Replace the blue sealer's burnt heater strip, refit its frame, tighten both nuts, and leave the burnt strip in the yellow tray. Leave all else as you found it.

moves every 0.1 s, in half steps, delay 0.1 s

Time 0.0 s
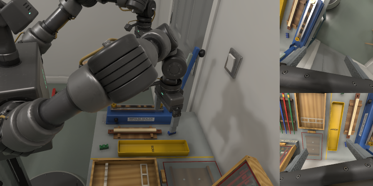C536 R527629384500600500465500594110e493552332 L508614485500600500465500594110e443549489

hold
B500500494
B500500479
R500500498 B500500461
R501500494 L501498492 B500500447
R499500492 B500500444
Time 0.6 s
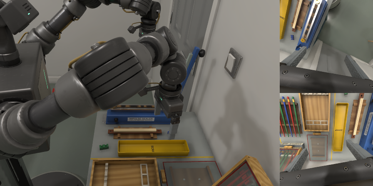C536 R525629373500600500473500596110e488552326 L514615476500600500473500596110e448549486

L500498496 B500500450
B500500465
R500498506 B500500484
R502500508 L498502508
hold
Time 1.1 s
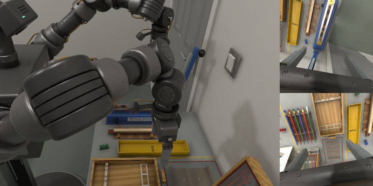C536 R520629353500600500486500599110e475552310 L523614456500600500486500599110e461549474

hold
hold
hold
hold
hold
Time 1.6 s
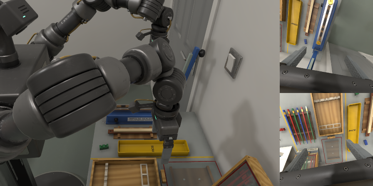C536 R520629354500600500486500599110e476552311 L523614457500600500486500599110e460549475

hold
Re506508496
Re514518493
R500500500500500500460e515522491 L500500500500500500460
R491506521500488500460e508508506 L502512498500520500460
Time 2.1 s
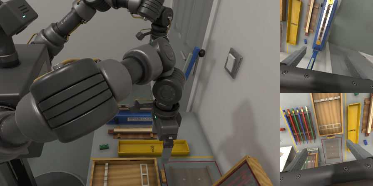C536 R520629354500600500486500599110e477553310 L523614457500600500486500599110e460549475

R479512547500472500460e500486526 L504526496500548498460
R463520576500454500460e499478544 L506542494500576498460e499500512
R452524597500440500460 L509554491500596498460e507508514
R447528609500434500464 L511562487502608498463e519524517
R449530609500432500500 L513562485502612496500e525530521
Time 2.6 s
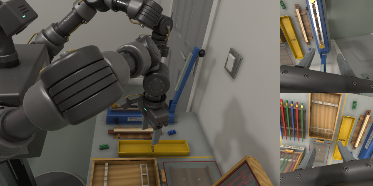C536 R512633371500600500452500588054e478552317 L524624456501600500541499591056e461549477

R449532611500432500500e525510577 L513564487502614498500e525534519
R447530611500432500500e523514583 L509562489502612498500e525534515
R445530612502430502500e516510591 L511562487504614496500e523532509
R447530609502432502500e506506596 L511562487504614496500e520532505
R447528609502432500500e500506600 L511562487506614498500e522534505
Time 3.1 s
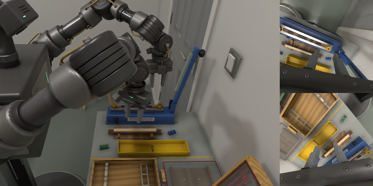C536 R499641399500600500411500545040e483553338 L527640452504600500599496515040e467558481

R447530611500430500500e494508607 L511562487506612498500e524536503
R449530611500432500500e487510609 L509552489504598498500e520534505
R447530611500432500500e479514610 L507542492504578498500
R447530609502432500500e472516606 L504526494502548498500
R446528607502432500500e466518604 L500510496502522498500
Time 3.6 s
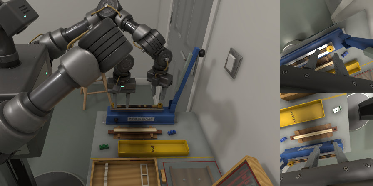C536 R486649427500600499401500486040e481555365 L530653450506600500578496437040e472566481

R454526595502442500500e466518592
R463520576500454500500e472520572
R479512545500472500500e487516543
R491506519
R500500502502498500500
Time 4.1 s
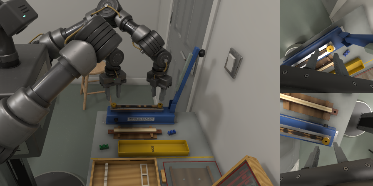C536 R476654446500600499414500448040e473560386 L530654449506600500574496433040e472566481

hold
L500500500
R500506498500500500496 L504504500500508500496
R504526496 L514520497502532500500e514524493
R506544492 L520538493502548500500e521536489
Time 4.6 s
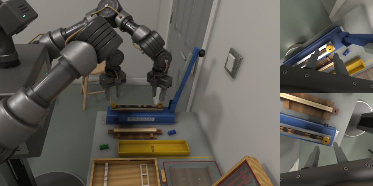C536 R477655446500600500415500448036e474560386 L530654449506600500571496430040e473566480

R506550494 L518550493502540502500e524546495
R504540498 L512546497502522500500e520540501
R498522500 L502528498500510500500
hold
L498500500
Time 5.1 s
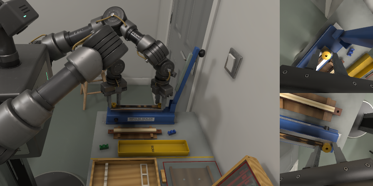C536 R478664445500600500415500448036e477566388 L533664448506600500552497415036e477575480

hold
R502500500
hold
R500500500500486500464 L500498500500484500464
R500500500500442500500 L500498498498440498500
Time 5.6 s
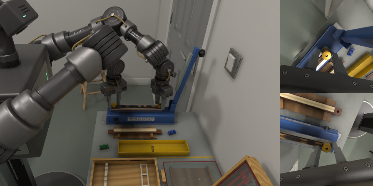C536 R477664445500600500415500447036e477566388 L533664448506600500553497415036e477575480

R500500498500398500500e494492500 L500498498494398498500
R500500500500374500500 L500500500492376500500
R500498500500372500500e498496498 L500500500492370500500
R500498500500372500500e504504498 L500500500492370498500e504514506
R500498500500372500500 L500500500492372498500e500502504
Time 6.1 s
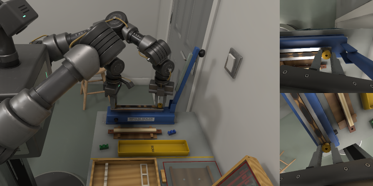C536 R477664445500600500490500401025e475564388 L533664448505600501599495491025e479580482

R500498500500370500500e500498500 L500500500492372498500e498502504
R500500500500372500500e506506498 L500500500492372498500e500500502
R500498500500372500500 L500500500492372498500e500498500
R500498500500372500500e500498500 L500500500492372498500e500500500
R500498500500370500500e506504496 L500500500492372498500e500502500
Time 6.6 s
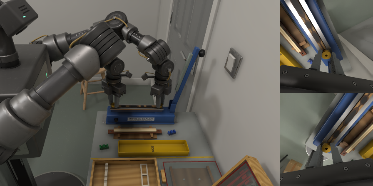C536 R477664445500600500585500448025e475564388 L533664448506600501551496586024e479581482

R500498500500402500510 L502500500492402500510
R500500500500490500507 L502500500498490500508
R502500500500576500500 L500500500504576500500e494480494
R500500500500620500500 L500500500506620500500
R500500498500630500500 L500498498508628502500
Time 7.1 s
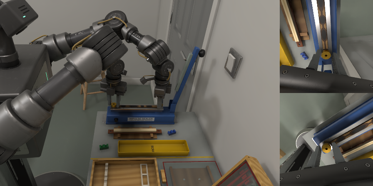C536 R477664445500600500596500473032e477566387 L533664448506600501526498597032e479580482

R500500498500628500500 L500500498508628502500
R500500500500628500500 L500498500508630500500
R500500500500628500500 L500500500506628500500e496490498
R500500500500628500500 L500498500508628502500e498498500
R500500500500628500500e506512500 L500500500508628502500e502500500
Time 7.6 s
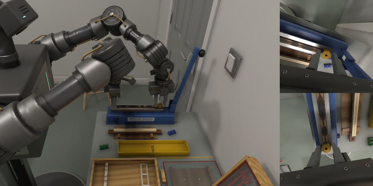C536 R477664445500600500518500402032e483574386 L533664448506600500598494518032e477574479

R500500500500628500500 L500500500508628500500e500498500
R498500500500630500500e498498502 L498500500508630500500e500502502
R498500500500600500468 L498500500506598500468
R500498500500508500500e492484500 L500500500500508500500
R500500500500424500500e486478503 L500500500496424500500
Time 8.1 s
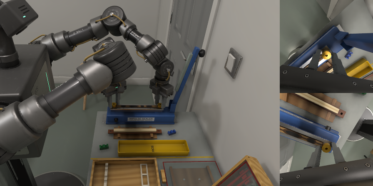C536 R477664445500600500421500438028e484576386 L533664448506600500563496422031e477574479

R500500500500380500500 L500500500492380500500
R500500500500372500500 L500500500492372498500
R500500500500370500500 L500500500492372498500
R502500500500370498500e476466505 L500500500492372498500e504514508
R502500500500370498500 L500500500492370498500e500500504
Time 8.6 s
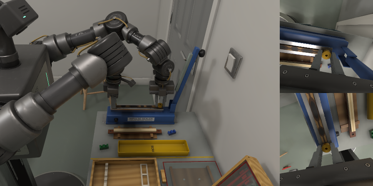C536 R477664445499600500512500401025e481570386 L533664448506600501599494513024e479581482

R502500500500372498500 L500500500492372498500e500498502
R502500500500370500500e484482505 L500500500492372500500e500500500
R500500500500372500500e492492502 L500500500492372500500e500500500
R502500500500372500500e500500500 L502500500492370500500e502506502
R502500500500402500510 L502500500494400498510
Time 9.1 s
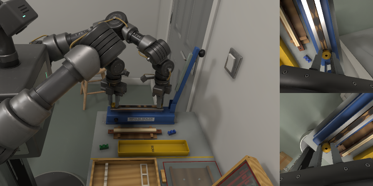C536 R477664445500600500595500468024e476564388 L533664448506600501531498595023e479581482

R502500500500492500508 L502500500498492498509
R500500500500576500500 L502500500504576500500
R500500500500620500500 L500500500506620502500e489472491
R500498498500628500500 L500500498508628502500
R500498500500628500500 L498498498508628500500
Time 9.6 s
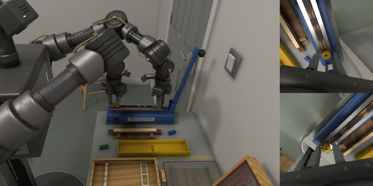C536 R478664445500600500582500442032e479568387 L533664448506600500556496582032e479579482

R498500500500628500500 L498498498506628500500
R500502500500628500500 L500500502506628502500
R500500500500628500500e514524499 L500500502508628502500e498492494
R500500500498628500500e506516502 L500500500508628500500e502500500
R500500500498628500500e502506504 L500500498508628500500e500502500
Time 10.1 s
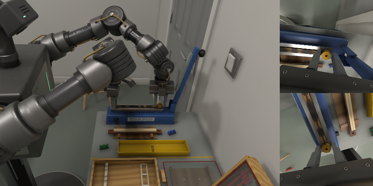C536 R477664445500600501484501401032e484575386 L533664448506600500599494485032e477574479

R500500500500628500500e498498502 L500500500508628500500e500498498
R500500500500600500468e496492500 L500498500506600500468e502504502
R500500498500508500500 L500498498500508500500
R500500500500422500500 L500500500496422500500
R498498500500380500500 L500500500492380498500
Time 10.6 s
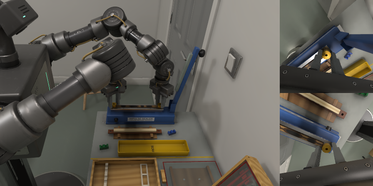C536 R478664445500600500425500434032e484575386 L533663448506600500567496425024e477575480

R500500500500372500500e478468505 L500500500492372498500
R500500500500372500500 L500500500492372498500e505516510
R500500500500372498500 L500500500492372498500e500506506
R500500500500372498500 L500500500490370499500e500502506
R500500500500372500500 L500500500492370498500e498500506
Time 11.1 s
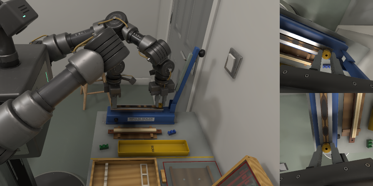C536 R477664445500600500534500406025e479567387 L533663448505600501594495535023e479580481

R500500500500370500500e490488501 L500500500492370498500e498498504
R500500498500370500500e502500498 L500500500492372498500e500500502
R500500498500370500500e500500498 L500500500492372498500e500502504
R500500498500386500500e504502498 L500500500492386500500
R500500498500430500500 L500500500494430500500
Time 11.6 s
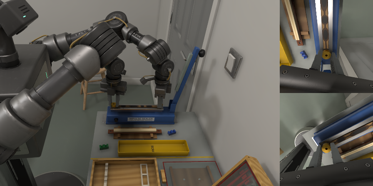C536 R477664445500600500599500489025e476564388 L533663448506600501510499599023e479581482

R502500498500474500500 L500500500498474500500
hold
hold
R502500498500552500510 L500500500502550500510
R502500498500602500507 L500500500504600500509e492476494
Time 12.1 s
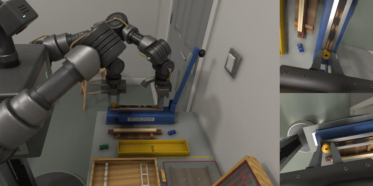C536 R477664445500600500600500508025e476565388 L533663448506600501492500600023e480582482

R500500500500626500500 L500500500508626500500
R500500500500628500500 L500500500510628499500
R498498500500628500500 L500500500508628500500
R500500500500628500500 L500498500508626502500
R500500500500628500500 L500500500508628502500e495486490
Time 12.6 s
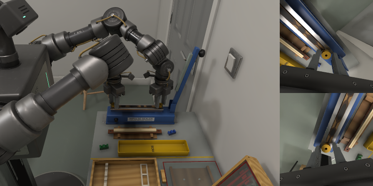C536 R477664445500600500562500422034e482572386 L533664448506600500578495562033e478576480

R500500500500628500500e512520501 L500498500508628500500e498494498
R498500500500630500500e502506502 L500500500508628500500e500500502
R500500500500628500500e500502502 L500500500508628500500e500502500
R500500500500630500500e498500502 L500500500508630502500e500502500
R500498500500612500468e498498502 L500500498506612502468e500502502
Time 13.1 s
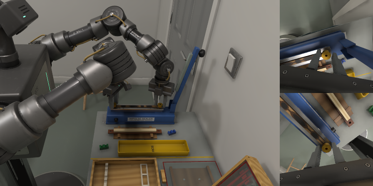C536 R477664445500600500456500410032e484576386 L533664448506600500590495457032e477574479

R500500500500528500500 L500500498502528500500
R500500500500436500500e486476503 L500500500496436498500
R500500500500382500500 L500500500492384498500
R500500500500370500500 L500500500492372498500
R500500500500370500500 L500500500492370498500e507524514
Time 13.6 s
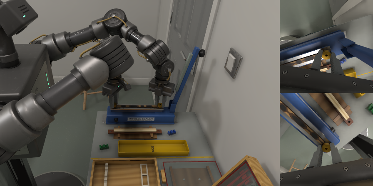C536 R477664445500600500453500412023e482572386 L533663448506600501588495454023e478578481

R500500500500370500500 L500500500490370499500e503514512
R500500500500370498500 L500500500490370497500e500504508
R500500500500370498500 L500500500492370496500e500500504
R500500500500374500500e484482505 L500500500492372498500e500500504
R500500500500372500500e492490502 L502500500492372498500e500500502
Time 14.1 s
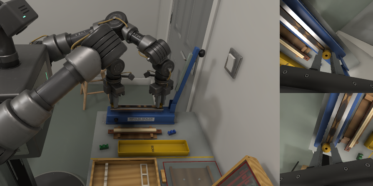C536 R477664445500600500568500427023e477565387 L533663448506600501572495569023e479581482

R500500500500370500500e498496500 L502500500492372498500e500498500
R500500500500386500510e506506498 L502500500494388498510
R500500500500470500509 L502500500498470500509
R500500500500562500500 L502500500502560500500e494482496
R502500500500618500500 L500500500506616502500
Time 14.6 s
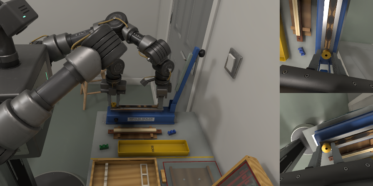C536 R477664445500600500599500487032e477566388 L533663448506600501512498599033e479581482

R500500498500630500500 L498498500506628502500
R500500498500628500500 L498500498506628502500
R500500500500628500500 L500500500508628500500
R500500502500628500500 L500500500508630500500e496490496
R498500500500628500500e510522501 L500498500508628500500
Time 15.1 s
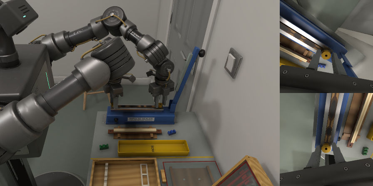C536 R477664445500600500533501405032e483573386 L533664448506600501594494533032e477575479

R498500500498630500500e502508502 L500500500508628502500e500498500
R500500500498630500500e496496502 L500498500508628502500e500502502
R500500500500626500500e498498500 L500500500506626500500e502506506
R500500500500612500468e500500498 L500500500506612500468e500502504
R500498500500528500500 L500500500502530500500
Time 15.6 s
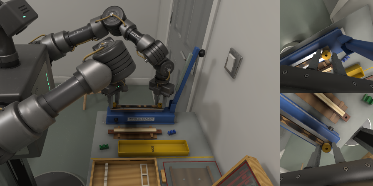C536 R477664445500600500430500429032e484576386 L533664448506600500572496430032e477574479

R500500498500436500500 L500498498496438500500
R502500500500384500500e482470503 L500500500494384500500
R502500500500372498500 L500500498492372498500
R502500500500368498500 L500500498492368498500e505522516
R502500500500370500500 L500500498490372499500e503512512
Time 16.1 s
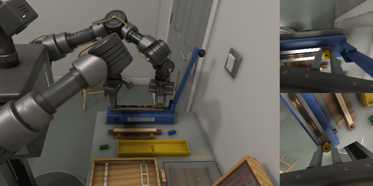C536 R477664445500600500485500401023e481571387 L533663448506600501599495486023e479579481

R502500500500370500500 L500500498490372499500e500502506
R502500500500370500500 L500500498492372498500e498500506
R502500500502370500500e486484503 L502500500492372498500e500502504
R502500500502368500500e492492500 L502500500492372498500e500500504
R502500500502368500500e498498498 L502500500492372498500e500502504
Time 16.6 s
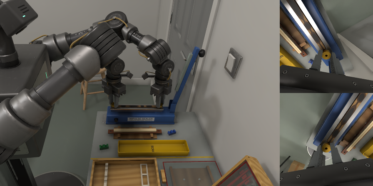C536 R477664445500600500582500443023e476565388 L533663448506600501555496583023e479581482

R502500500502386500510e500500498 L502500500494388498510e500502504
R502500500500470500509 L502500500498470500509
R500500500500562500500 L502500500502562500500
R498500500500616500500 L502500500506616500500e490472493
R500500500500628500500 L500500500506626500500
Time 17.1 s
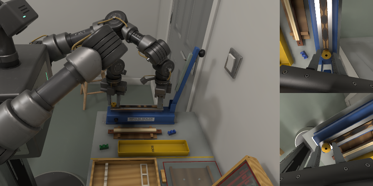C536 R477664445500600500594500466032e477566387 L533663448506600500533498594032e479580481

R500500500500628500500 L498500500508628502500
R500500500500628500500 L498500500508628502500
R500500500500628500500 L500500500508630500500e496488496
R500500500500628500500 L500498500508628500500e500500504
R500500500500630500500e506512502 L500498500508628502500
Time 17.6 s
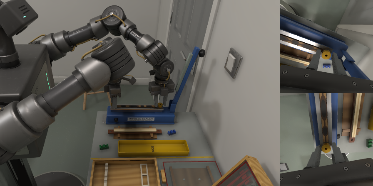C536 R477663445500600500511501401032e483574386 L533663448506600500599494512032e477574479

R498500500500630500500e502506502 L500500500508628502500e500500498
R500500498498628500500e496498502 L500500498508628500500e502504504
R500500500500620500500e500502502 L500500500506620500500e502508508
R500500502500578500500 L500500500504578502500
R498500500500534500500 L500500502502534500500
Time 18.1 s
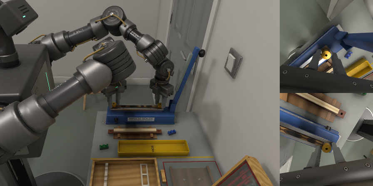C536 R477664445500600500418500442032e484576386 L533663448506600500558497419032e477574479

hold
hold
hold
R500500500500450500468 L500500500496450500468
R500500500500400500500 L500500498494400500500
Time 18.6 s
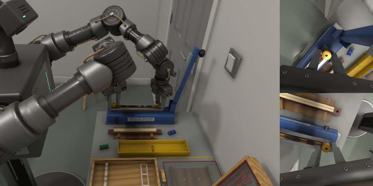C536 R477664445500600500414500449032e484576386 L533663448506600500552497415032e477574479

R500498500500374500500e480468503 L500500500492374500500
R500498500500372500500 L500500500492372500500
R500498500500372500500 L500500500492372498500e506518508
R500498500500370500500 L500500500492370498500e502504504
R500498500500372500500 L500500500492372498500e500502504
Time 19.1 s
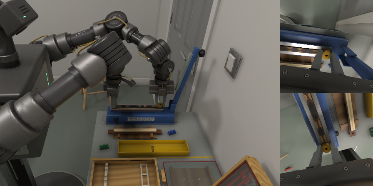C536 R477664445499600500508500400024e480570387 L533663448506600501599494509023e479580482

R500498500500372500500 L500500500492372498500e500502504
R500498500502372500500e484482503 L500500500492372498500e500500504
R500498500502372500500e490488501 L500500500492374498500e500500502
R500498500500372500500e498496498 L502500500492372498500e500500502
R500498498500386500510e502500498 L502500500494386498510
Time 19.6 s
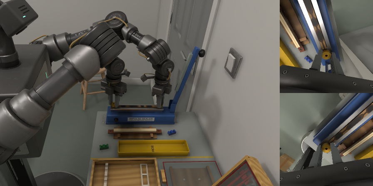C536 R477664445500600500593500464024e476564388 L533663448506600501536497593023e479580482

R500498498500472500508 L502500500498470500509
R500500498500562500500 L502500500502562500500
R500500500500616500500 L500500500506616502500
R500500500500628500500 L498500500508630500500e489468489
R500500500500630500500 L500498498508630500500
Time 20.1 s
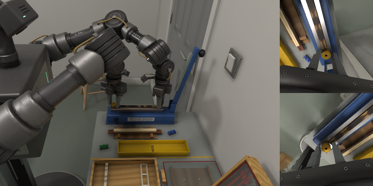C536 R477664445500600500585500447032e479568387 L533663448506600501552496585032e479579481

R500500500500630500500 L498498498506628502500
R500500500500628500500 L498500500508628502500e498492496
R500500500500628500500 L500500502508628500500
R500500500498628500500e504508502 L500500500508628500500e500500500
R500500500498630500500 L500498500508628502500e502504500
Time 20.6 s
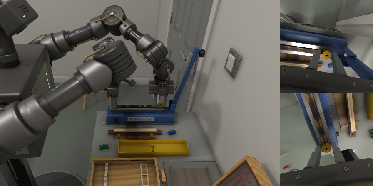C536 R477664445500600501489501401032e484576386 L533663448506600500599494490032e477574479

R498498500500630500500e496496502 L500500498508630502500e502504500
R500500500500612500468 L500500500506612500468e500500500
R500500500500528500500 L500500500502528500500
R500500500500436500500e490482501 L500500500496436500500
R500500502500384500500 L500500500492384500500
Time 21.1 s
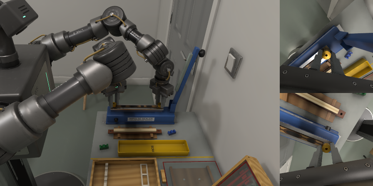C536 R477663445500600500428500431023e484576386 L533663448506600501570496429023e477575479

R500500500500372500500 L500500500492374498500
R500500500500370500500 L500500500492370498500
R500500500500370500500e476468503 L500500500492370498500e503514510
R500500500500372500500 L500500500492372496500e498498506
R500500500500372500500 L500500500492372496500e498496504
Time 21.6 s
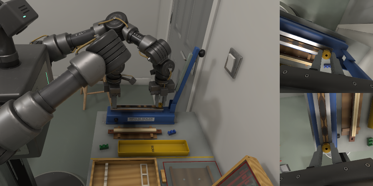C536 R477663445500600500530500405023e480569387 L533663448505600501595495531023e479581482

R500500500500372500500 L500500500492372498500e500500504
R500500498500372500500e490488501 L500500500492372498500e500500502
R500500498502370500500e502500498 L500500500492372498500
R500500498500388500510e504502498 L500500500492388500510e500502502
R500500498500470500509 L500500500496470500509
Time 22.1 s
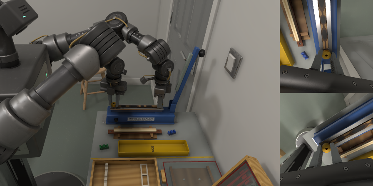C536 R477663445500600500599500485023e476564388 L533663448506600501515498599023e479581482

R500500498500564500500 L500500500504562500500e492476492
R500500500500616500500 L500500500506616500500
R502500500500628500500 L500500500508628502500
R500500500500628500500 L500500500508630502500
R500500500500628500500 L500500498508628502500
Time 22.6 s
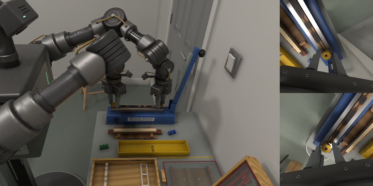C536 R477663445500600500570500429032e480569387 L533663448506600501570495571032e478577481

R500500500500628500500e516526497 L500498500506628502500e496490496
R500500500500628500500 L500498500506626500500e500500504
R500500500500630500500e508516500 L500500500508628500500e500502504
R500500500500630500500e504508502 L500502500508630500500e500500500
R500500500500628500500e500502502 L500500500508628500500e500498498
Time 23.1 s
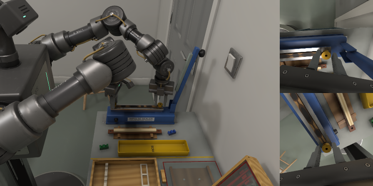C536 R477664445500600500466500406032e484575386 L533663448506600500594494467032e477574479

R500500500500610500468e498498502 L500498500506610500468e500502502
R498500500500528500500 L498498500502528500500
R500500500500438500500 L500500500496438500500
R500500500500384500500e482470503 L500500500494384500500
R500500500500372500500 L500500500492372498500
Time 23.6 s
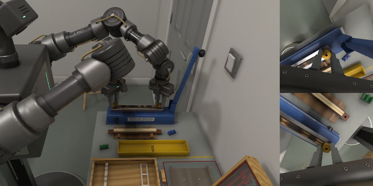C536 R477664445500600500443500418023e483574386 L533663448506600501583495444023e478576480

R500500500500370498500 L500500500492370498500e507522514
R500500500500370498500 L500500500490372499500e503512512
R500500500500370500500 L500500500492372498500e500504506
R500500500500372500500 L500500500492372498500e498500504
R500500500500372498500e486486503 L500500500492372498500e498498504
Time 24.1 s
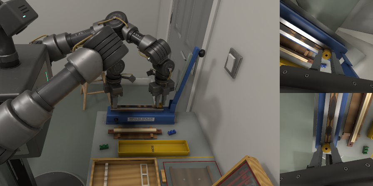C536 R477663445500600500551500414023e478566387 L533663448505600501586495551023e479580482

R502500500500370500500 L500500500492370498500e500500504
R502500500500372500500e498496500 L500500500492372498500e500500502
R500500500500380500500e506506498 L500500500492380498500
R502500500500422500500 L500500500494422500500
R502500500500468500500 L500500500496468500500
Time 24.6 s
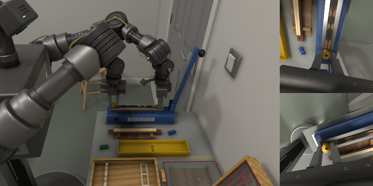C536 R477663445500600500600500503023e476564388 L533663448506600501496499600023e479581482

L500500500498494500500
hold
hold
R502500500500550500510 L500502500502550500510
R500500500500600500509 L500502500506600502509e492476493
R500500500500628500500 L500502500508626502500
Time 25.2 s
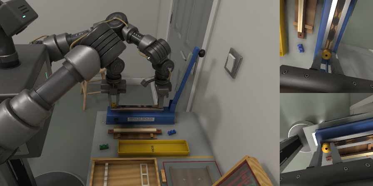C536 R477663445500600500600500499023e477565388 L533663448506600500501499600023e479581483

R500500500500628500500 L500500500508626502500
R500500500500628500500 L500500500508628500500e489470485
R500500500500628500500 L500498500508628500500e491478489
R498500500500630500500 L498498500508630500500e496488494
R500500500500630500500 L500500500508628502500e500500498
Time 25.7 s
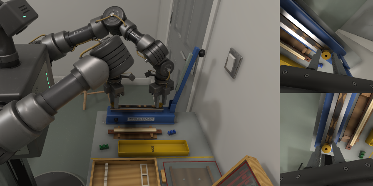C536 R477663445500600500543500410032e483573386 L533663448506600500590494544032e477574479

R500500500498628500500e504510502 L500500500508628502500e500498498
R500500500498628500500e496494502 L500500500508628500500e500500500
R498500500500630500500e496496502 L500498500508630500500e500500502
R498500500500610500468e500500500 L498500500506612500468e500504502
R500500498500528500500 L500500498502530500500
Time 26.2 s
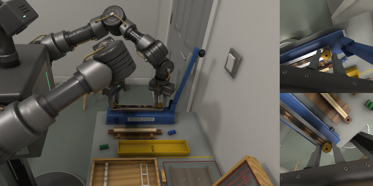C536 R477663445500600500437500422032e484576386 L533663448506600500578495438032e477574479

R502500500500438500500 L500500500496438500500
R500500500500386500500e482470503 L500500500492384500500
R500498500500372500500 L500500500492372498500
R500500500500370498500 L500500500492370498500e509524511
R500500500500370498500 L500500500492370498500e504514508
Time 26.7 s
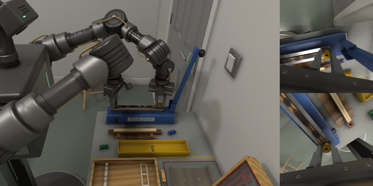C536 R477664445499600500474500403024e481571386 L533663448506600500597495475024e479579481

R500500500500370500500 L500500500492372498500e500502504
R500500500500372500500 L500500500492374498500e498498504
R500500500500372500500e484482503 L500500500492372498500e500500502
R500500500500372500500e494492500 L500500500492372498500e500500500
R500500498500370500500e500498498 L500500500492370500500e500498500
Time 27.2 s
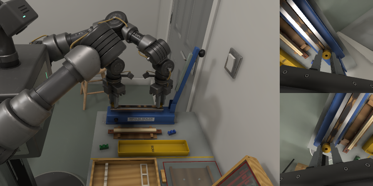C536 R477663445500600500568500427024e476564388 L533663448506600500573495569023e479581482

R500500498500388500510e502500498 L500500500494388500510
R500500498500472500508 L500500500498470500509
R502500498500564500500 L500500500502562500500e494482496
R500500500500616500500 L500500500506616502500
R500500500500628500500 L500498500508628502500
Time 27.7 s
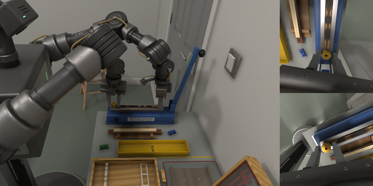C536 R477664445500600500597500477032e477566387 L533663448506600501522498598032e479580482

R500500500500628500500 L498500498506628502500
R500500500500628500500 L500500500506628500500
R500500500500628500500 L500500500506628500500e496490498
R500500500500628500500 L500498500508628500500e500500500
R500500500500628500500e504510502 L500500500508628500500
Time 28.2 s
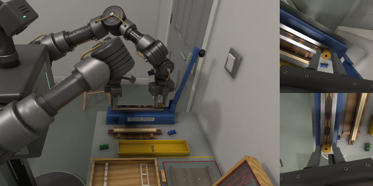C536 R477663445500600500522500402032e483574386 L533663448506600500597494523032e477574479

R500500500498628500500e500502504 L500500500508628500500e500498498
R498500500498630500500e496496502 L498498500508630500500e502502502
R498500500500614500468 L498498500508614500468e504506502
R500500500500528500500e496492500 L500500500502528500500
R500500500500436500500 L502500500496436500500
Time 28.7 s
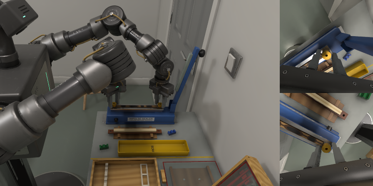C536 R477664445500600500429500429032e484576386 L533663448506600500571496430032e477574480

R500500500500384500500 L500500500492384500500
R500498500500372500500 L500500500492372498500
R500500500500372500500e478466503 L500500500492372498500e507520512
R500500500500372500500 L500500500492372498500e502510508
R500500500500372498500 L500500500490372497500e500502508
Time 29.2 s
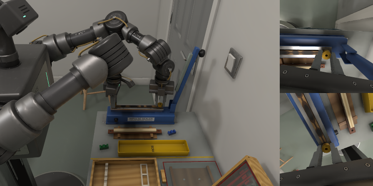C536 R477664445499600500497500400023e480570387 L533663448505600501600495498023e479580481

R500500500500370500500 L500500500492372496500e496498508
R500500500500372500500e486484501 L500500500492374498500e498500506
R500500500502372500500 L500500500492372498500e502502502
R500500500500372500500e500498498 L500500500492370498500e500502504
R500500500500388500510e506504498 L500500500494388498510e500502502
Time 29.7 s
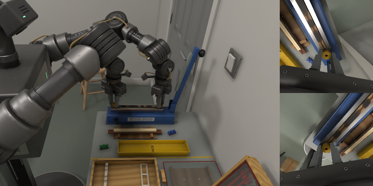C536 R477663445500600500589500454023e475564388 L533663448506600500546497589023e479580482

R502500500500470500509 L500502500498470500509
R502500500500562500500 L500502500502562502500e494482494
R500500500500614500500 L500500500506614502500
R498500500502626500500 L500498500506626500500
R498500500500628500500 L500500498508628500500
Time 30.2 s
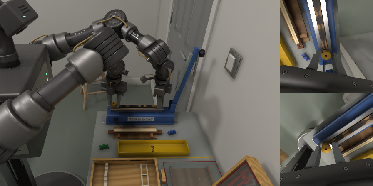C536 R477664445500600500590500456032e479568387 L533663448506600501543497590032e478578481

R500500500500630500500 L500500500508630500500
R500500500500628500500 L498500500508628502500e496488492
R500500500500628500500 L500498500508626502500e500500500
R500500500500630500500e504508500 L500500498508628502500
R500500500500628500500 L500500500508628500500e500500500
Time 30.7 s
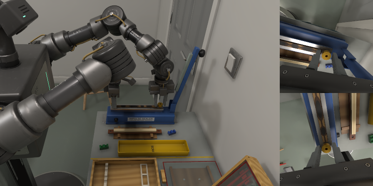C536 R477663445500600501499501400032e484576386 L533663448506600501600494500032e477574479

R498500498500628500500e496496502 L498498500508628500500e500504504
R500500500500620500500 L500498500506620500500e502508508
R500500500500578500500 L500500500504578502500
L500502500502534500500
L500500500
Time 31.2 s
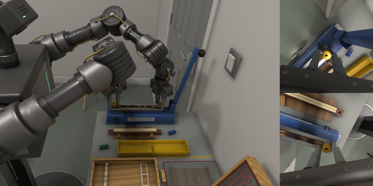C536 R477664445500600500416501446032e485577386 L533663448506600500555497416032e477574479

hold
hold
hold
R500500500500450500468 L500500500498450500468
R500500500500400500500e486474503 L500500500494400500500
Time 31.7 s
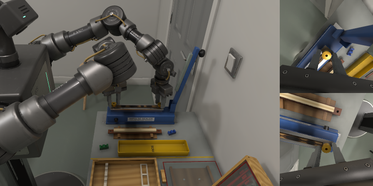C536 R477664445500600500415500448032e485577386 L533663448506600500552497415032e477574480

R500498500500374500500 L500500500492374500500
R500498500500372500500 L500500500492372498500
R500498500500372500500 L500500500492372498500e505518510
R500498500500372500500 L500500500492372498500e500508508
R500498500500372498500 L500500500492372496500e500502506
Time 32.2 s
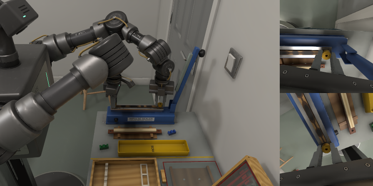C536 R477664445500600500497500400023e481570386 L533663448505600501600495498023e479580481

R500498500500370498500 L500500500492370496500e498500508
R500498500500372500500 L500500500492372496500e498498506
R500498500500372500500e486484503 L500500500492372498500e500500502
R500498498500374500500e500498498 L500500500492374500500e500502502
R500500500500388500510 L502500500492388500510
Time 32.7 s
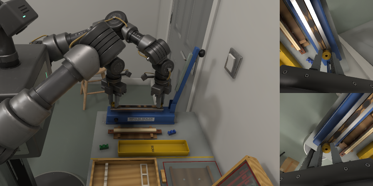C536 R477663445500600500589500454023e476564388 L533663448506600501545497589023e479580482

R500500500500470500509 L500500500498470500509
R500500500500562500500 L500502500504562500500e496484492
R500500500500616500500 L500502498506616500500
R502500498500630500500 L502500498508630500500
R500500500500628500500 L500498498508628500500
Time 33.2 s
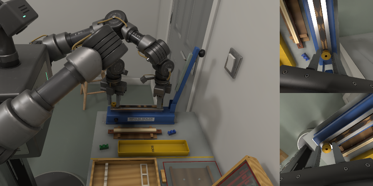C536 R477663445500600500590500457032e478567387 L533663448506600500542497591032e479579481

R498500500500612500468 L500498500506612500468
R500500500500530500500 L498500500502530500500
R500500500500438500500 L500500502496436500500
R500498500500384500500 L500498502494382500500
R500496500500372498500e474466506 L500496502492370498500e509522509
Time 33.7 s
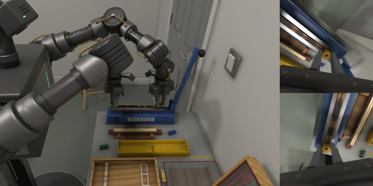C536 R477663445500600500560500420024e481571386 L533663448506600500580495560025e478577481

R500496498500370500500 L500494500494370498500
R500494498500378500500 L500494500494378498500e502506504
R500496500500422500500 L500494500496420500500
L500494500498462500500
R500500498500494500500
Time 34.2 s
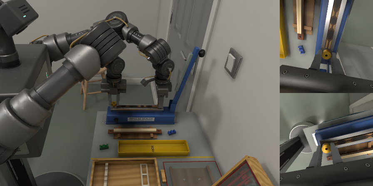C536 R477663445500600500600500507024e476564387 L533663448506600500494500600025e479581482

hold
hold
R500490500 L500490500
R500478500 L498480500
R500470500 L498472500
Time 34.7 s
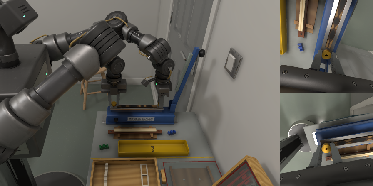C536 R477662445499600500600501510024e475563387 L533662448506600500489500599025e479580482

R496470494500504498500 L498472494500506500500
R486480467500530500500 L502480470500530500500
R472492434500560500500 L511492443500560502500
R458500400500588500500e537490420 L527500418502590502500e504496402
R451504383500606500500e537494416 L537508414502608502500e501504384
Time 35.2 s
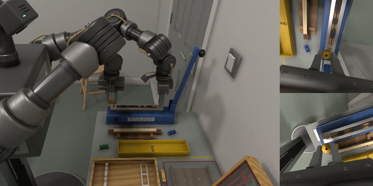C536 R475657441500600500600500496024e477560380 L533657445506600499503500600025e479577477

R453526393500618502500e540512431 L532536438500618500500
R463558418500622502500e544538461 L522572471498620500500e516548463
R479594459498620502500e542570505 L512602497496618500500e524570499
R493618486498614502500e542592533 L506612506496614498500e523580509
R498608498498584500500 L500594502498584498500e518568507
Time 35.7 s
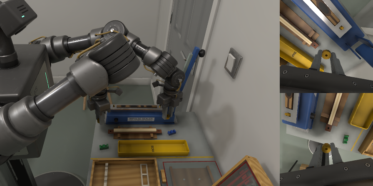C536 R465664417500600501555501416024e487566368 L540666430502600496583501555025e481585459

R498578498500550500500 L498568498500550498500e512552503
R498542498 L496536496500522498500
R500514498500506498500
hold
R500500500500500500500
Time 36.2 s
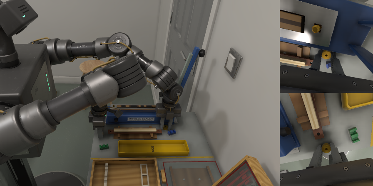C536 R465684416500600500506500400024e492580374 L540684430500600494600500505025e484596461

hold
hold
R500502500500500500518 L500502502500500500517
hold
hold
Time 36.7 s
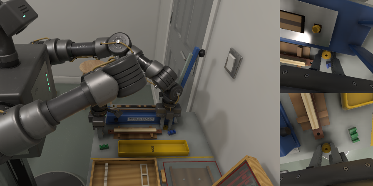C536 R465684416500600500505500400024e492580374 L540684430500600494600500505025e484596461

hold
hold
hold
R500484500 L500482500
R500460500 L500450500
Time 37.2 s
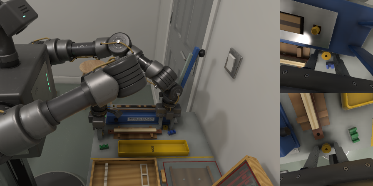C536 R465685416500600500505500400042e492580374 L540684430500600494600500505042e484596461

R500428502 L498412500
R502404502 L496384500500502500500
R517398509500500500488 L478388507500526500506
R540410524 L447418521504566498500
R554436535 L422458537504598496500e463406576
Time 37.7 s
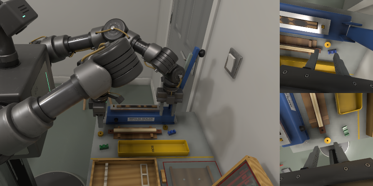C536 R467664417500600501505501400042e488567367 L538661431500600494600499493042e481582461

R556464537 L412482543504612496500e459418581
R544486527 L407496546504618498500
L406500542504618498500e466454570
L410508538504612500500e470466562
L418522535504604500500e479484555
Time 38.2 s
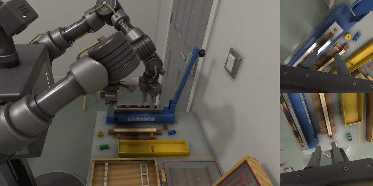C536 R477658424500600500505500400030e486563367 L516658442500600498550498413048e471563480

L440540530504580500500e497510544
L469554516502542500500
R502502500 L492548504500512502460
L500526498500502502460
L500506498500500500460
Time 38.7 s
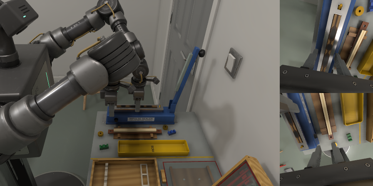C536 R477658424500600500505500400030e486563366 L505668447500600500505500400048e471566489

hold
L498498500500498500464
L500500500
hold
hold
L500488500
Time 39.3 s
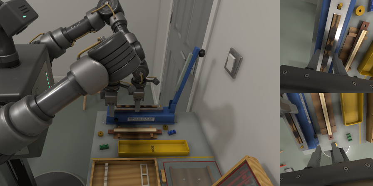C536 R477658424500600500505500400030e486563367 L505668447500600500506500400035e471566489

L500474500
L500462500
L498460506
L498464534
R504500504 L496472570
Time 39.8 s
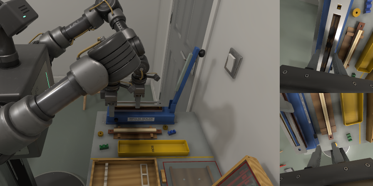C536 R477658424500600500505500400030e486563367 L505662447500600500506500400035e469563490

R528500524e493500518 L494484603e469500586
R557502549 L491494623e468520604
R585502573 L494500627e464530606
R601506584 L494502625e464536598
R603512582 L494500605e467528578
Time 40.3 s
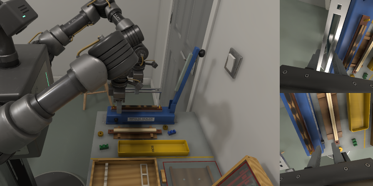C536 R487658432500600500505500400030e484565373 L504658471500600500506500400035e461564511

R591520573 L495498578e471514552
R557536547 L497498542
R525546521500498498470
R506534502 L500498498
R500514498
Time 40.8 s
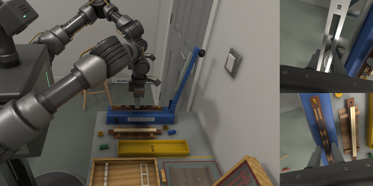C536 R505665447499600499506499400030e481575390 L503658489500600500506500400035e455568523

hold
hold
hold
hold
hold
R500486500
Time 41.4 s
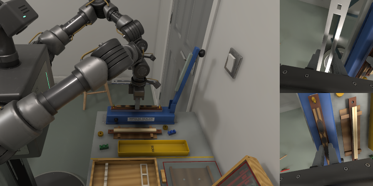C536 R505667447500600500506500400013e482576390 L503658488500600500506500400035e455568522

R500472500
R500460500
R500456494
R508462469
R520474439
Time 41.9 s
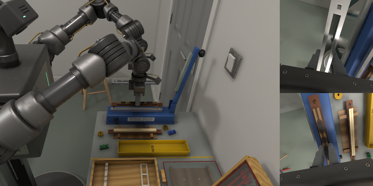C536 R505660446500600500506500400013e480572389 L503658488500600500506500400035e455568522

R530488408
R535496392
R535500386
R535502386500502500500e526482402
R535506388e520486405
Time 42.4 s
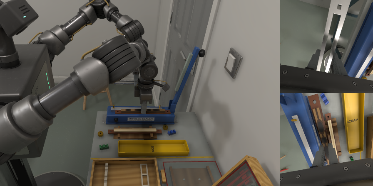C536 R513657424500600500506500400013e487567369 L503658488500600500506500400035e455568522

R535512392e517496411
R532538404e521516425
R525564424e525532444 L500498500
R513572457
R505562482
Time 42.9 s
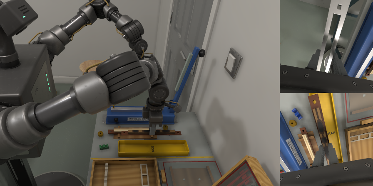C536 R520662401500600500505500400013e493568348 L503658488500600500506500400035e455568522

R500536496
R498514500
hold
hold
R500498500
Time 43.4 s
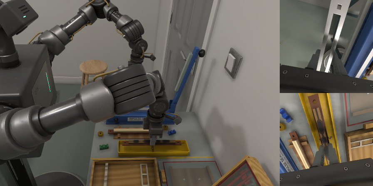C536 R521673397500600500505500400013e496573347 L503658488500600500506500400035e455568522

hold
hold
R500498500
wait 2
R500522500
R500544500
R500554498
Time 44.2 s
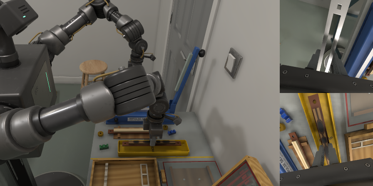C536 R521675397500600500505500400013e496574347 L503658488500600500506500400035e455568522

R500546498500500500513
R498528500
hold
hold
hold
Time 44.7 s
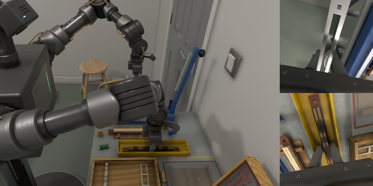C536 R521683397500600500505500400026e499581348 L503658488500600500506500400035e455568522

hold
R500468498
R496440504500500500510
R478430529
R453446559e478462541
R437470586e480476563
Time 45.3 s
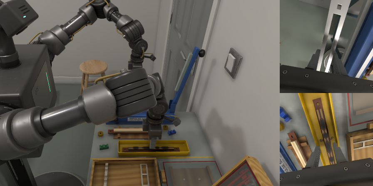C536 R520674399500600500505500400036e496575348 L503658488500600500506500400035e455568522

R432492594e483492575
R439502584
R454502563
R474502534
hold
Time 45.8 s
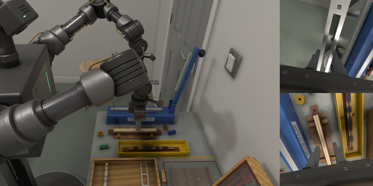C536 R505670419500600500505500400036e492572364 L503658489500600500506500400035e455568522

hold
hold
hold
R498526500
R498552498
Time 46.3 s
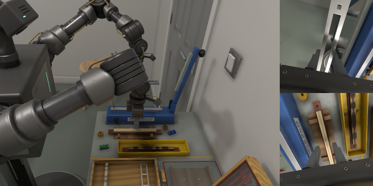C536 R504671421500600500505500400036e492573366 L503658488500600500506500400035e455568522

R500562498
R502552498
R500530500
hold
hold
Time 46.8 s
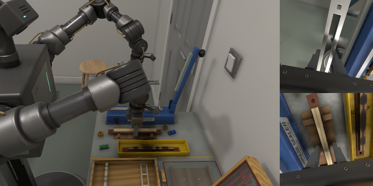C536 R504683420500600500505500400036e495581367 L503658488500600500506500400035e455568522

R500500500500500500464
R500500500
hold
hold
hold
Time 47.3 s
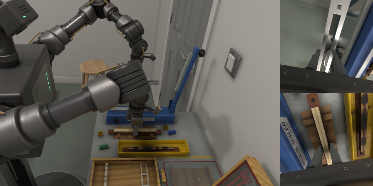C536 R504683420500600500505500400021e495581367 L503658488500600500506500400035e455568522

hold
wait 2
R500476500
R500448500
R500418502e477440487
R499402510e470432494
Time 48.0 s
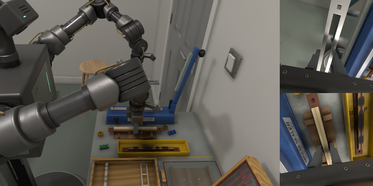C536 R504678421500600500505500400021e494578367 L503658488500600500506500400035e455568522

R500412540e465448524
R502434574500498500500e462474560
R504468598e461500591
R504492604
R503508586
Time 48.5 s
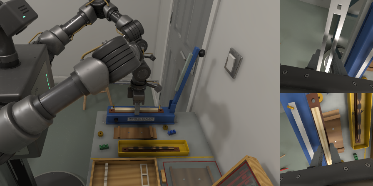C536 R505660433500600500506500400021e485568376 L503658488500600500506500400035e455568522

R502514560
R502512528
hold
R500500500
hold
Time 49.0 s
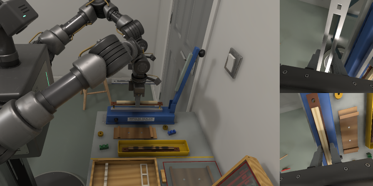C536 R505662446500600500506500400021e481573390 L503658488500600500506500400035e455568523

hold
hold
R500502500
R500506498500502500500
R500510498
R500514498
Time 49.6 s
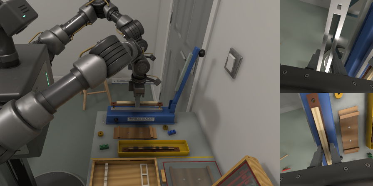C536 R505663447500600500506500400021e481574390 L503658488500600500506500400035e455568523

R500512500
R500508500
hold
hold
hold
R500510500
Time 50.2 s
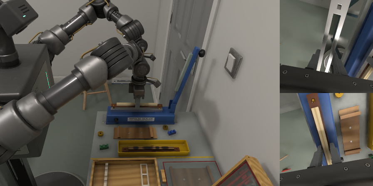C536 R505665446500600500505500400021e482575390 L503658488500600500506500400035e455568523

R500518500
R498520500
R500514498500500500513
R500508498
hold
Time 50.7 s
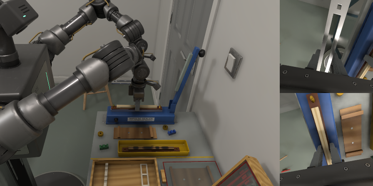C536 R505669446500600500505500400021e482578390 L503658488500600500506500400035e455568523

R500500500
hold
hold
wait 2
R496466498
R487436491500500500508 L500500494
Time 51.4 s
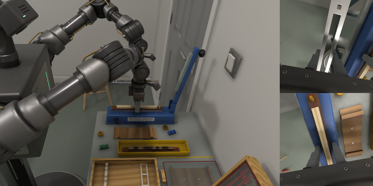C536 R505669446500600500505500400034e483578390 L503658488500600500506500400035e455568523

R456440467 L500500468
R420466439e512448427 L502500434
R399486420e519456417 L506500399
R393494414e517466423 L509502377
R391500416e514476433 L508502369
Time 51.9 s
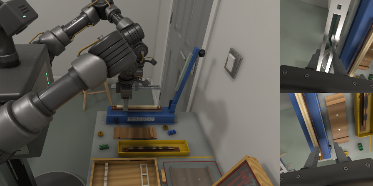C536 R489659434500600500505500400042e483566377 L504659474500600500506500400035e460568516

R393506420 L506504375
R406534430 L504502396
R422564443 L503504420
R452580467 L503512456
R479574487 L501522486
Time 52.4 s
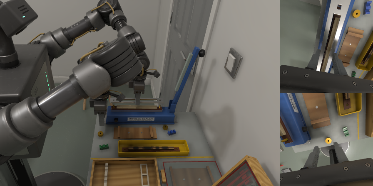C536 R466667417500600500505500400042e488566367 L505660447500600500506500400035e470568495

R496548498 L500516500
R498520500500498500500
hold
hold
L500500500
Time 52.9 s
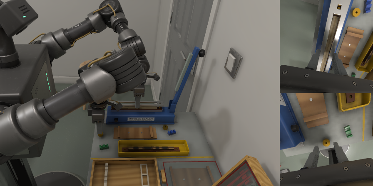C536 R465675416500600500506500400042e491574370 L505662446500600500506500400035e472570494

L502502502
L502504500500502500500
R500498500 L500508498
L500514498
L500514500
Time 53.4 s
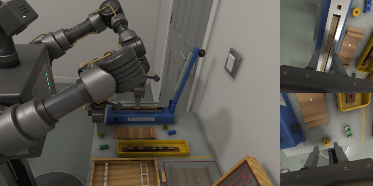C536 R465675416500600500506500400042e491573370 L505664446500600500505500400035e472571494

hold
hold
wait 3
L500500500
L500502500
L500512500
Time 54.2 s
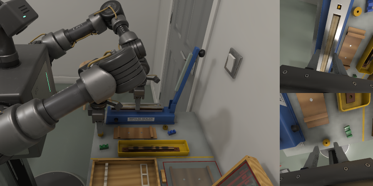C536 R465675416500600500506500400042e491573370 L505665446500600500505500400035e473572494

L500518500
L498516500
L498506500
hold
hold
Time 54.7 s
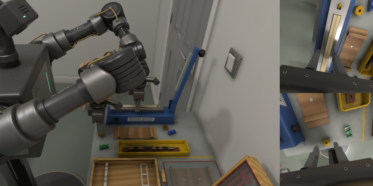C536 R465675416500600500506500400042e491573370 L505668446500600500505500400035e474574494

hold
L500500500500500500513
hold
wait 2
L500484500e494484496
L502454498500498500500e484466495
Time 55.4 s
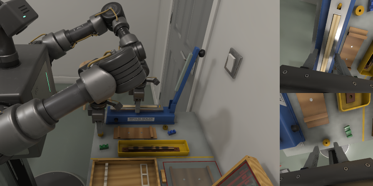C536 R465675416500600500506500400042e491573370 L505668446500600500505500400048e474574494

L519440477500478500494e490468475
L549454443498448500500e510492439
L575478415496424500500e528516406
L586494407496412502500
L596500424496404502500
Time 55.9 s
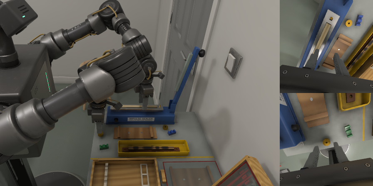C536 R465675416500600500506500400042e491573370 L514658437500600499535499406042e475571483

L606504459496396502500
L602524496498394502500e519558413
L581556519498392502500
L553578523498404502500
L525582517498426502500
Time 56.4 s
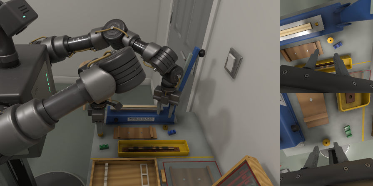C536 R465675416500600500506500400042e491573370 L537663428499600495595499469042e481585459

L506560508498454500500
L500528502
L500506500500494500500
L500500500
hold
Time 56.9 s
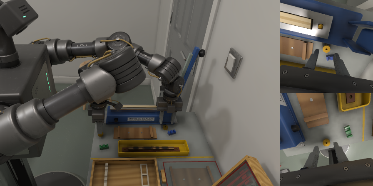C536 R465675416500600500506500400042e491573370 L540675430500600494600500506042e484596460

R500504500 L500504500
R500522500 L498520500
R500540500e507526516 L498540500
R500546500 L500548500
R500540500 L502542500
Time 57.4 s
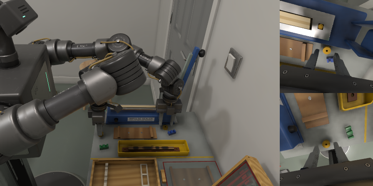C536 R465678416500600500506500400042e492576371 L540677430500600494600501506042e484598460

R498524500 L500524500
hold
R500500500
R500500500500500500460 L498500500500502498460
R500500500500500500460 L500500500500500500460
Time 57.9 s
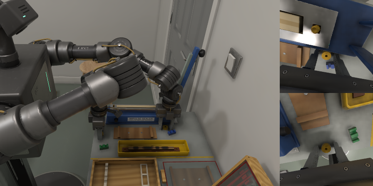C536 R465684416500600500506500400042e493580373 L540684430500600494600501506042e485602460

R500500500500500500460 L500500500500500500460
R500498500500500500464 L500500500500500500472
hold
L500500500
hold
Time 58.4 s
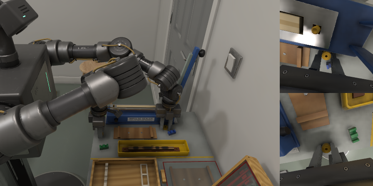C536 R465684416500600500506500400024e493580373 L540685430500600494600500505025e485602461

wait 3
R500472500500496500500 L500466500500488500500
R500442500500486500500 L500430500502468500500e492452500
R500410500500454500500 L500400500502432500500e486426497
R498396500500420500500 L496394500502400502500e481422489
R505400514500400500500 L487400509502380502500e479420509
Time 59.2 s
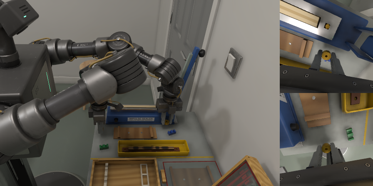C536 R465675416500600500519500402024e490572370 L541673430502600495596500528025e484594461

R514420533500396500500 L473422520502376500500e480428535
R526450565500396500500 L469456554500376500500e481442577
R538476590500398500500 L471486582498380498500e484462597
R545494605500398500500 L479510583498402498500e490488591
R544500603500402500500 L488520563498428498500
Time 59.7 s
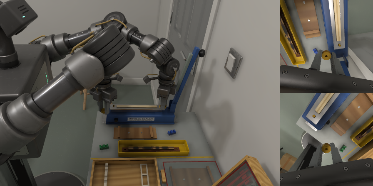C536 R470657427500600500588500453024e482560372 L535657439505600499523499597025e479577473

R535510578502422498500 L494516532498462500500
R523520549502450498500 L497506510500486500500
R511518523502474498500
R504508508
hold
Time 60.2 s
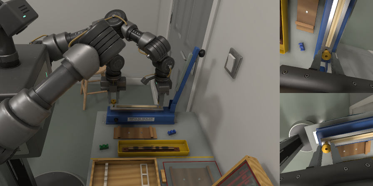C536 R477660445500600500600500509024e475563387 L533660448506600500490500600025e479579482

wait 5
R498500500 L500500500
hold
hold
hold
R500504498 L500504498
R500510498 L500508498
R502514500 L500512498
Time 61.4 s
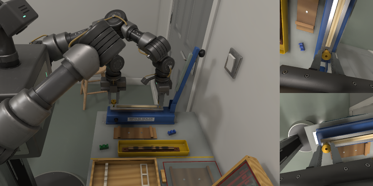C536 R477660445500600500600500509024e476563387 L533660448506600500490500600025e479579482

R500514500 L500514500
R500514500 L500514500
R500512500 L500512500
R500506500
hold
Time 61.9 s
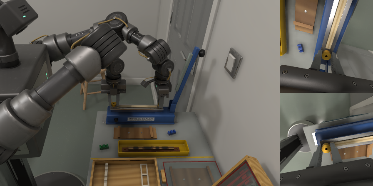C536 R477664445500600500600500509024e477565387 L533664448506600500490500600025e479581482

hold
R500502500500550500500e504506500 L500502500502550500500
R500502500500600500500 L500502500506600500500
R500502500500626500500 L500502500508626500500e491472487
R500502500500628500500 L500502500510628499500
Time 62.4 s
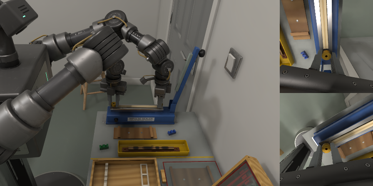C536 R477664445500600500594500467024e478567387 L533664448506600499533499594025e479580483

R500502500500630500500 L500502500512628499500
R500502500500630500500 L500502500512628497500
R500502500500632500500 L500502500512628497500e497492490
R500502500500630500500e516528497 L500502500510628497500e502500498
R500502500500630500500e508512498 L500502500510630497500e502504502
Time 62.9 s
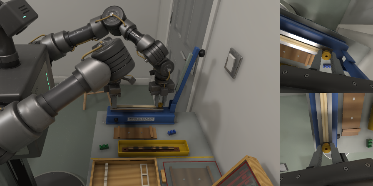C536 R477664445500600500523500403024e483574386 L533664448505600500597495523025e477574479

R500502500500630500500e504506498 L500502498508630498500e502502504
R500502500500630500500e500498498 L500502500508628500500e500500502
R500502500500614500510 L500502500506612500510e502504504
R500498500500530500508 L500498500502530500507
R500496500500438500500e490478497 L500494500496438500500
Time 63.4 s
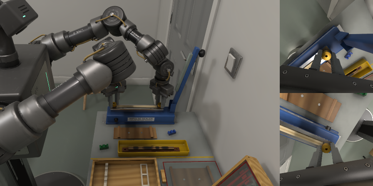C536 R477664445500600500421500438032e484576386 L533664448506600500562496421030e477575479

R500494500500386500500 L500492500494384498500
R498496498500374500500 L498496500492374498500
R498500500500372500500 L500498500492372500500e506520508
R500500500500370500500 L500500500492370500500e504510502
R500500500500370500500 L500500498492372500500e502502498
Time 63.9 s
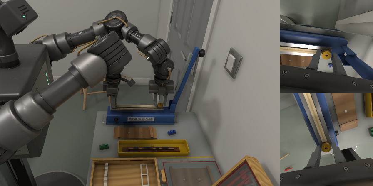C536 R477663445500600500496500400032e481570387 L533663448506600500600494497032e479580483

R500498498500372500500 L500500500492372498500e500500500
R498500500500372500500 L500500500492372498500e500500500
R500500500500372500500e488486501 L500500502492372500500e500502500
R500500500500372502500e500498498 L500500500492372500500e500500498
R500500500500388502468 L500500500494388500468
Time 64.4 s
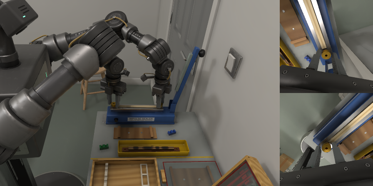C536 R477663445501600500589499454032e475564388 L533663448506600500546497589032e479580482

R502500500500470500500 L500498498498470500500
R500500500500562500500 L498500500504562500500e494482496
R500500500502616500500 L498500500506616500500
R500500500502630500500 L498500500508628502500
R500500500500630500500 L500500500510630499500e491472483
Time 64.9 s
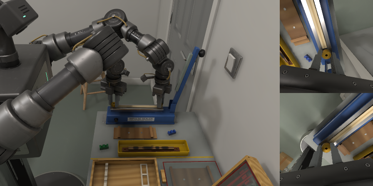C536 R477663445500600500585500447023e478566387 L533663448506600499553497585025e478578482

R500500500500628500500 L500500500510628499500e493478484
R500500500500628500500 L500500502510630497500e497488490
R500500500500628500500 L500500502510628497500e498494496
R500500500500630500500e512522497 L500500502510628497500e498496498
R500500500500630500500e506512500 L500500502510628497500e500498502
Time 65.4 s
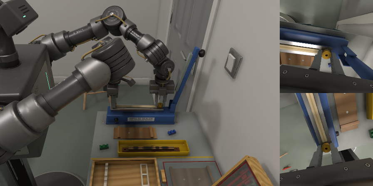C536 R477663445500600500489500401023e483574386 L533663448505600500599495489025e477574479

R500500500500628500500e502504500 L500500502508630498500e500502504
R500500498500610500510e500498498 L500500502506612500510
R500500498500530500509 L500500502502530500507
R500500500500438500500 L502500500498438500500
R500500500500384500500e482470503 L502500500494384500500
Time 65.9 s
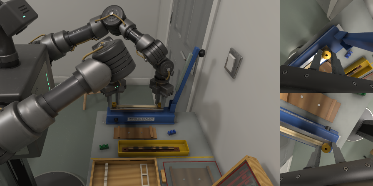C536 R477663445500600500428500431032e484575386 L533663448506600500569496428032e477574479

R498500500500372500500 L500500500492372498500
R498498500500372500500 L498500500492370498500
R498498500500370500500 L498500500492370500500e504516506
R500500500500370500500 L500500500492372500500e502504498
R500500500500372500500 L500498500492374500500e500498498
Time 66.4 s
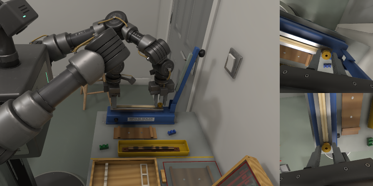C536 R477663445500600500530500405032e479568387 L533663448506600500595494530031e479580483

R500498500500372500500e486482503 L500498498492370498500e500502500
R500500500500374500500e492492500 L500500500492372500500e500500500
R500500500500372500500e498498500 L500500500492372500500
R500500500500388500468e506506498 L500500500494388500468
R500500500500470500500 L500500500498470500500
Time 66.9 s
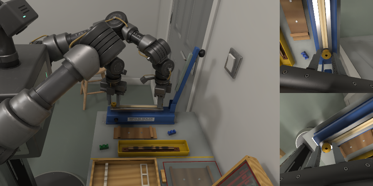C536 R477663445500600500599500484032e476564388 L533663448506600500515499599031e479581482

R500500500500562500500 L500500500504562500500e494482496
R500500500500616500500 L500500500506616500500
R500500500500628500500 L500500500508628500500
R500500500500630500500 L500500500510630499500e489470485
R500500500500628500500 L500500500510628499500
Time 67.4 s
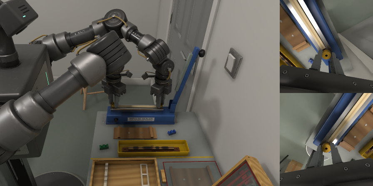C536 R477663445500600500570500429023e480570387 L533663448506600499570497571023e478578482

R500500500500628500500 L500500500510628497500e493480486
R500500500500628500500e516524497 L500500500510628497500e496494498
R500500500500630500500e508510498 L500500500508630498500e498496500
R500500500500628500500e500498498 L500498500508628498500e500498500
R500500500500628500500e500498498 L500498500508628498500e500498500
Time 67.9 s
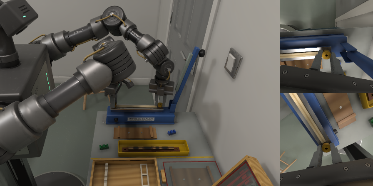C536 R477663445500600500466500406023e484576386 L533663448505600500594495467023e477574479

R500500500500620500500e502502498 L500498500508620500500e500502502
R500500500500578500500 L500498500506578500500
hold
R500500500500506500500 L500498500500506500500
hold
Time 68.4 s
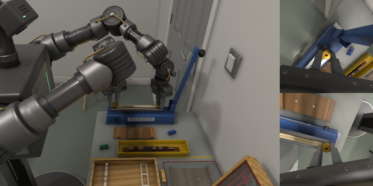C536 R477663445500600500414500448023e484576386 L533663448506600500552497415023e477574479

hold
R500500500500450500510 L500498500498450498510
R500500500500400500509e484472501 L500498500494400498509
R498500500500374500500 L500498500492376498500
R498498500500372500500 L498500500490372499500
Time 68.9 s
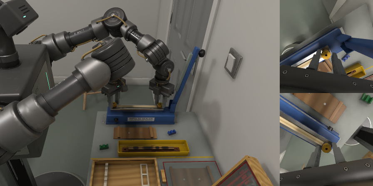C536 R477663445500600500444500417033e483574386 L533663448506600501583495445032e478576480

R498500500500372500500 L500502500492372500500e504518508
R500500498502372500500 L500502500492372500500e502508502
R500500498502372500500 L500500500492374500500e500502502
R500498498500372500500 L500498498492372498500e500500500
R500498502500370500500e482480507 L500500500492370498500e500498498
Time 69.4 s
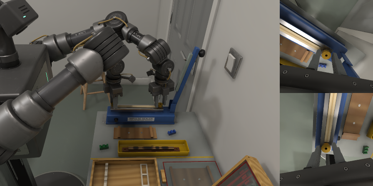C536 R477663445500600500550500414032e478567387 L533663448506600500586495550032e479580482

R500500500500372500500e492492502 L500500500492372500500e500500500
R500500500500372500500e500500500 L500500500492372500500e500500500
R500500500500388500468e502502500 L500500500492388500468
R500500500500472500500 L500500500498472500500
R500500500500564500500 L500500500504564500500e494484494
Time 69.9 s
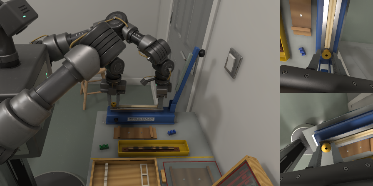C536 R477663445500600500600500498025e476564388 L533663448506600500502500600032e479581482

R500500500500616500500 L500500498508616500500
R500500500500630500500 L500500500508628500500
R500500500500630500500 L500500500510630499500e489468483
R500500500500628500500 L500500500510628499500e493478484
R500500500500628500500 L500500500510628499500e495488490
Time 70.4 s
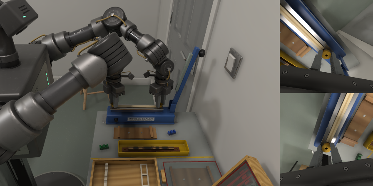C536 R477663445500600500562500421023e481571387 L533663448506600499578496562023e477576481

R500500500500630500500 L500500502510628497500e500496496
R500500500500628500500e508512498 L500498502510628497500e498496498
R500500500500628500500e504506498 L500500502510628497500e500498500
R500500500500628500500e500498500 L500500500510628497500e500500502
R500500498500612500510e500500500 L500500500508612498510
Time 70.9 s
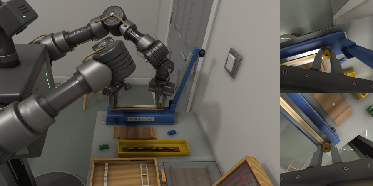C536 R477663445500600500447500415023e484576386 L533663448505600500585495447023e477574479

R500500498500530500509 L500498500502530498509
R500500498500438500500 L500498500496438498500
R500500500500384500500 L502500500492384498500
R498500502500370500500e478468505 L500500500492370500500
R500500500500372500500 L500500500492372500500
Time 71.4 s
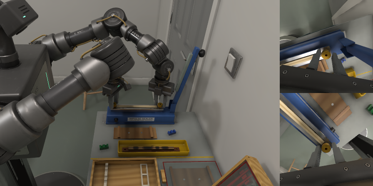C536 R477664445500600500464500407032e483573386 L533663448507600500593494465032e478577481

R500500498500372500500 L500500500492374500500e506516506
R498500498500372500500 L500500500492372500500e502506502
R498498500502372500500 L500500500492372500500e500500500
R500498500502370500500e484482501 L498500500492370498500e502498500
R500498500500372500500e490488501 L500500500492372498500e500498500
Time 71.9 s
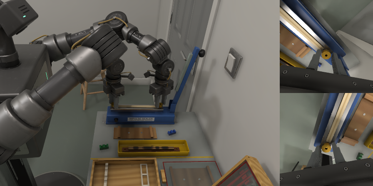C536 R477664445500600500560500420032e477565387 L533663448506600500580495560032e479581482

R500500500500372500500e498498502 L500498500492372500500e502504500
R500500500500388500468e502502500 L500500500494388500468
R500500500500470500500 L500500500498472500500
R500500500500562500500 L500500500504564500500
R500500500500616500500 L500498500506616500500e491472491
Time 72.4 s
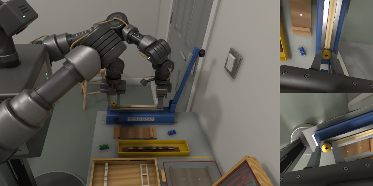C536 R477663445500600500599500487026e476565388 L533663448506600500513499599023e480582483

R500500500500628500500 L500500500508626500500
R500500500500628500500 L500500500510628499500
R500500500500630500500 L500500500512630499500
R500500500500630500500 L500500500512628497500
R500500500500628500500 L500498500510628497500e496488494
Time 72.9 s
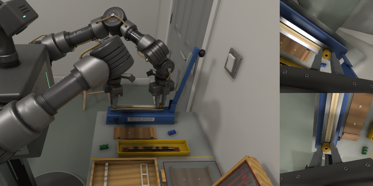C536 R477663445500600500533500406023e482572386 L533663448505600499594495533023e478576480

R500500500500630500500e506508500 L500498500510630497500e498496500
R500500500500628500500 L500498500510628497500e498498502
R500500500500628500500e498496500 L500498500508628498500e498496500
R500500498500612500510 L500498500506612500510e500502504
R500500498500530500509 L500498500502530500509
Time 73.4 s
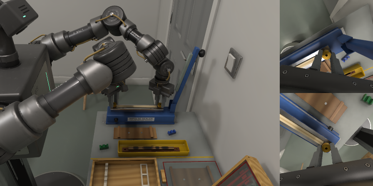C536 R477663445500600500437500422023e484576386 L533663448506600500578496438023e477574479

R500500498500436500500e488480501 L500498500496436498500
R500500500500382500500 L500500498494384498500
R498500500500370500500 L500500500492372498500
R498500500500372500500 L500500502492372500500e506518506
R500500498500372500500 L500502500492372500500e502508502
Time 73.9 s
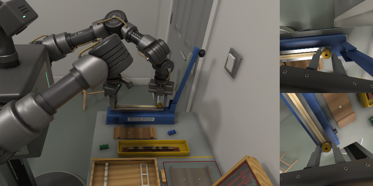C536 R477664445500600500486500401032e481572386 L533663448507600500599493486032e479579482

R500498500500372500500 L500500498492372500500e502502498
R498498500500370500500 L498498498492370500500e500500500
R500500500500372500500 L500498502492372500500e500498500
R500500500500372500500e490488501 L500500502492372498500e500502502
R500498500502372500500e502500496 L500500500492372498500e502500502
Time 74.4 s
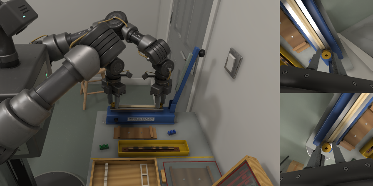C536 R477664445500600500576500435032e476564388 L533663448506600500564496576032e479580482

R500500500502380502500 L500500500492380500500
R500500498500422500500 L500500500496422500500
R500500500 L498502500498466500500
R500500500500494500500
L500498498
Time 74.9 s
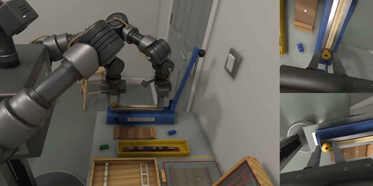C536 R477664445500600500600500509032e475563388 L533663448506600501490500599032e480582483

R500500500
R500498500500528500468 L500500498502528500468e496488496
R500498500500576500500 L500500500504576500500
R500500500500612500500 L500498502508612500500
R500502500500626500500 L500498500508626502500e489470487
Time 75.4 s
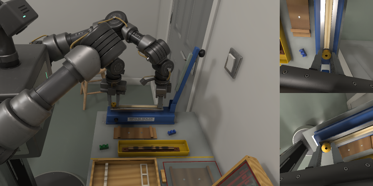C536 R477663445500600500597500477024e476565387 L533663448506600500523499597023e479580482

R500502500500628500500 L500500500510628501500
R500502500500628500500 L500500500510628499500
R500502500500628500500 L500500500510628499500e495486488
R500502500500628500500 L500498500510628497500e498492496
R500502500500628500500 L500498500510628497500e498498500
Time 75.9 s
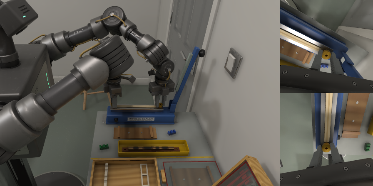C536 R477663445500600500522500402023e482572386 L533663448505600500597495522023e477575479

R500502500500628500500e508512500 L500498500508628498500e500500502
R500502500500630500500 L500498500508628498500
R500502500500630500500e500498500 L500500500508630498500e498496500
R500502498500576500510 L500500500506576498510e502508506
R500502498500480500509 L500498500500480500509
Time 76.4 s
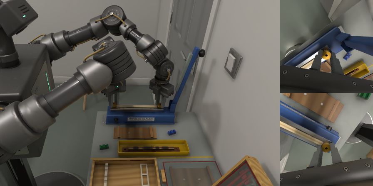C536 R477663445500600500423500436023e484576386 L533664448506600500564496423023e477574479

R500502498500404500500e486474501 L500498500494404500500
R500500500500376500500 L500500500492376498500
R498498500500372500500 L500500500492372498500
R498498500500370500500 L500500500492372500500e504516504
R500500500500372500500 L500500500492372500500e500502498
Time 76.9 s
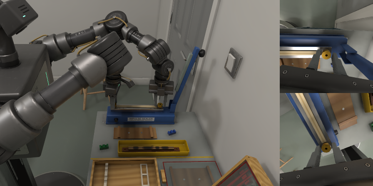C536 R477664445500600500485500401032e481570387 L533663448506600500599494486032e479580482

R500500500500372500500 L500500498492372500500e500500500
R500498500500372500500 L498500500492372498500e502500500
R500498500500372500500e488484501 L500500502492372498500e500498500
R500500500500372500500e500500498 L500500500492372500500e502504500
R500500500500372502500e506504498 L500500500492372500500e502502500
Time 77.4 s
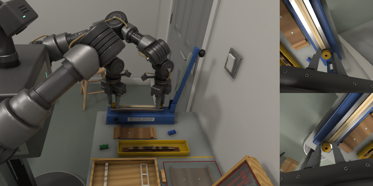C536 R477664445500600500589500454032e475564388 L533663448507600500546497589032e479581483

R500500500500426502468e512512495 L500500498496426500468
R500500500500520500500 L500500500502520500500
R500500500500594500500 L500500500506594500500e491476491
R500500500500624500500 L500500500508624500500
R500500500500630500500 L500498500508628500500
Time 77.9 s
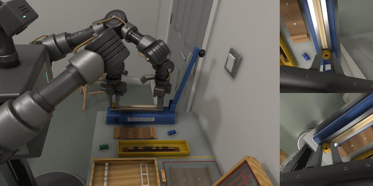C536 R477664445500600500594500467024e479568387 L533664448506600500533498594024e479579482

R500500500500630500500 L500498500510628499500
R500500500500628500500 L500498502510628499500e495484486
R500500500500628500500 L500498502512628499500e498492492
R500500500500630500500e506510500 L500498502510630497500e500498498
R500500500500628500500e502502500 L500498502510628497500e500498500
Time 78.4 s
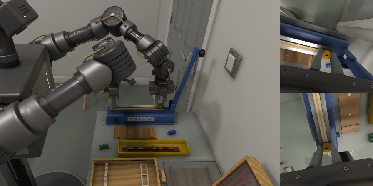C536 R477664445500600500499500400023e484576386 L533664448505600500600495500023e477575479

R500500500500628500500e498496500 L500498502508628498500e500500502
R500500498500628500500e500500500 L500498502508626498500
R500500498500574500510 L500498500506574498510e500502504
R500500498500478500509e490484501 L502498500500478498509
R500500498500404500500 L502498500494404498500
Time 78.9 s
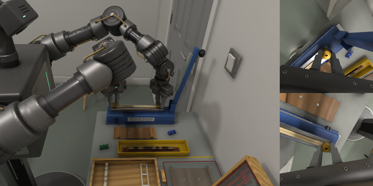C536 R477664445500600500423500436030e484576386 L533664448506600500564497423025e477574479

R498498500500374500500 L498500500492376498500
R498498500500372500500 L498500500492372498500
R500500500500370500500e478468505 L500500500494370500500e504512502
R500500500500370500500 L500500500492372500500e502498496
R500498500500372500500 L500500498492374500500e500498498
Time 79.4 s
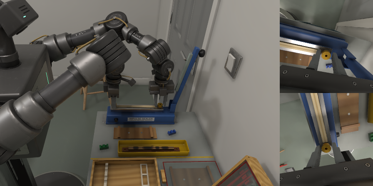C536 R477664445500600500519500402032e480569387 L533664448506600500598494519032e479581483

R498500500500370500500 L498500500492370500500e500500500
R500500500500370500500e490488501 L500500500492370500500e500500498
R500500500500370500500e504502496 L500500500492370498500e500504502
R500500500500372500500 L500500500492372498500e502506504
R500500500500426500468e506504498 L500500500496426500468
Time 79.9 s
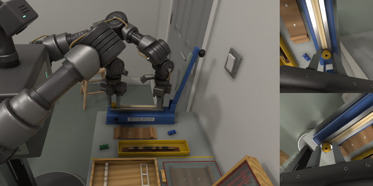C536 R477664445500600500597500475032e476564388 L533664448507600500524498597032e479581482

R498498500500522500500 L500498500500522500500e496484492
R500500500502596500500 L500500500506596500500
R500500500502624500500 L500500500508624500500
R500500500500630502500 L498500500508628502500e491472485
R500500500500630502500 L498500500510628499500
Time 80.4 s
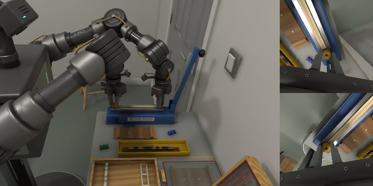C536 R477664445500600500578500437023e479569387 L533664448506600499562497578023e478578482

R500500500500628500500 L498500502510628499500e495484488
R500500500500628500500 L500500502510628499500e498496494
R500500500500628500500e512520497 L500500502510628497500e500502498
R500500500500628500500e504506498 L500498502510628497500e500502500
R500500500500630500500e504502498 L500498502510630497500e500500502
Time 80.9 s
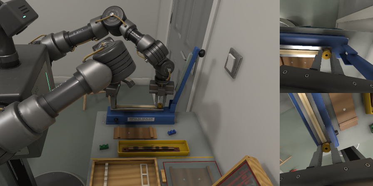C536 R477664445500600500478500403023e484576386 L533664448505600499597495478023e477574479

R500500498500630500500e502500498 L500498502510628497500e500498502
R500500498500602500500 L500498502506600498500e500500504
R500500498500554500500 L502498502504554498500
R500500498500516500500 L502498500502516500500
hold
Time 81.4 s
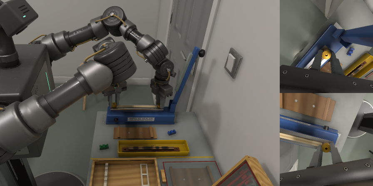C536 R477664445500600500414500448023e485577386 L533664448506600500552497415023e477575480

hold
R500500500500448500510 L502498502498450498510
R500500500500398500509e484474503 L502498502494400498509
R500500500500372500500 L502498502492372498500
R498498500500372500500 L500500500492370498500
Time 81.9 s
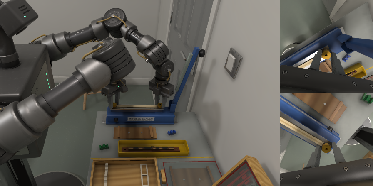C536 R477664445500600500444500417032e483575386 L533663448506600501583495444033e478577480

R498498500500372500500 L498500498492372498500e507520510
R500500498500370500500 L500500498492372498500e502508506
R500500498500370500500 L500500500492370498500e500500502
R498500500500372500500 L498500500492372500500e498498500
R498500502502372500500e484482503 L498500500490372501500e500498500
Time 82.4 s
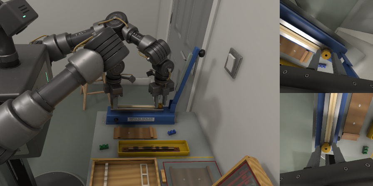C536 R477664445500600500541500409032e478567387 L533664448507600501591494541032e479581483

R500500500502374500500 L500500500492372498500e500500500
R500498498500374500500e500496498 L502500500492372498500e500500500
R500498500500388500468 L500500498492390500468
R500500500500470500500 L500500500498472500500
R500500500500562500500 L500500500504562500500e496484492
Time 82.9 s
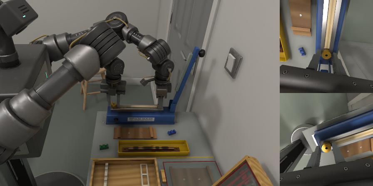C536 R477664445500600500600500498032e476564388 L533664448506600500502500600025e479581483

R500500500500618500500 L500500500508616500500
R500500500500628500500 L500500500508628500500
R500500500500630500500 L500500500510630499500e489468481
R500500500500628500500 L500500500512630499500e491474481
R500500500502628500500 L500500500512628497500e495486488
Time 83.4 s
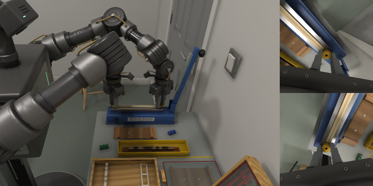C536 R477664445500600500552500415023e480570387 L533664448506600499585496553023e478576481

R500500500502628500500 L500500500510628497500e498494496
R500500500500628500500e516524497 L500500500510628497500e498498498
R500500500500630500500e506508498 L500500500510628497500e500500500
R500500500500630500500e504504498 L500500500508628498500e500500502
R500500498500612500510e498494498 L500500500506612500510e500498502
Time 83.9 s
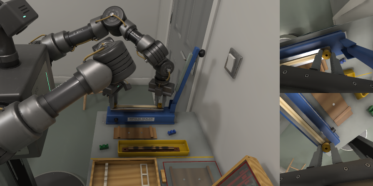C536 R477664445500600500446500416023e484576386 L533664448506600500585495447023e477574479

R500500498500530500509 L500500500502530500509
R500500498500438500500 L500498500498438498500
R498500500500384500500e482470501 L500498500494384498500
R500500500500370500500 L500500502492372498500
R500498502500370500500 L500502500492372500500
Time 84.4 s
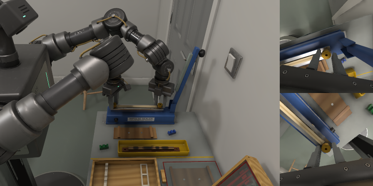C536 R477664445500600500463500407032e482572386 L533664448506600500593494464032e478577481

R500498500500372500500 L500500500492372500500e504514504
R500500500500372500500 L500500500492372500500e500498498
R498500498500372500500 L500498500492372498500e498494500
R498498500500370500500e488484503 L500498500492372498500e500502500
R500500500500370500500e498496498 L500498500492370498500e500500500
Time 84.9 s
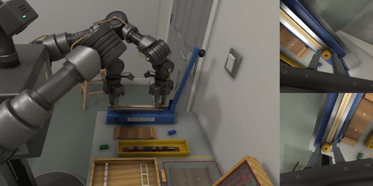C536 R477664445500600500568500427032e476565388 L533664448506600500573495568032e479580482

R500500500500372502500 L500500500492370500500
R502500498500388502468e504502498 L500500500492386500468e504514504
R500500500500470500500 L498500500498472500500
R500500500500564500500 L500500500504564500500
R498500500500616500500 L500500498508616500500
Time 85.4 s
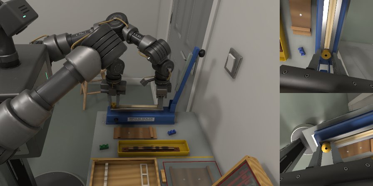C536 R477664445500600500599500487024e477565388 L533664448506600500513499599026e480582483

R500500500500630500500 L500500500508628502500e491472487
R500500500500630500500 L500500500510630499500
R500500500500628500500 L500500500510628499500
R500500500500626500500 L500500500510626499500
R500500500500628500500 L500500500510628497500e495488490
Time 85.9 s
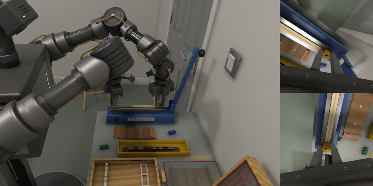C536 R477664445500600500543500410023e482573386 L533664448506600499590495543023e478576481

R500500500500630500500e506510500 L500500500510630497500e498496498
R500500500500628500500e500498500 L500500500510628497500e500498500
R500500500500628500500e498494500 L500500500508628498500e500498500
R500500498500612500510 L500500500506612500510e500504504
R500500498500530500509 L500500500502530500509
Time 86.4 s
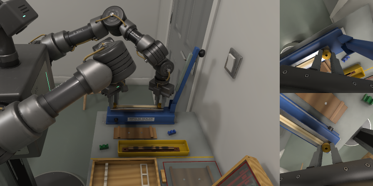C536 R477664445500600500430500429023e484576386 L533664448506600500571496430023e477574479

R500500498500436500500 L500500500496436498500
R500500500500384500500 L500500498494384498500
R498498500500372500500e480466503 L500500500492372500500
R498500500500370500500 L500500500492370500500e506518506
R500498500500372500500 L500500500492372500500e502508504
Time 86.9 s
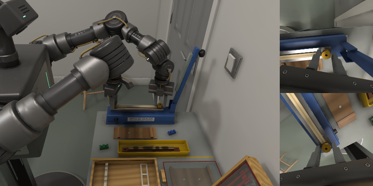C536 R477664445500600500474500403032e482572386 L533664448506600500597494475032e479580482

R500500500500372500500 L500498500494374498500e500502500
R500498500500370500500 L500498500492370498500e500500500
R498500500500372500500 L500500500492372500500e500502500
R500498500502372500500e490486501 L500500500492372500500e500502500
R500500500500372500500e500496498 L498500500492372500500e500498500
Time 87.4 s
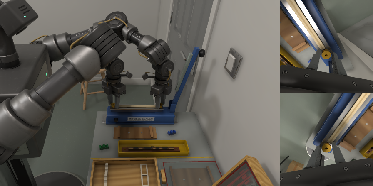C536 R477664445500600500583500444032e476565388 L533664448506600500555496583032e479581482

R500500498500380500500e502502498 L500500500492380498500
R500500500500422500500 L500500500494422500500
R500500500500468502500 L500500500498468500500
hold
R500500498500500500500
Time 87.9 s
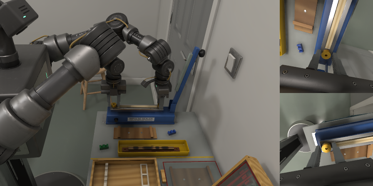C536 R477664445500600500600500509032e476564388 L533664448506600500490500600032e480582483

hold
R498500500500528500468 L498500500502528500468
R498500502500574500500 L498500500504574500500e494480496
R500500500500612500500 L500500500506612502500
R502500500500626500500 L500500500508626502500
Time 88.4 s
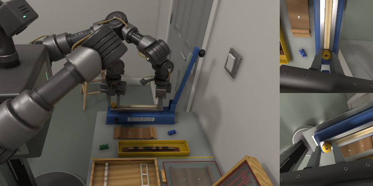C536 R477664445500600500597500477032e477566387 L533664448506600500523498597024e479581482

R500500500500628500500 L500500500508626500500e491470485
R500500500500628500500 L500500500510626499500
R500500500500628500500 L500500500510630497500e495482486
R500500500500628500500 L500500500510632497500e500496494
R500500500500630500500 L500500500510632497500e500500500
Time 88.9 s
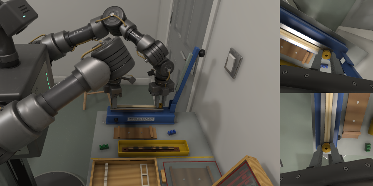C536 R477664445500600500522500403023e483574386 L533664448506600500597495524023e477575480

R500500500500630500500e504508500 L500500500510632497500e500498498
R500500500500628500500e498498502 L500500500510632499500e500498498
R500500500500630500500e496494500 L500500500508632500500e500498500
R500500500500580500510 L500500500504580500508
R500500498500488500508 L500500500498486498500
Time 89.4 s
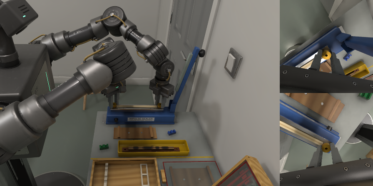C536 R477664445500600500424500435025e484576386 L533664448505600500565497424025e477575479

R500500498500414500500 L500500500496414498500
R500500500500384500500e480468503 L500500500494384498500
R498500500500380500500 L500500500492380498500
R498498500500380500500 L500498500492380498500
R498498500500380500500 L500500500492380500500e504512504
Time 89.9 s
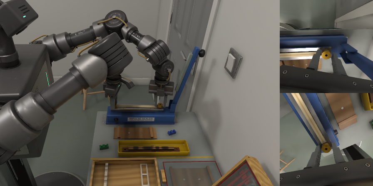C536 R477664445500600500491500400032e481571386 L533664448507600500599493492032e479579482

R500500500500380500500 L500500500492380500500e500498498
R500500500500430500468 L500500500496430500468
R500498500500524500500 L498500500502524500500e494482492
R500498500500596500500 L500500500506596500500
R502500500500624500500 L500500500508624500500
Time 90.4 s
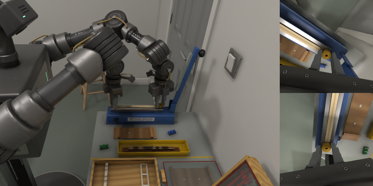C536 R477664445500600500542500409028e478567387 L533664448506600500590494542025e479580482

R500500500500628500500e520528497 L500500498508628500500
R500502500500628500500 L500500498508628500500e493482488
R500502500500604500500 L500500500508604500500
R500502498500556500500 L500500502504556498500
L500500500
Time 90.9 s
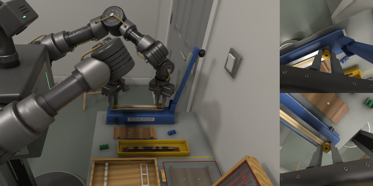C536 R477664445500600500443500418024e483574386 L533664448505600500583496444024e477574479

hold
hold
R500500498500540500500 L500500500502542500500e502504506
R500500498500572500500 L500500500504574500500
R500500498498562500500 L500500500504562500500e500504506
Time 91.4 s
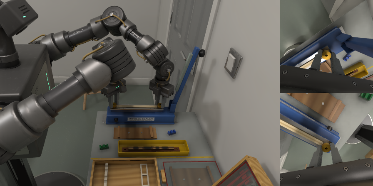C536 R477664445500600501431500427024e484575386 L533664448506600500573496432025e477574479

L498498498502528498500
R498500500500508500500
hold
hold
R498500500500502500517 L500498500498500500517
hold
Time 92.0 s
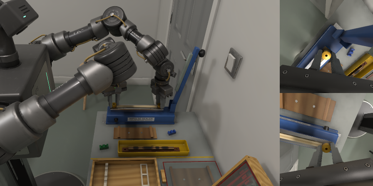C536 R477664445500600500415500448025e485577386 L533664448506600501552498415025e477575479

hold
hold
hold
hold
R500482500 L498484500
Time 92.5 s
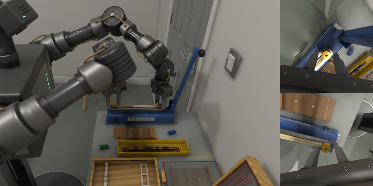C536 R477664445500600500414500448042e485577386 L533664448506600500552497415042e477575480

R500450498e479452491 L496454500
R496426474e478426467 L487424513
R488424433e496430430 L470408536
R484436397e516446399 L463414548
R485448379e519456383 L467434550
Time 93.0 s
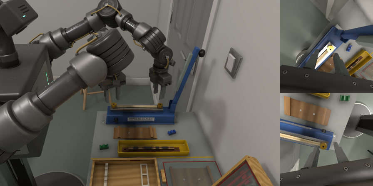C536 R476650436500600500414500448042e482565379 L529649453507600500552497415042e473566482

R487458387 L478460535
R488468405 L489482519
R490478436
R494490468
hold
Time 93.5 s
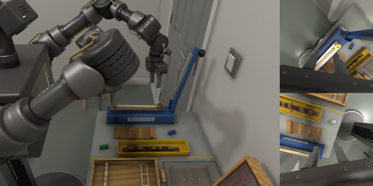C536 R473642413500600501414501448042e485557354 L526641459506600500552497415042e466559490

hold
hold
hold
hold
hold
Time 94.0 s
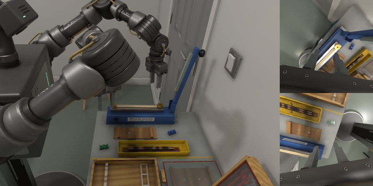C536 R473642413500600500414500448042e485557354 L526641459506600500552497415042e466559489

hold
hold
R500500500
hold
hold
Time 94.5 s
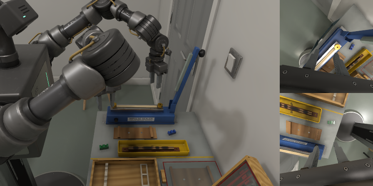C536 R473642413500600500414500448042e485557354 L526641459506600500552497415042e466559489

hold
hold
hold
hold
hold
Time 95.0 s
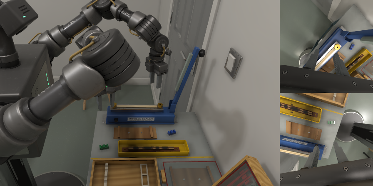C536 R473642413500600500414500448042e485557354 L526641459506600500552497415042e466559489

done
